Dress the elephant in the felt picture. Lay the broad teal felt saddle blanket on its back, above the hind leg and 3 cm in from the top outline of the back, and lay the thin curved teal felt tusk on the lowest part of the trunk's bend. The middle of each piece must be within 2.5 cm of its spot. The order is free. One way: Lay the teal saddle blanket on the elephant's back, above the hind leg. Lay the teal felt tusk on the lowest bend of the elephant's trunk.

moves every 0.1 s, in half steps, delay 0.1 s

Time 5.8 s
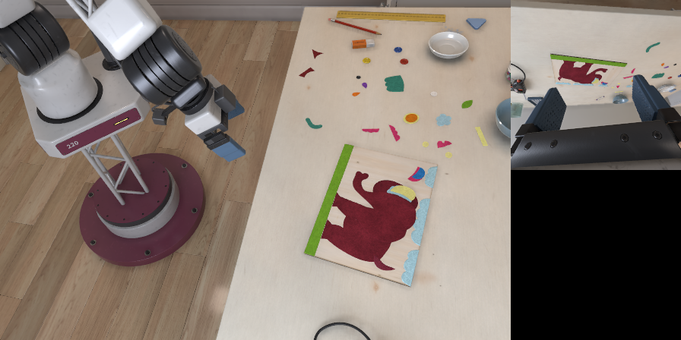C552 R469647382543590502495499600094e357502459

hold
R505502503
R512504509500498500500
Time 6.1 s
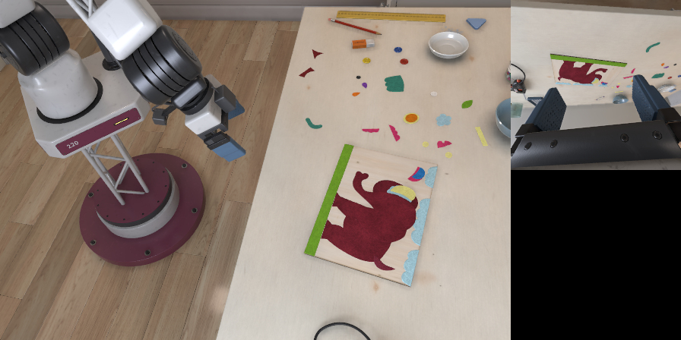C552 R469648382543590502495499600094e357502459

R526508520496492499500
R543512535490482500500
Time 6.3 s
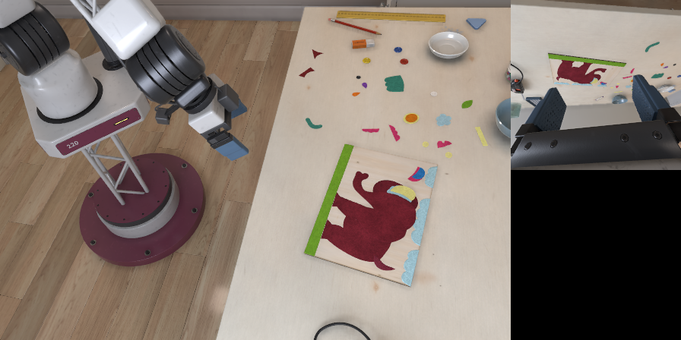C552 R471648383543590503494500600094e358502459

R555516544484466500500
R564518550477452501492
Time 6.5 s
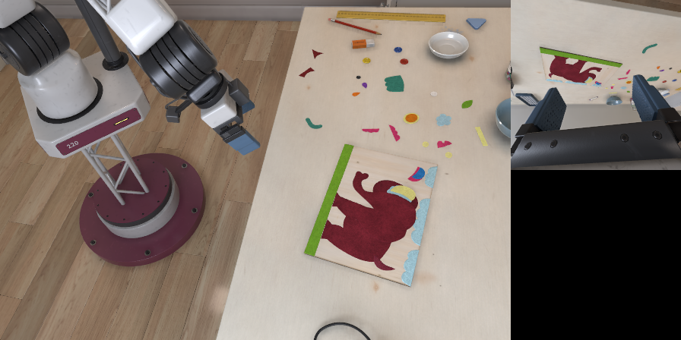C552 R476650387542591502486504599094e360503460

R566520552473446500500
R568522553473444500490
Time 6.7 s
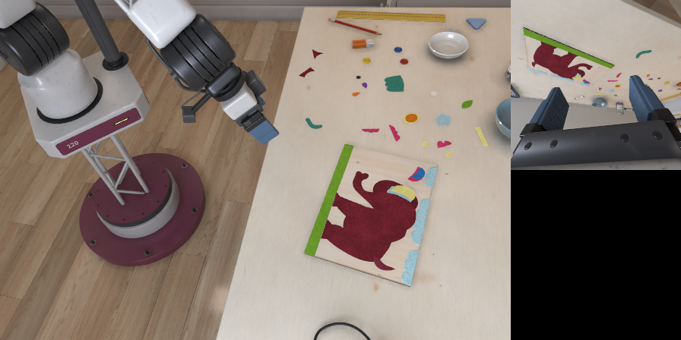C552 R483652392542591502467513594086e364504460

R570520553473442500500
R569518555473442500490
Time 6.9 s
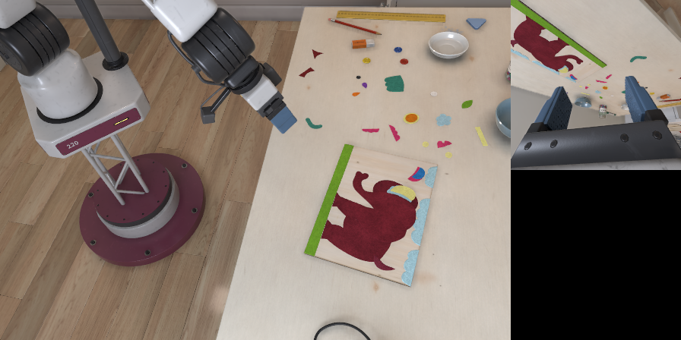C552 R490654398541591501449522583076e368506461

R570518553473442500500
R568520553473442502489
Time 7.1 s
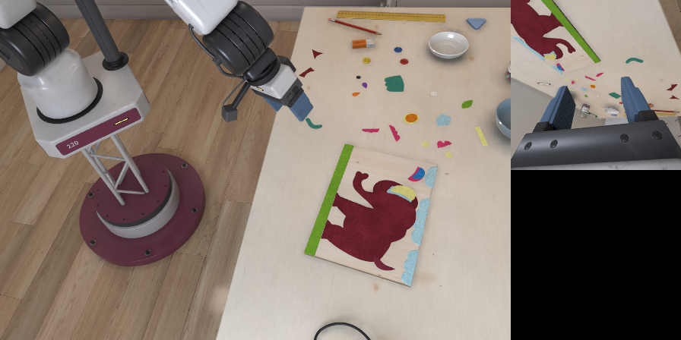C552 R498656404541591501432530567066e373507462

R568520553473442502500
R569520555475442500490
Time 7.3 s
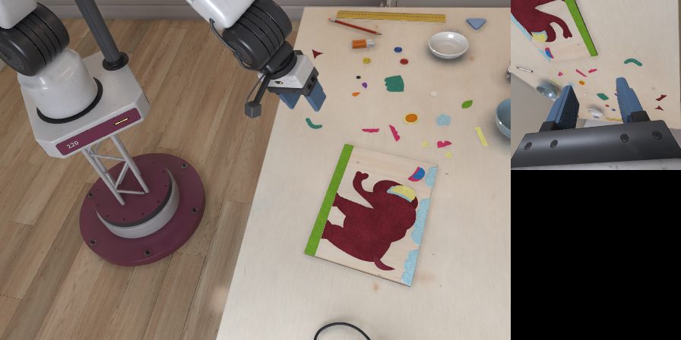C552 R505658410540592500419535548055e378510463

R570520553475442500500
R568518553475442500490
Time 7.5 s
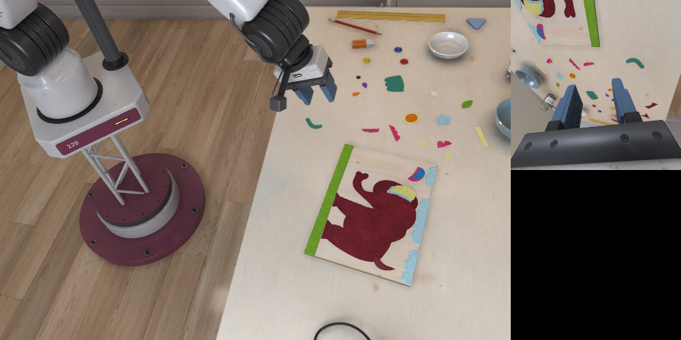C552 R512660415539592500411538526044e383512464

R568520553475442502500
R569522555475442502490
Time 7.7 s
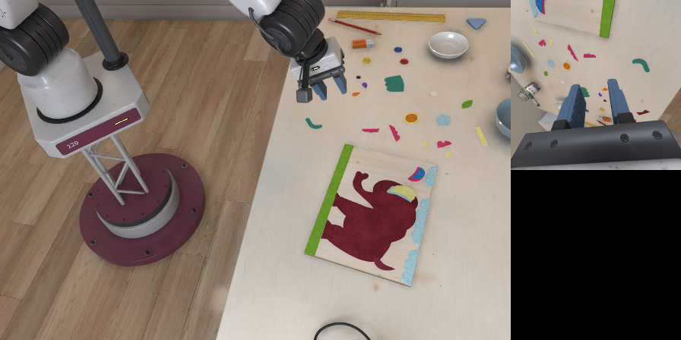C552 R518662419539592500408539509034e388514465

R570524553475442500500
R568524553475442500500
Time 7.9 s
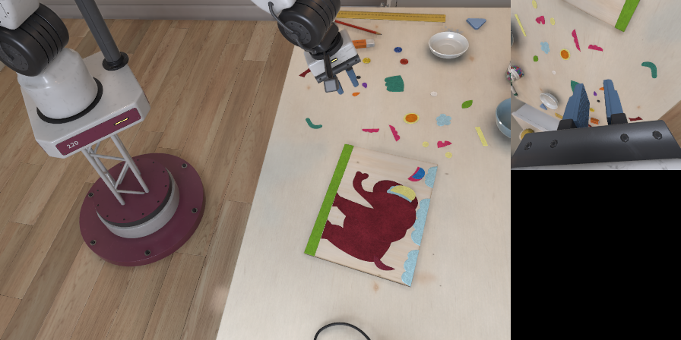C552 R527665427538593499409537479024e394517466

R568524553475442502500
R568524553475442502500
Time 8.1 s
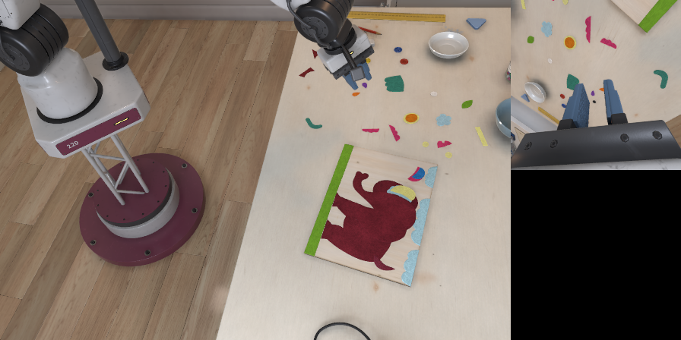C552 R534667432537593499416533457024e399520468

R568526553477442503500
R566528552477440503500
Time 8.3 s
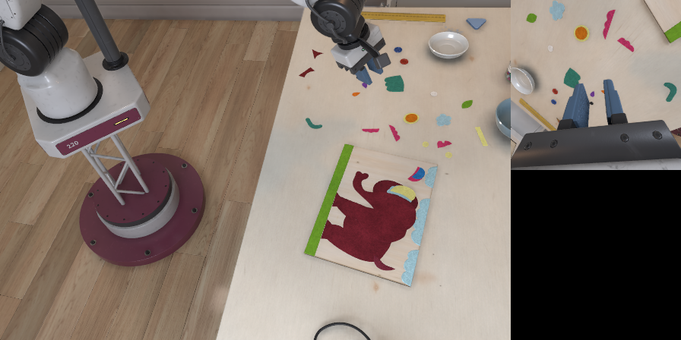C552 R542670438537593498427527437024e405523469

R566532550477440503500
R566534550477442501500
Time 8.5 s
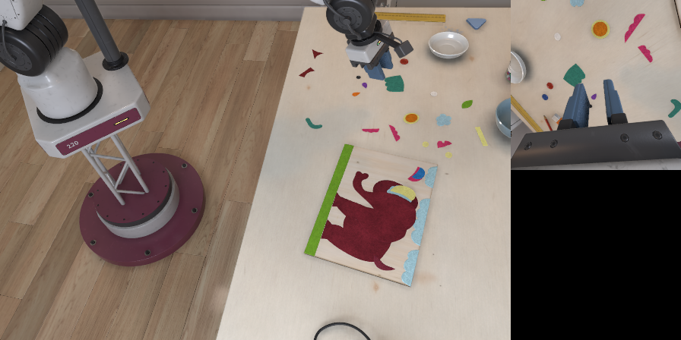C552 R549673443536593498443520420024e411527471

R562540550477442501500
R560544549477442503500
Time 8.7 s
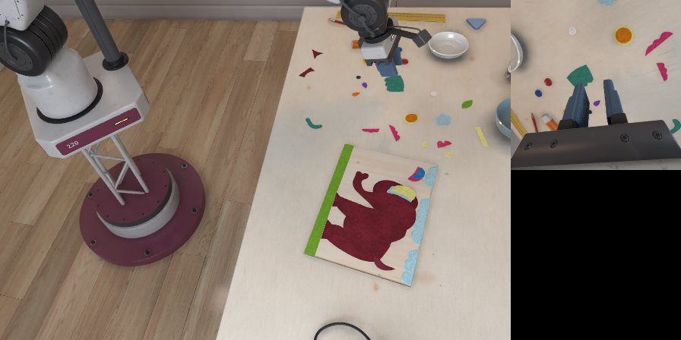C552 R554676447536593498456515411024e417531473

R555548544481452502500
R547552538487468501500
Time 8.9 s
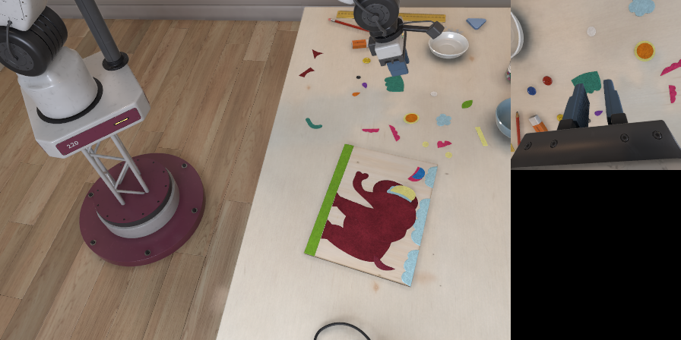C552 R562682454535594497481504402024e423536475

R533546524494484501500
R519532515
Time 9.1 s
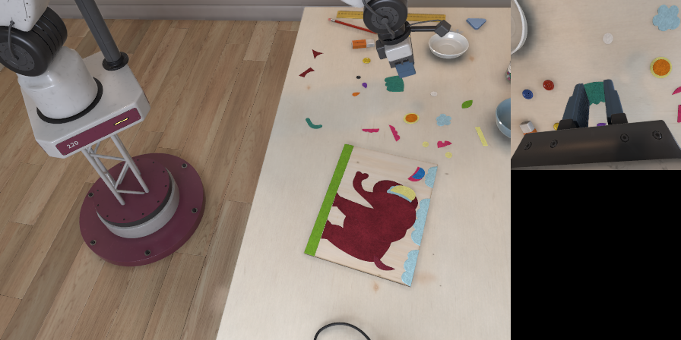C552 R567687457535594497491500400024e428540476

R511514507
R503506503
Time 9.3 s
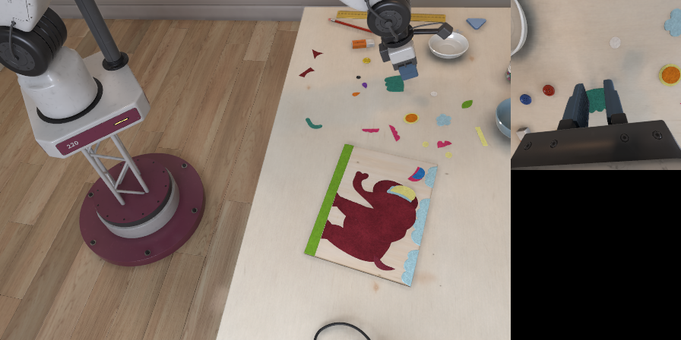C552 R568690458535594497492500400024e431543477

hold
hold
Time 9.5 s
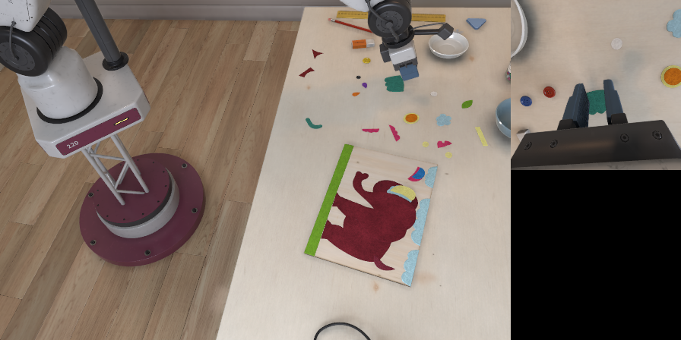C552 R569690459535594497492500400024e432544477

hold
R500502500
R500508500
R498512501
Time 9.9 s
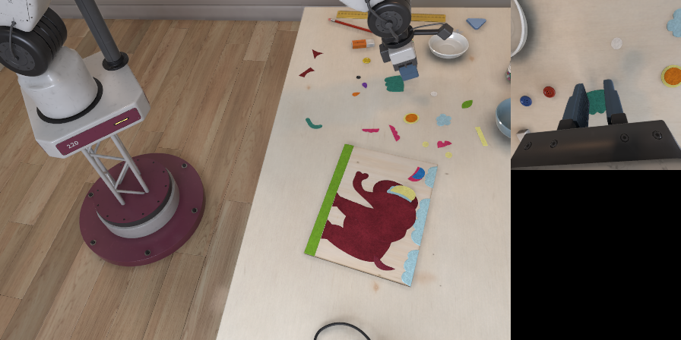C552 R569690459535594497492500400024e432544477

R498512501
R500510500
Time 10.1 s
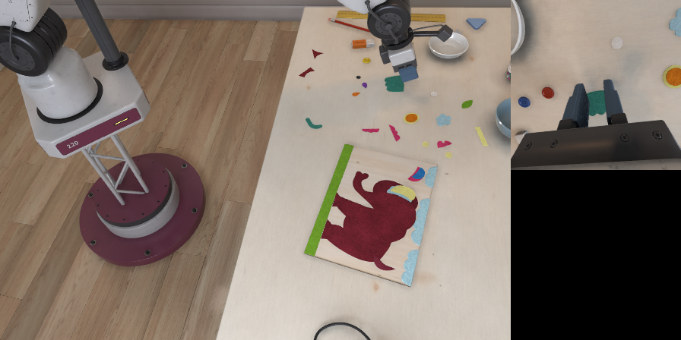C552 R568692459535594497492500400024e432544477

R500510500
R500510500
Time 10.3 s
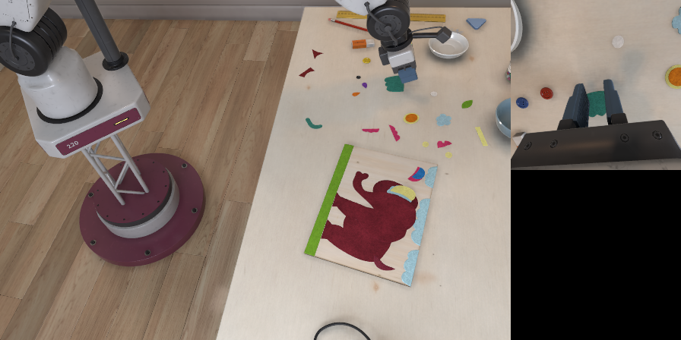C552 R568693459535594497492500400024e433545477

R500510502
R498510500
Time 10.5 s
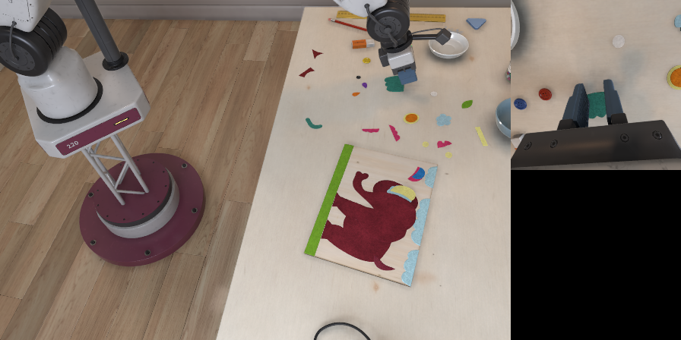C552 R568694459535594497492500400024e433545477

R498510500
R500510500
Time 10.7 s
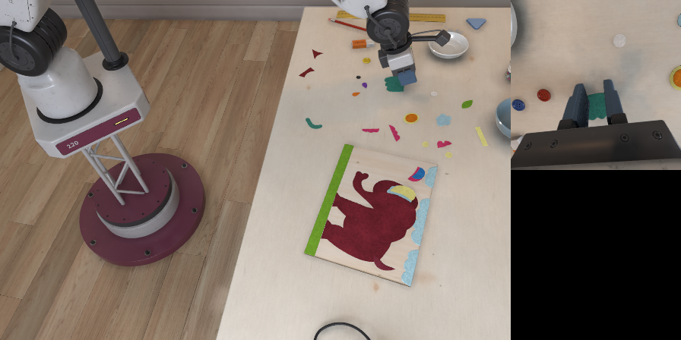C552 R568695459535594497492500400024e434546477

R502512500
R500512500
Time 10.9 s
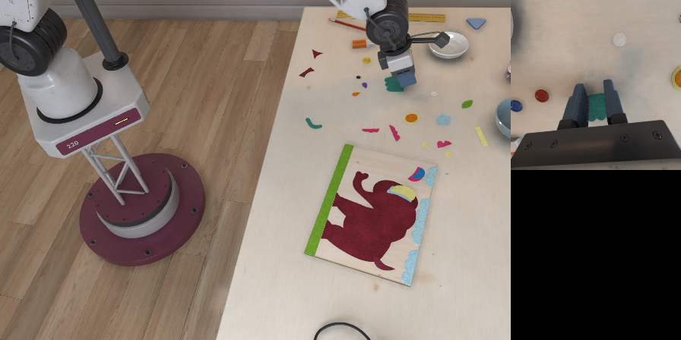C552 R568696459535594497492500400024e434546477

R500512500
R500510500
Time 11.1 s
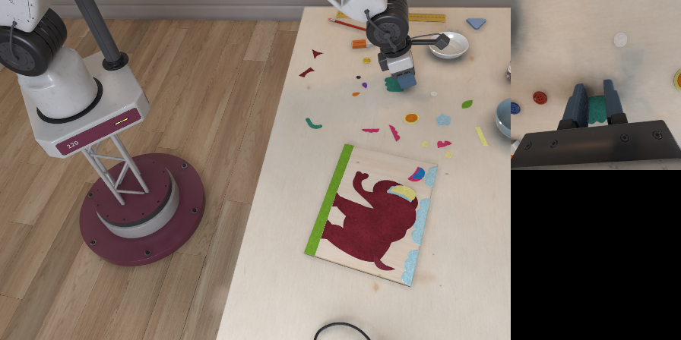C552 R568698459535594497492500400024e435547477

R500500500
hold
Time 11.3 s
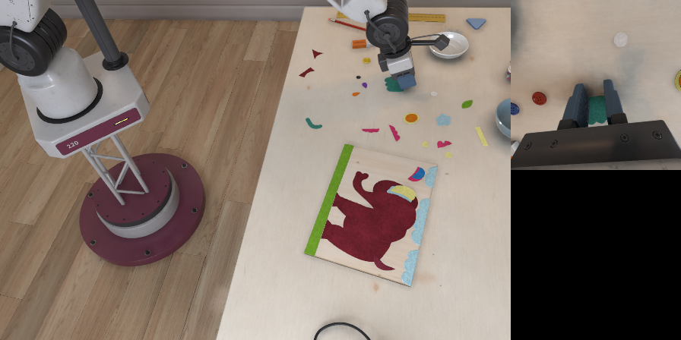C552 R568698459535594497492500400024e435547477

hold
hold
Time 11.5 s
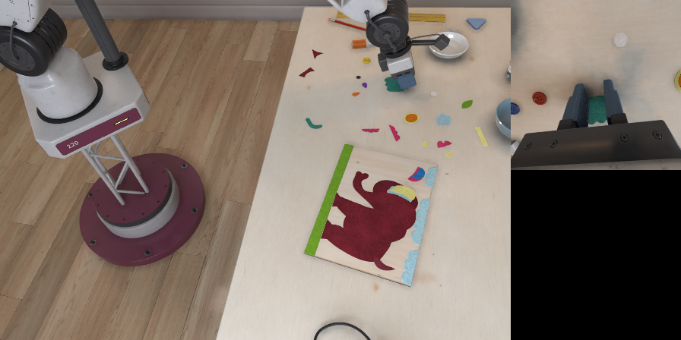C552 R568698459535594497492500400024e435547477

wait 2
R500504500500500500497
R500506500500500502493
R498508500
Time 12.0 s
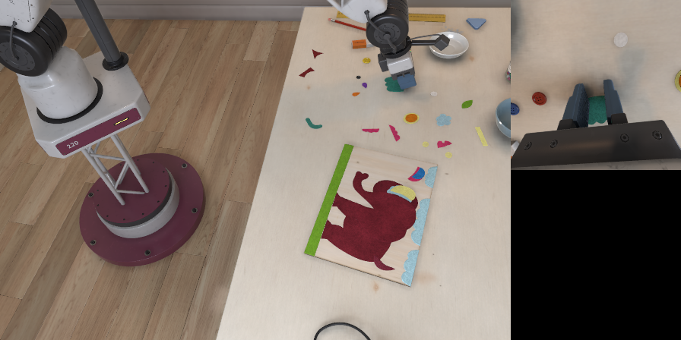C552 R568698459535594497492500400024e435547477

R500508500500500502490
hold
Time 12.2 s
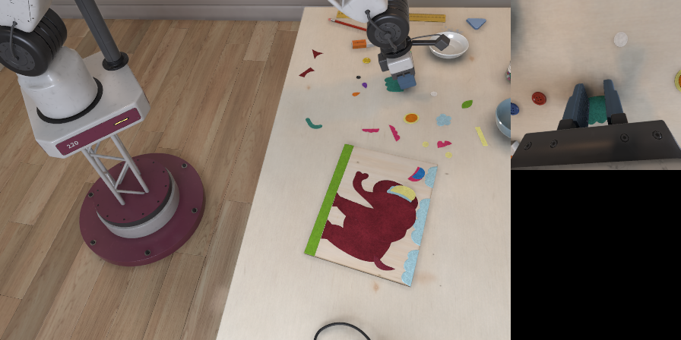C552 R568698459534594497492500400024e435547477

R498508500500500500495
hold
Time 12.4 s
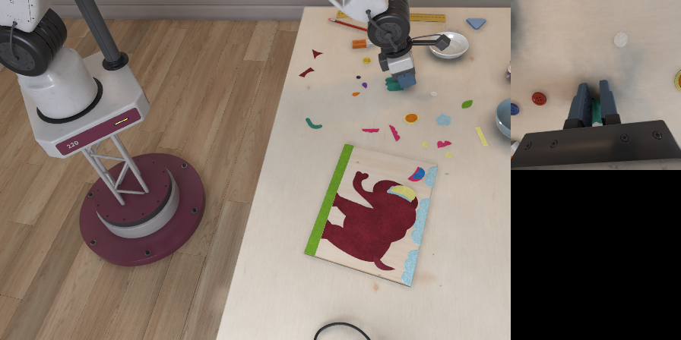C552 R568698459534594497492500400011e435547477

R500508500501500502497
hold
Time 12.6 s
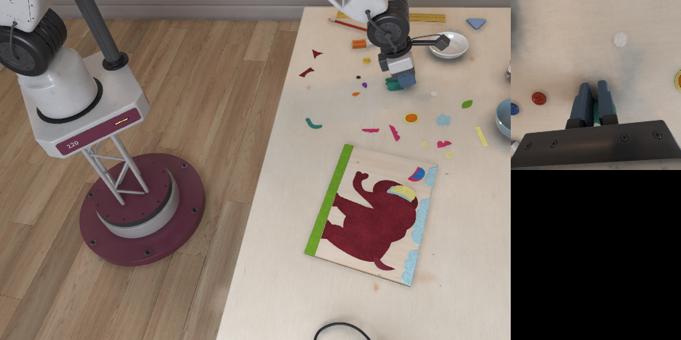C552 R568698459534594497492500400006e435547477

hold
R500506500500500500495
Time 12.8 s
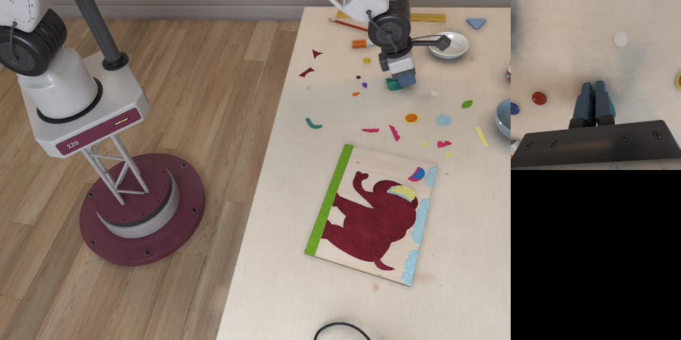C552 R568698459533594497492500400005e435548477

hold
hold
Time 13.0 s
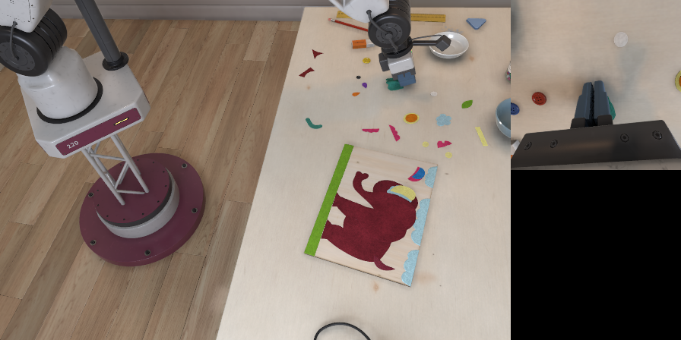C552 R568698459533594497492500400003e435548477

hold
R500500500
R498490500
R500476500
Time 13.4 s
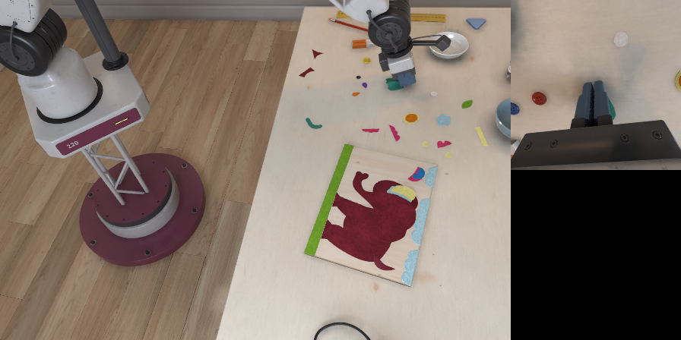C552 R568698459533594497492500400003e435547477

R500460500
R500458500
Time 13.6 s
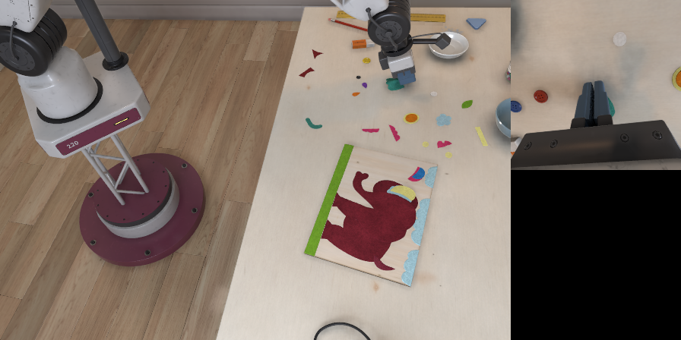C552 R568696459533594497492500400003e434546477

R500462500
R500478500
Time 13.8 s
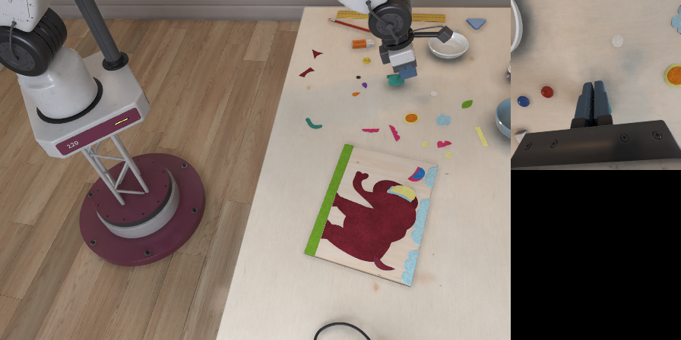C552 R568691459533594497492500400003e432544477

R500490500
hold
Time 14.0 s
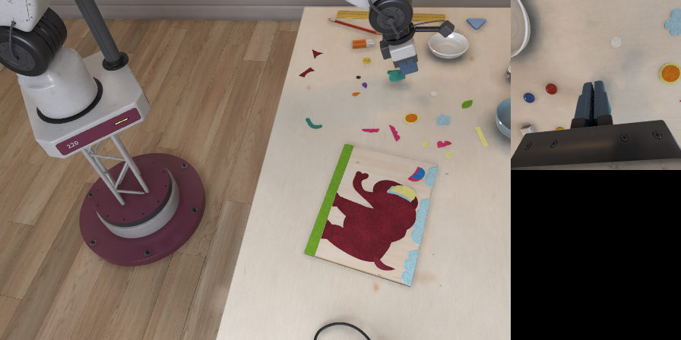C552 R568688459533594497492500400003e431543477

hold
hold
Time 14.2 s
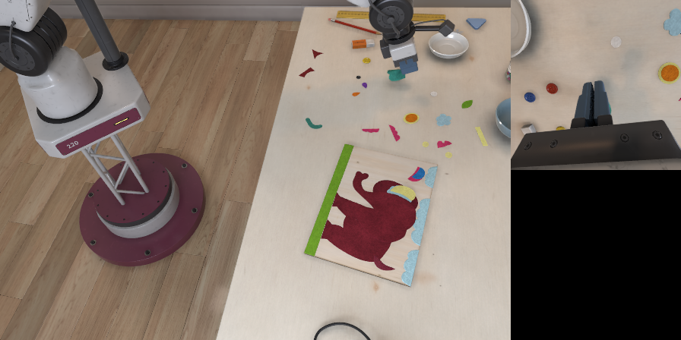C552 R568688459533594497492500400003e431542477

R498496491
R494492480
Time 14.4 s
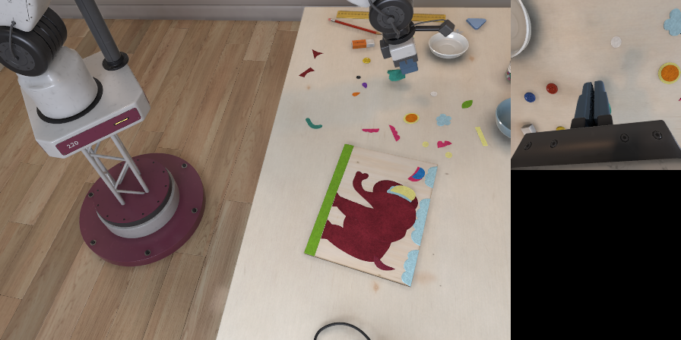C552 R568688459533594497492500400003e431542477

R489486460500504500500
R485482441500506502500
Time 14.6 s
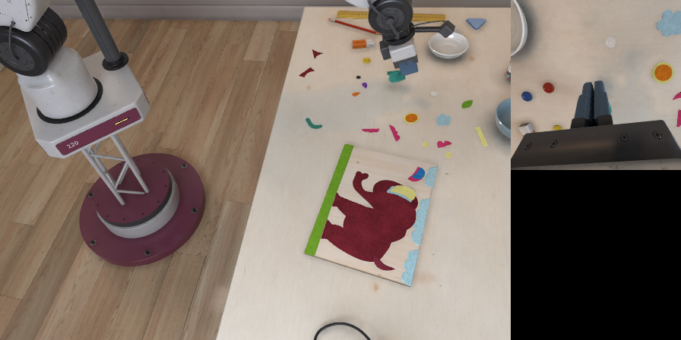C552 R568687457533594497492500400003e430542476

R480478419500510502500
R475480404500512500500
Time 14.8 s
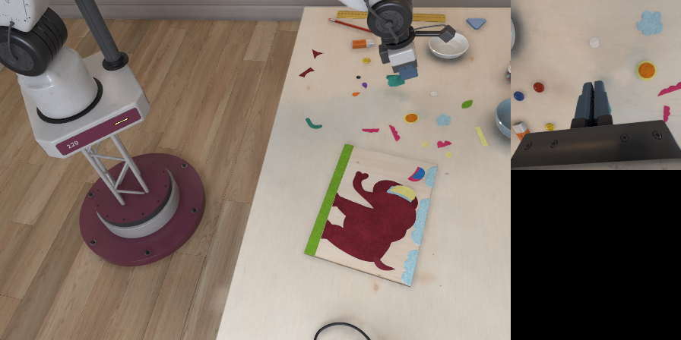C552 R566685449532595496489500401003e429541474

R471482397498514500500
R471484395498514500500
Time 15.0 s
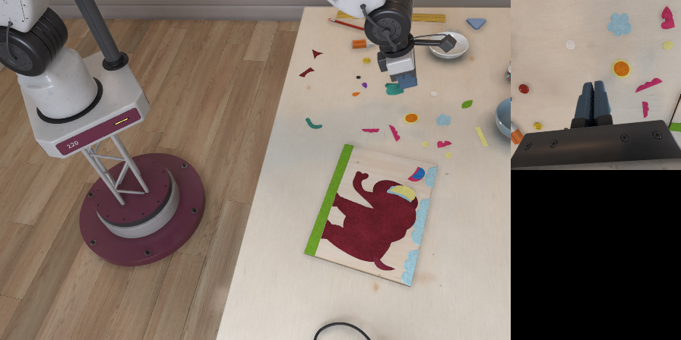C552 R563683438532595495484500401003e427539470

R471488395500514500500
R472490393500514500500
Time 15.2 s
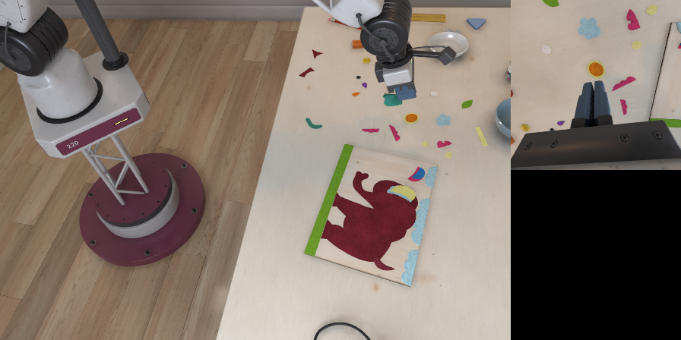C552 R560681427532594493479500402003e424538465

R472492393500514500500
R472492393498516500500
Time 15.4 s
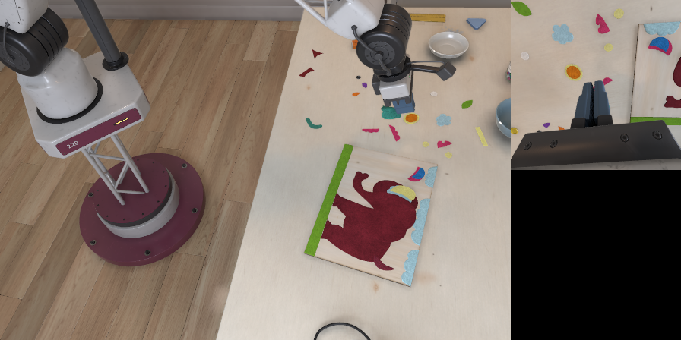C552 R556680416532595491474500403003e423538460

R470496392498516500500
R471496395498514500500
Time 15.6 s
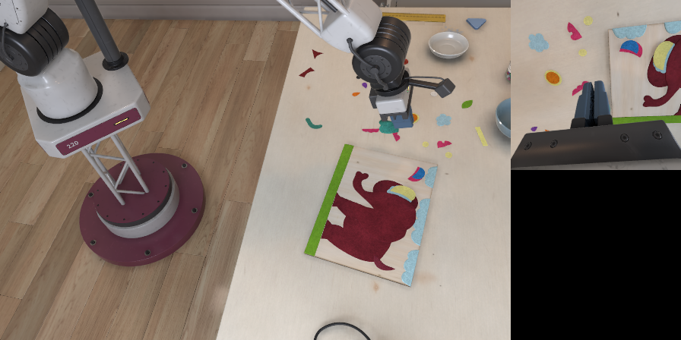C552 R553679404531594489468500405003e421538455

R471498395500514500500
R472500393500514500500
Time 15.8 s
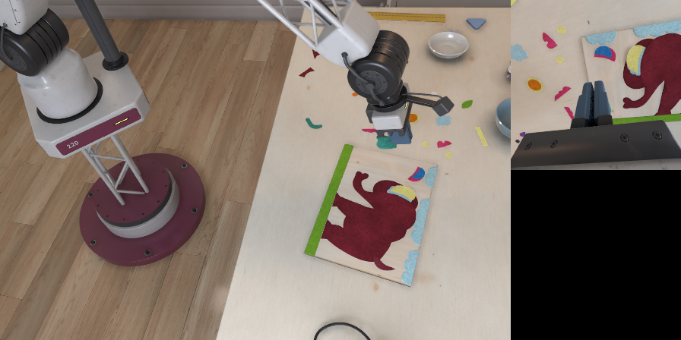C552 R550679393531594488464500407003e420538451

R470504392498514500500
R471504395498514500500
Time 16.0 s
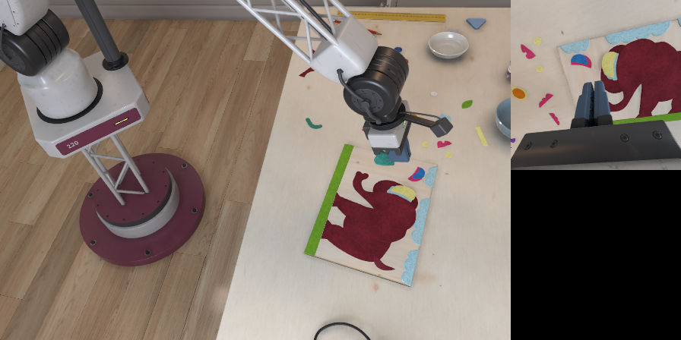C552 R547679382530594486459500409003e419539445

R471506395499516498500
R472512393499516498500
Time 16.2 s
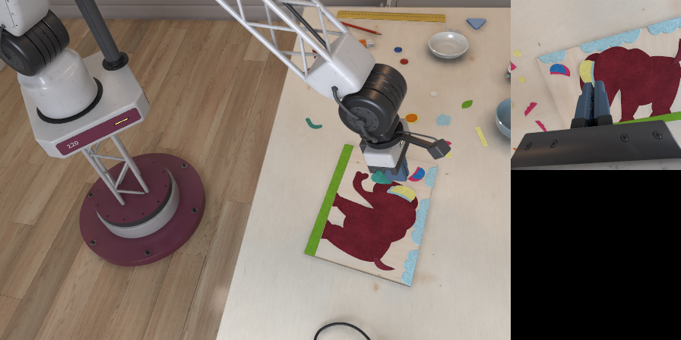C552 R544679370530594484454499411003e418541440

R471520395499514498500
R472522399500514498500
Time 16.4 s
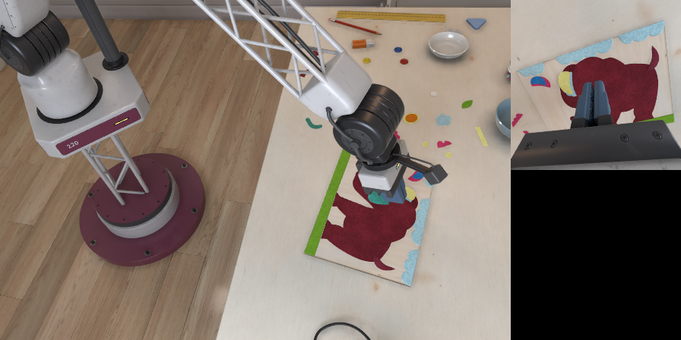C552 R542681362530594483450500413003e417542435

R474530410500512500500
R478542425498508500500
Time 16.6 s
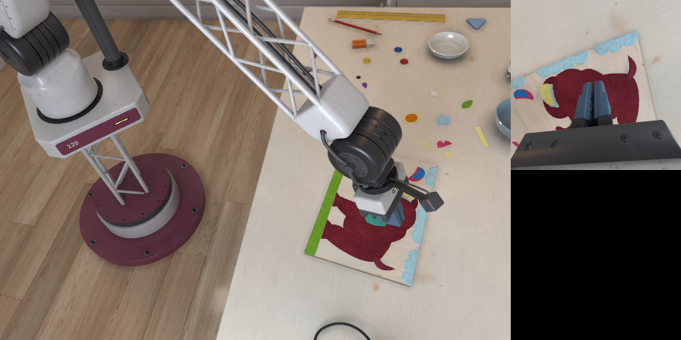C552 R538684348529594481445500416003e417545430

R488542454498504500500
R494540480
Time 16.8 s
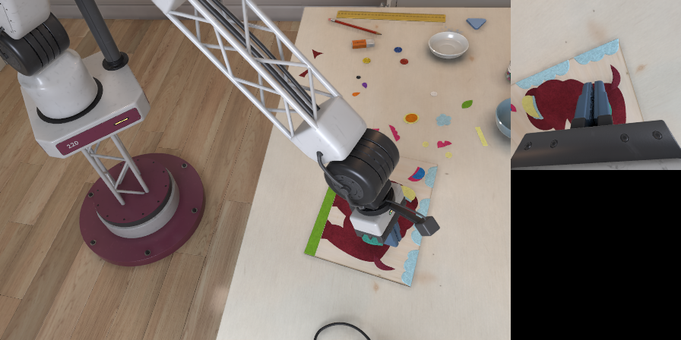C552 R536688341529594480443500418003e418548425

R499532496
R500526500
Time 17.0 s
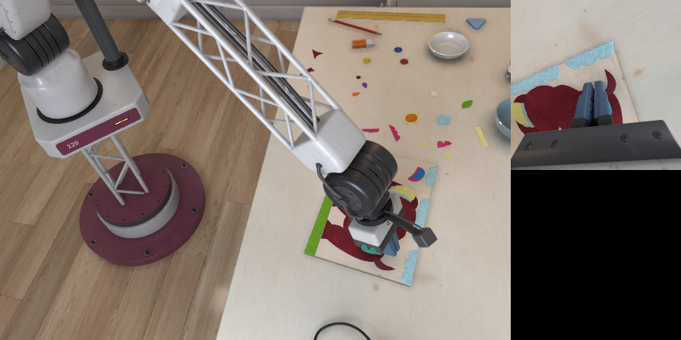C552 R535692340529594480443500418003e419551423

R500518500
R500512500500500500524
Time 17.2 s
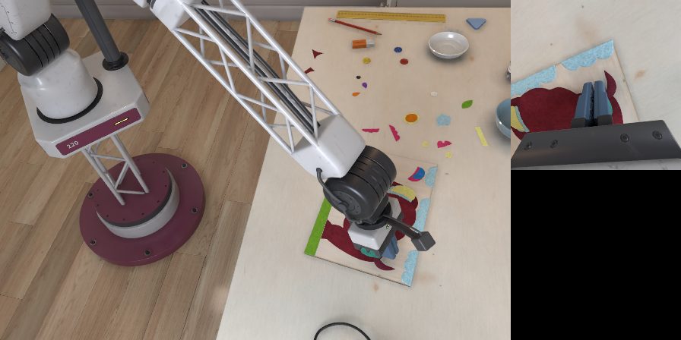C552 R535694340529594480443500418003e419553422

R500506500
hold
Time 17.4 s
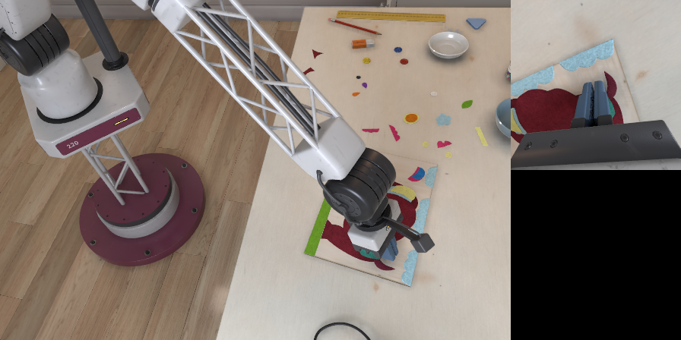C552 R535696340529594480443500418003e420553422

hold
hold
hold
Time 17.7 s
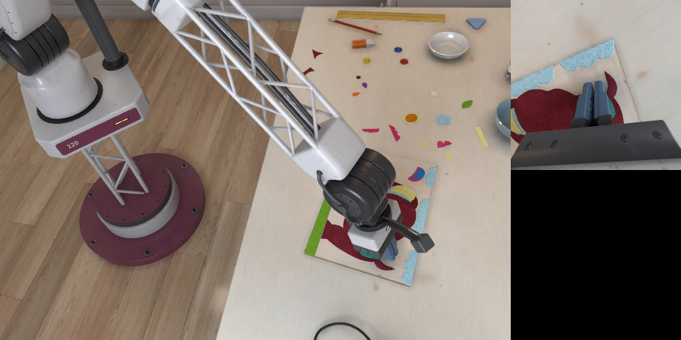C552 R535696340529594480443500418003e420553422

hold
R500500500
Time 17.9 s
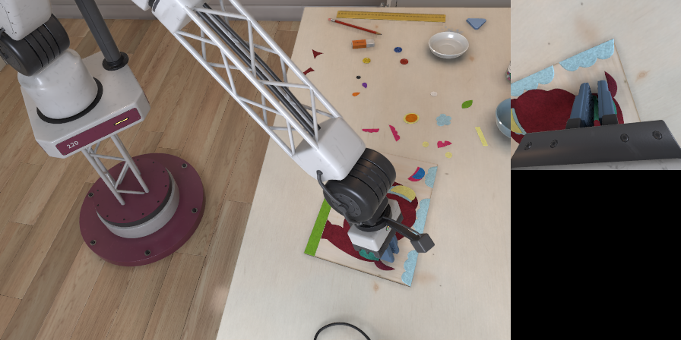C552 R535696340529594480443500418017e420553422

hold
hold
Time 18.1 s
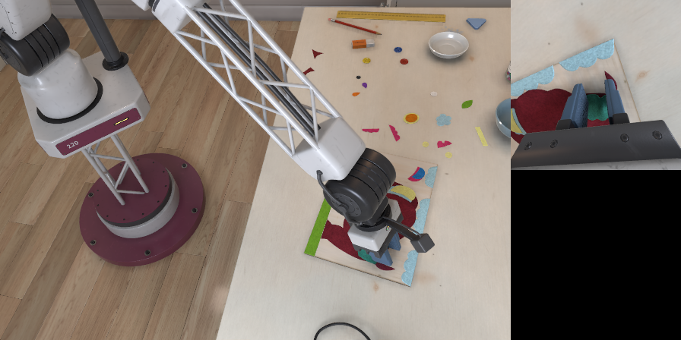C552 R535696340529594480443500418027e420553422

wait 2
R500490502
R498478508500500500497
R495462523500496500500
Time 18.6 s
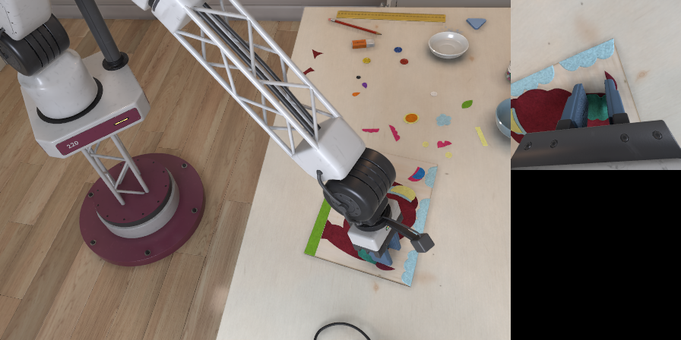C552 R535695340529594480443500418027e420553422

R488454542501490502500
R480452569501480504500
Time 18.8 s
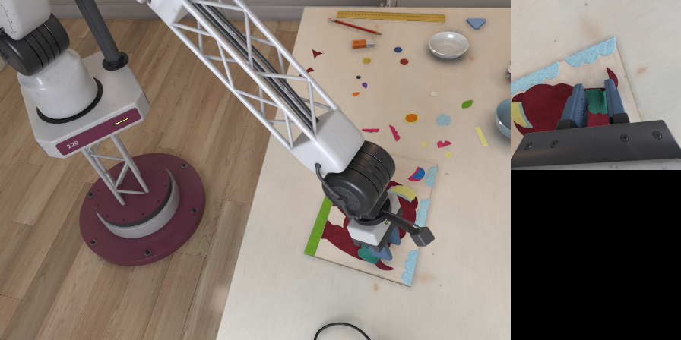C552 R535692342529594480444500417025e418550424

R475460591501468506500
R471470604501464506500
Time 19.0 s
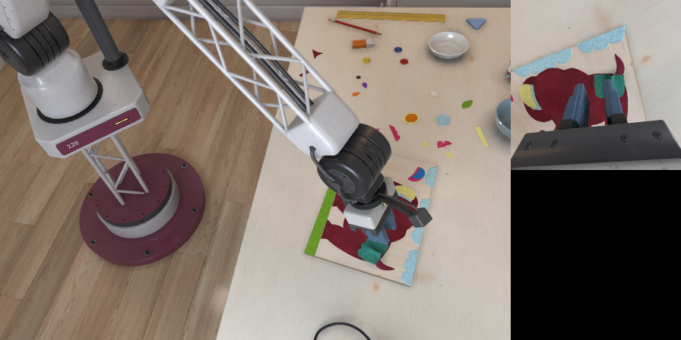C552 R533686349529594482450499414024e415545428

R468478610503462505500
R466488611503462505500
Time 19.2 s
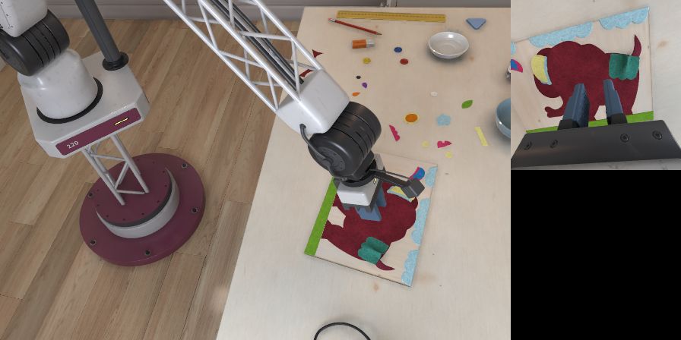C552 R530683360529595486461498408024e412539434

R468492612503462505500
R470498612501462502500
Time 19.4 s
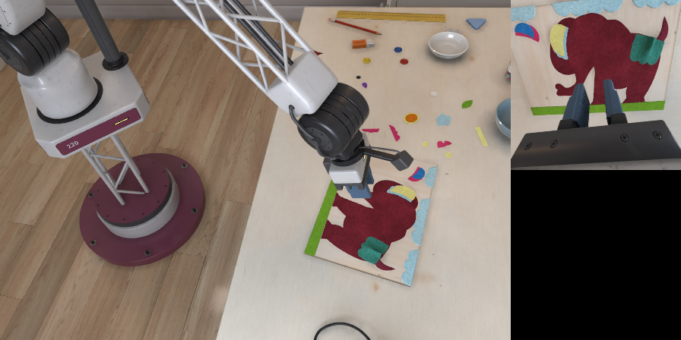C552 R526681371529595491475498403024e408535439

R468502610501460502500
R468508610501460502500
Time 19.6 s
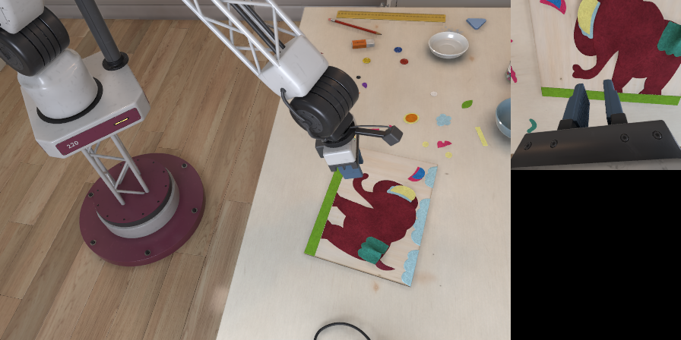C552 R523681383529596495488498401024e405531444

R468510610502462500500
R468516612502462499500
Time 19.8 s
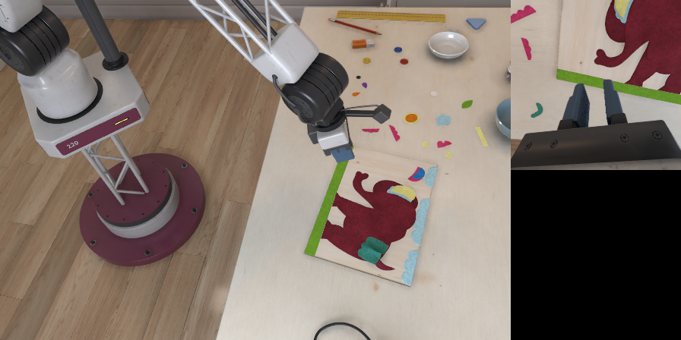C552 R521681392529596498499498400024e402529449

R469518608502462499500
R471526606502462499500
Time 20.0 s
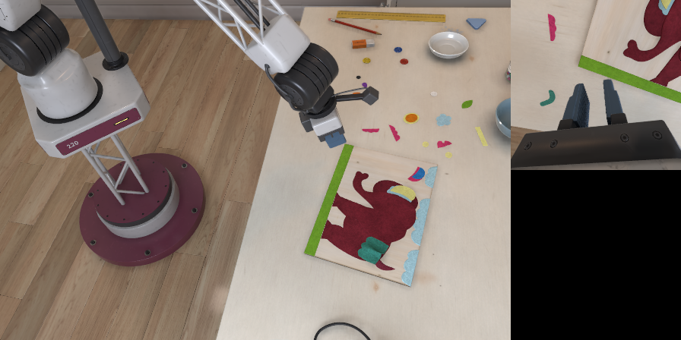C552 R517683404529596503513499401024e400527454

R472530602502464499500
R476536587502472499500
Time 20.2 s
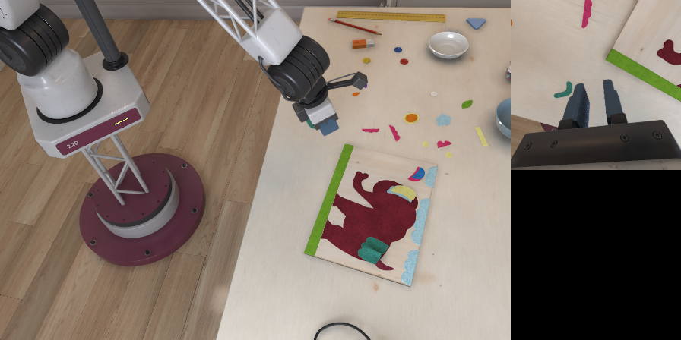C552 R513686418529595508530499405024e398526458

R480538567502482499500
R486532542502490499500
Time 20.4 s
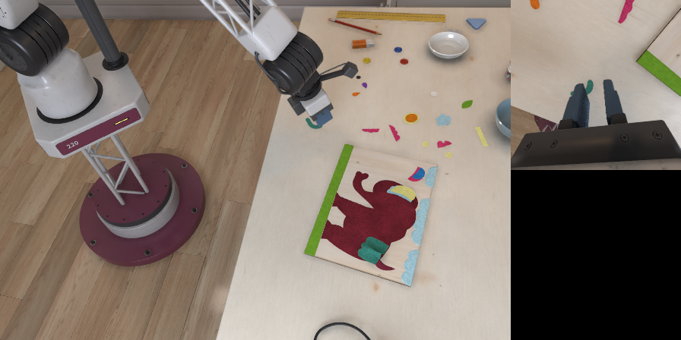C552 R511688426528595511539499408024e398527462

R493522523
R498510510
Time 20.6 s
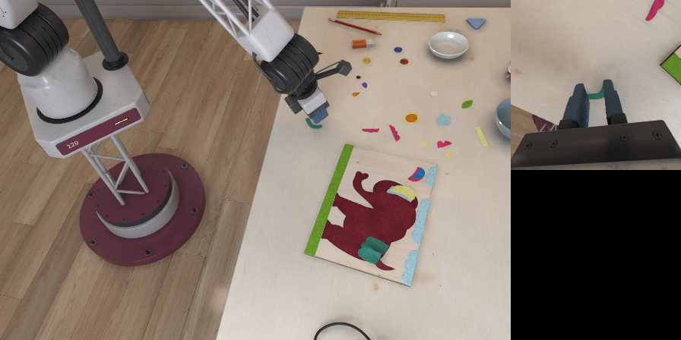C552 R509693433528595514544500410024e398528463

hold
hold
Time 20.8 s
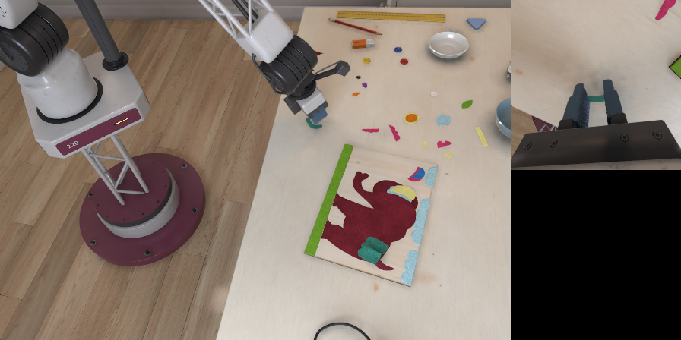C552 R509694434528595514545500411024e399528463

hold
R500506498
R500510498
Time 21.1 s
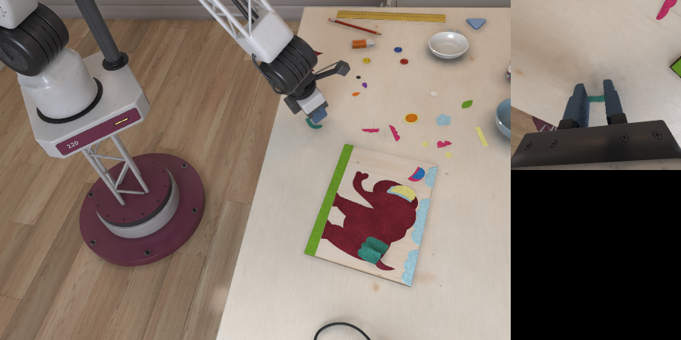C552 R509694434528595514545500411024e399528463

R498514500
R498514500
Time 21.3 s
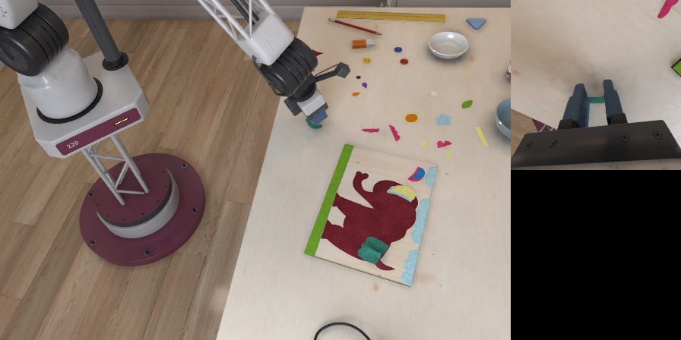C552 R509696434528595514545500411024e399529463

R500514500
R500510500500500500497
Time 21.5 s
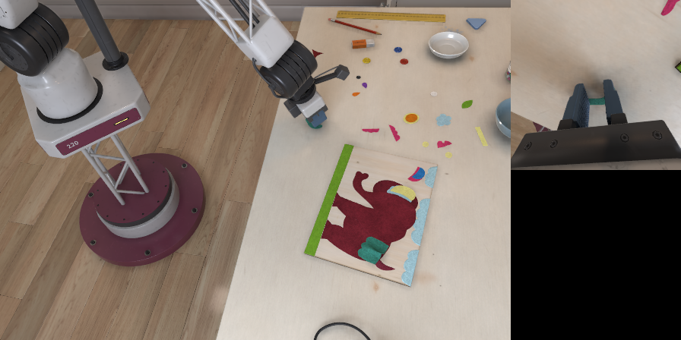C552 R508697434528595514545500411024e400530463

R500506500
R500506500500500500494
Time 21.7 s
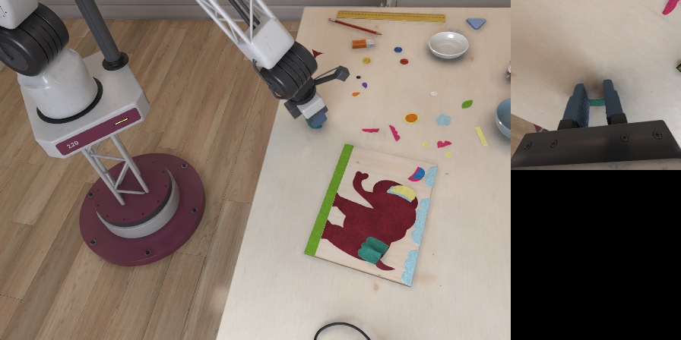C552 R508698434528595514545500411024e400530462

R500506500500500502500
R500506500500500502496
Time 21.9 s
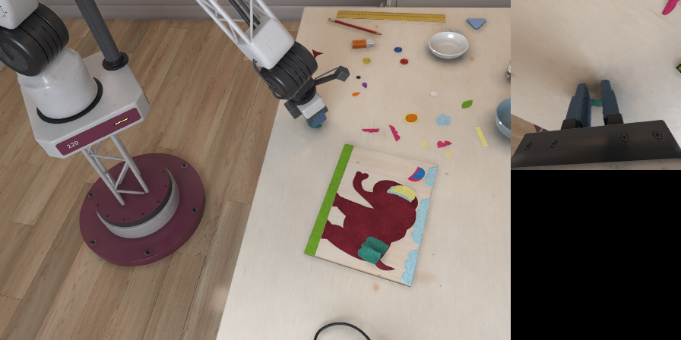C552 R509698434528595514545500411018e400530462

hold
R500506502500500500496
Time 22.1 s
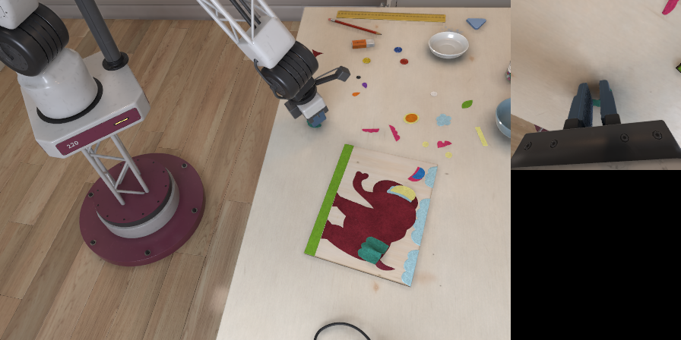C552 R509698434527595514545500411014e401530462

R500506502500500502500
R500506502500500502497
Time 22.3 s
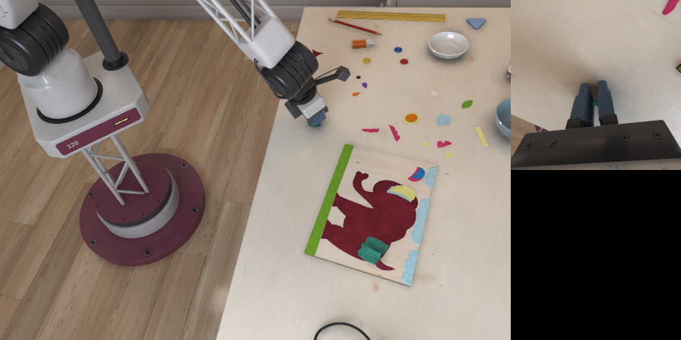C552 R509698434527595514545500411010e401530462

hold
hold
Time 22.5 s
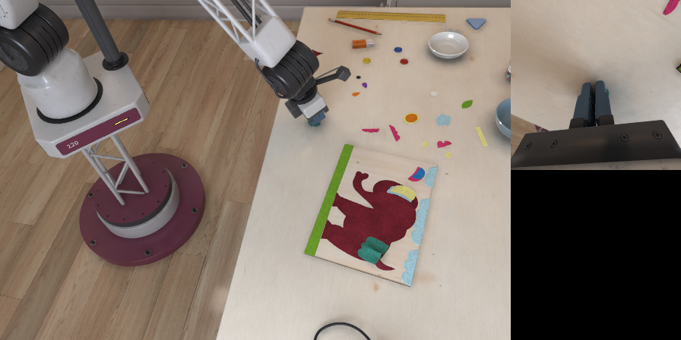C552 R509698434527595513545500411005e401530462

R498506500500500500495
hold
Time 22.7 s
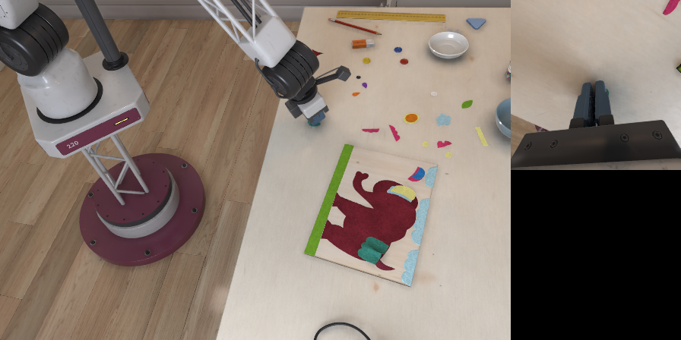C552 R509698434527595513545500411003e401530463

R500504500
R500496502
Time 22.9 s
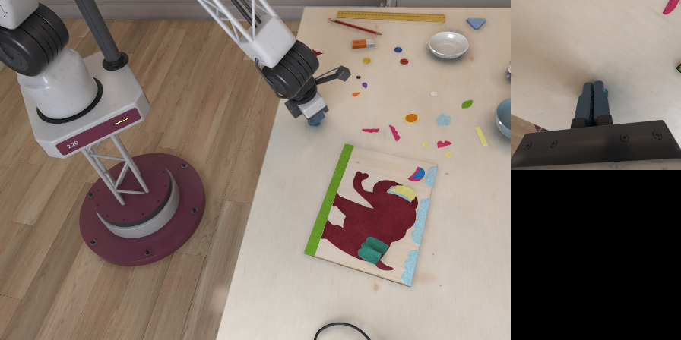C552 R509698434527595513545500411002e401530463

R500484502
R500468500
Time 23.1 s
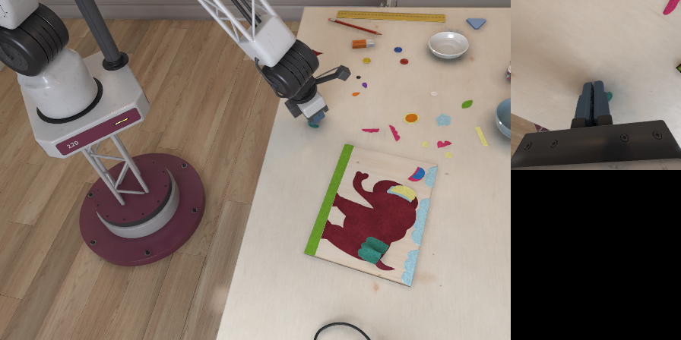C552 R509698434527596513545500411002e401530463

R500458498
R500458498
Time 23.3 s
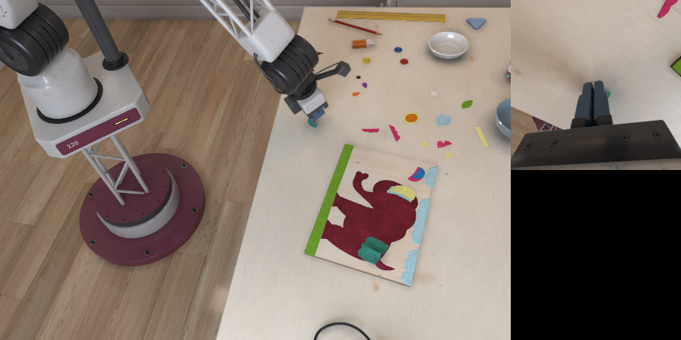C552 R508694434527595513545500411002e399528463

R500468500
R498484501
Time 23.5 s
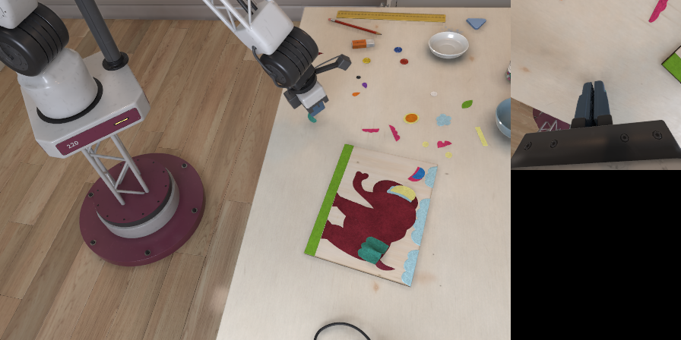C552 R509689434527595513545500411002e397526464

hold
R500500500
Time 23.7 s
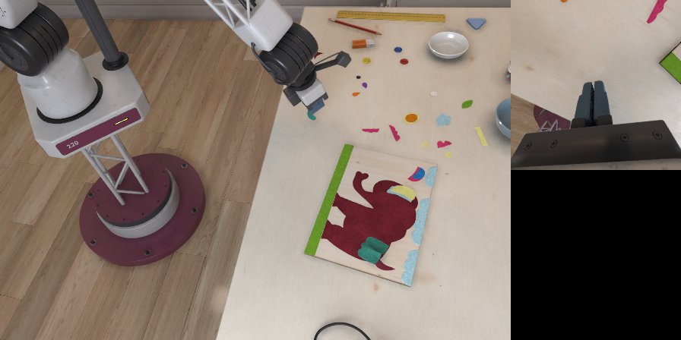C552 R508688434527595513545500411002e396525465

hold
R500500498
R504496493500502500500
R508490483500504502500
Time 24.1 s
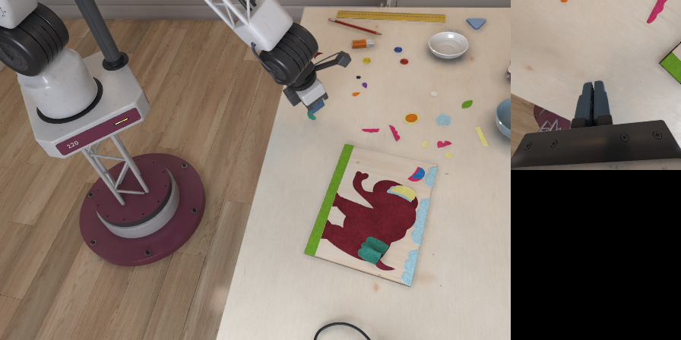C552 R508688434527595513545500411002e396525464

R516482467500512502500
R522478450498520500500
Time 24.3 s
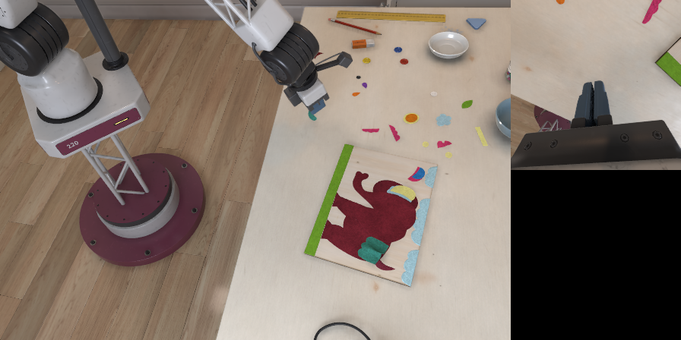C552 R509687433527596513544500410002e396525464

R530478433498528500500
R537482420498534500500
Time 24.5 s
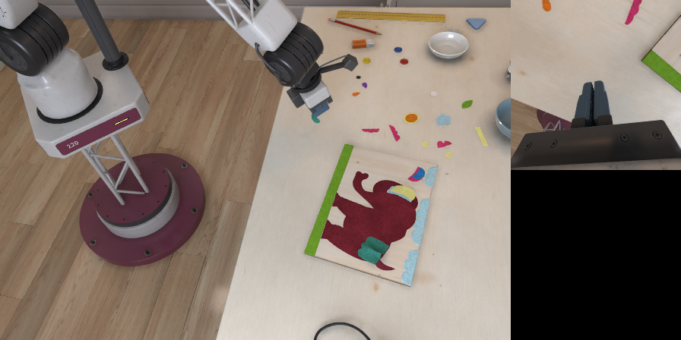C552 R511685429527596511539500408002e396525462

R538486415498538500500
R539492413499538498500
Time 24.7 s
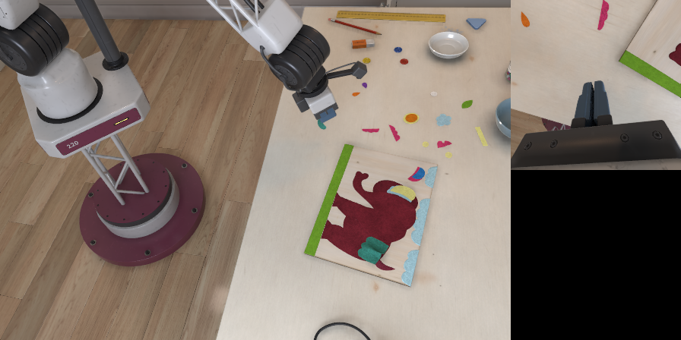C552 R515683419528596507525500403002e398525459

R539496411499538498500
R539502413499538498500
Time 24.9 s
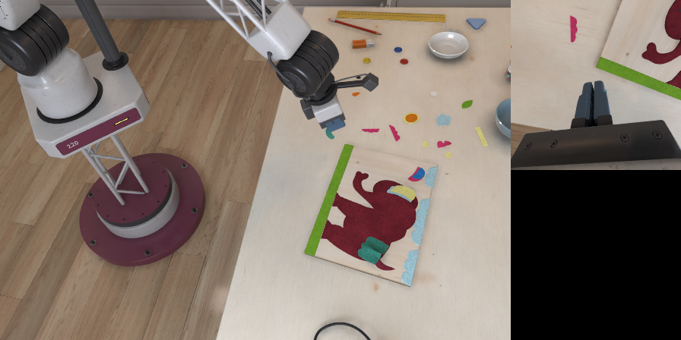C552 R519682410529596503512499401002e401527456

R538510415499538496500
R538518416499536494500
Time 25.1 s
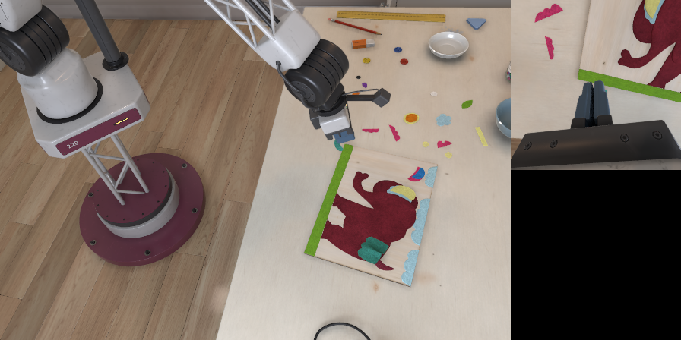C552 R523682403530595499501499400002e404529452

R534532426499534494500
R527542438499528496500
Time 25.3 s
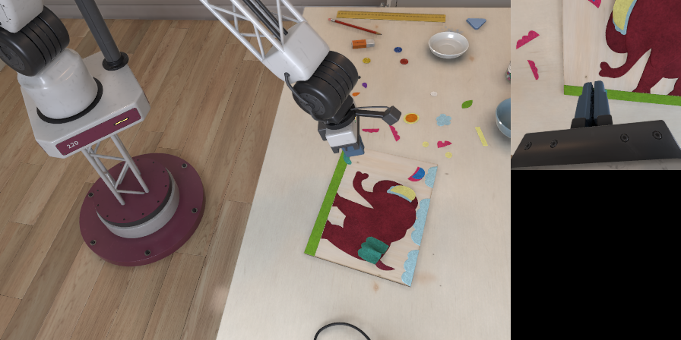C552 R527683393531595495487499401002e407532448

R517546463500518498500
R508542485500508498500
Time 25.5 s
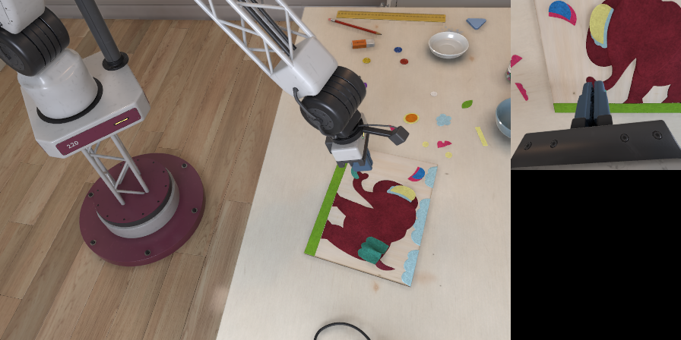C552 R531688384532594491473499404002e411536444

R501534496
R500526500
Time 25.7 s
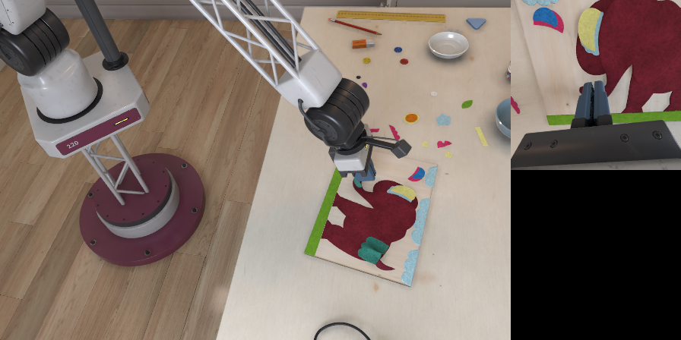C552 R531692382532594490470500405002e414539442

R500518500
R500514500500500500523
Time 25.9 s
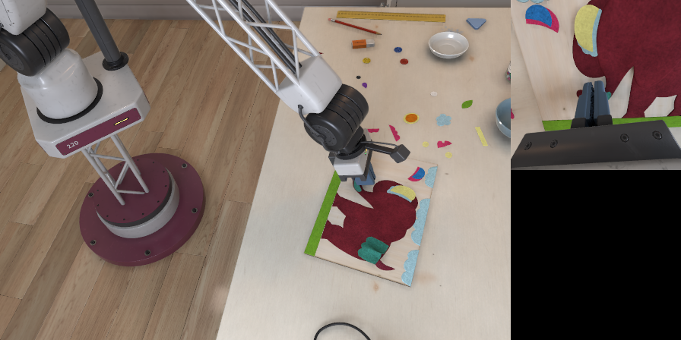C552 R531695382532594490470500405002e415541441

hold
hold
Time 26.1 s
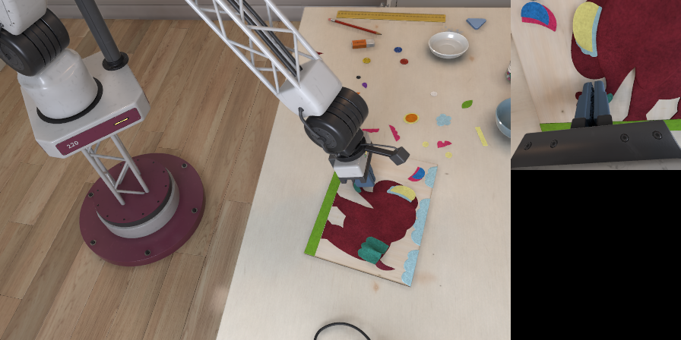C552 R532697382532594490470500405002e415542441

hold
hold
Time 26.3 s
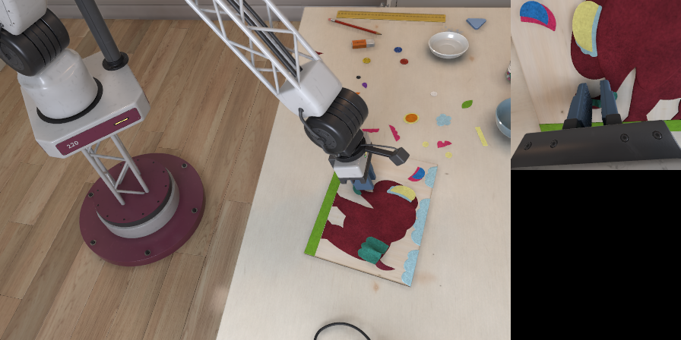C552 R531697382532594490470500405016e416542441

hold
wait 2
R500494502
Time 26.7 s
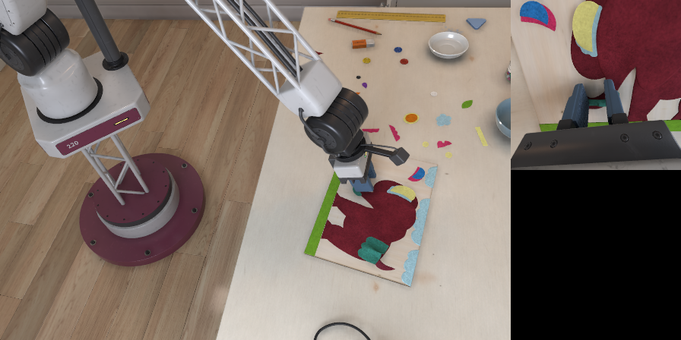C552 R531697382532594490470500405025e416542441

R500484502
R498464501
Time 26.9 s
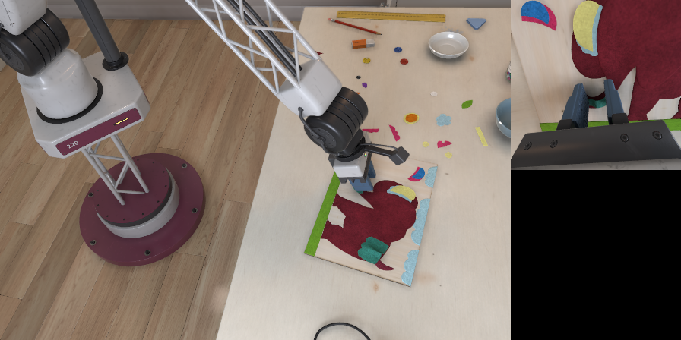C552 R531696382532594490470500405025e415541441

R493448504
R484432508
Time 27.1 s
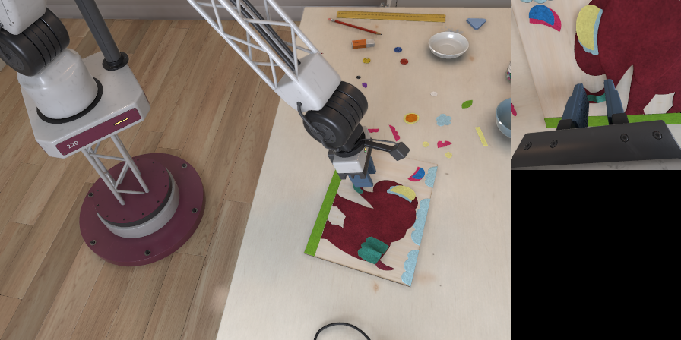C552 R531692383532594490470500405025e414540442

R472422514
R460420521
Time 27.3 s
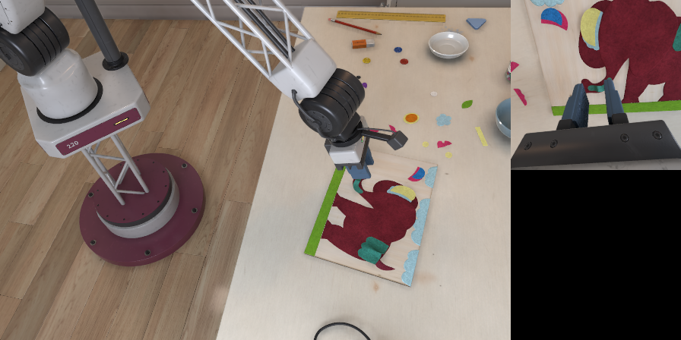C552 R529684384533594490470500405025e410535444

R453426526
R453442524
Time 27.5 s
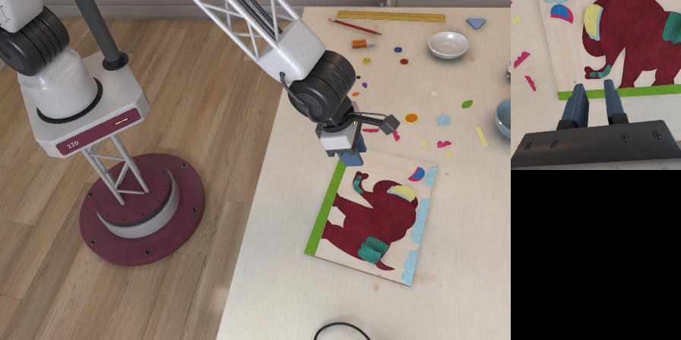C552 R526678386533594490470500405025e404530447

R460458521
R472474516
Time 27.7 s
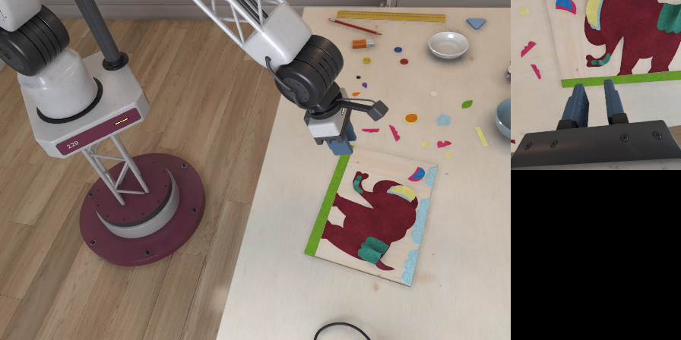C552 R521671388533594490470500405025e398524451

R481484510
hold
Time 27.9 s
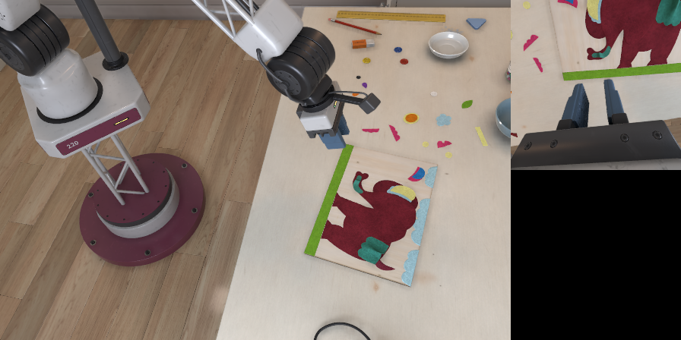C552 R517668390533594490470500405025e394522453

hold
R500502500
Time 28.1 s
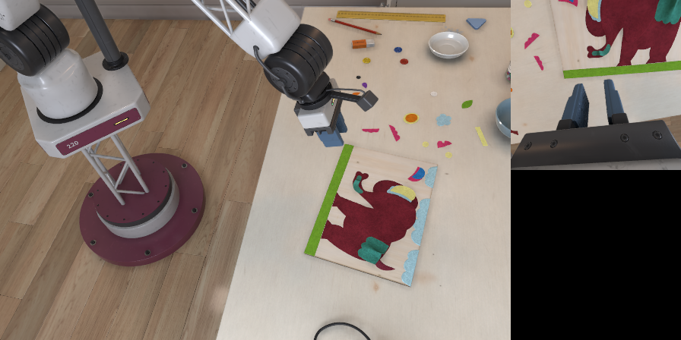C552 R516667391532594490470500405025e393521453

hold
hold
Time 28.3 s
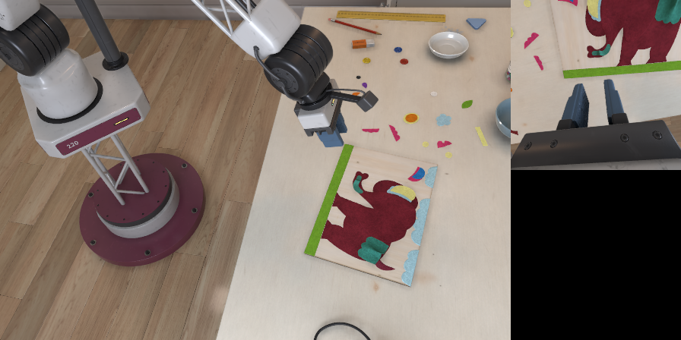C552 R516667391532594490470500405025e393521453

hold
hold
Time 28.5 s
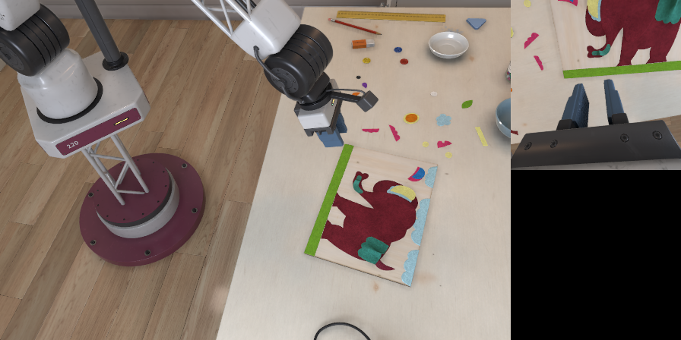C552 R516667391532594490470500405025e393521453

hold
hold
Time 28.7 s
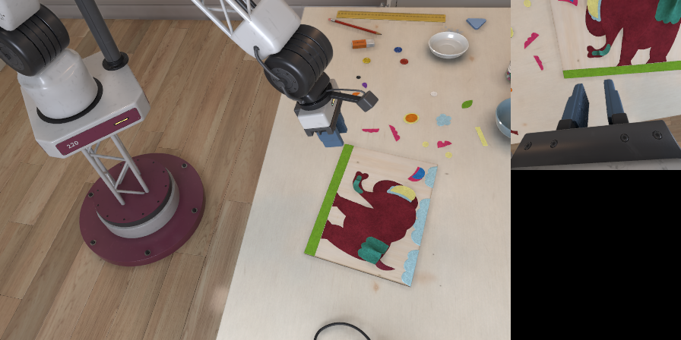C552 R516667391532594490470500405025e393521453

hold
hold
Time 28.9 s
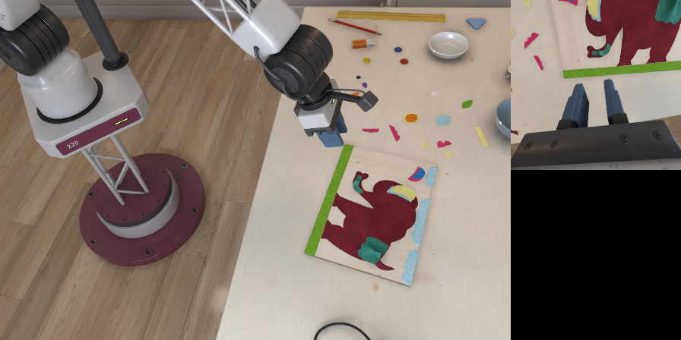C552 R516667391532594490470500405025e393521453

done
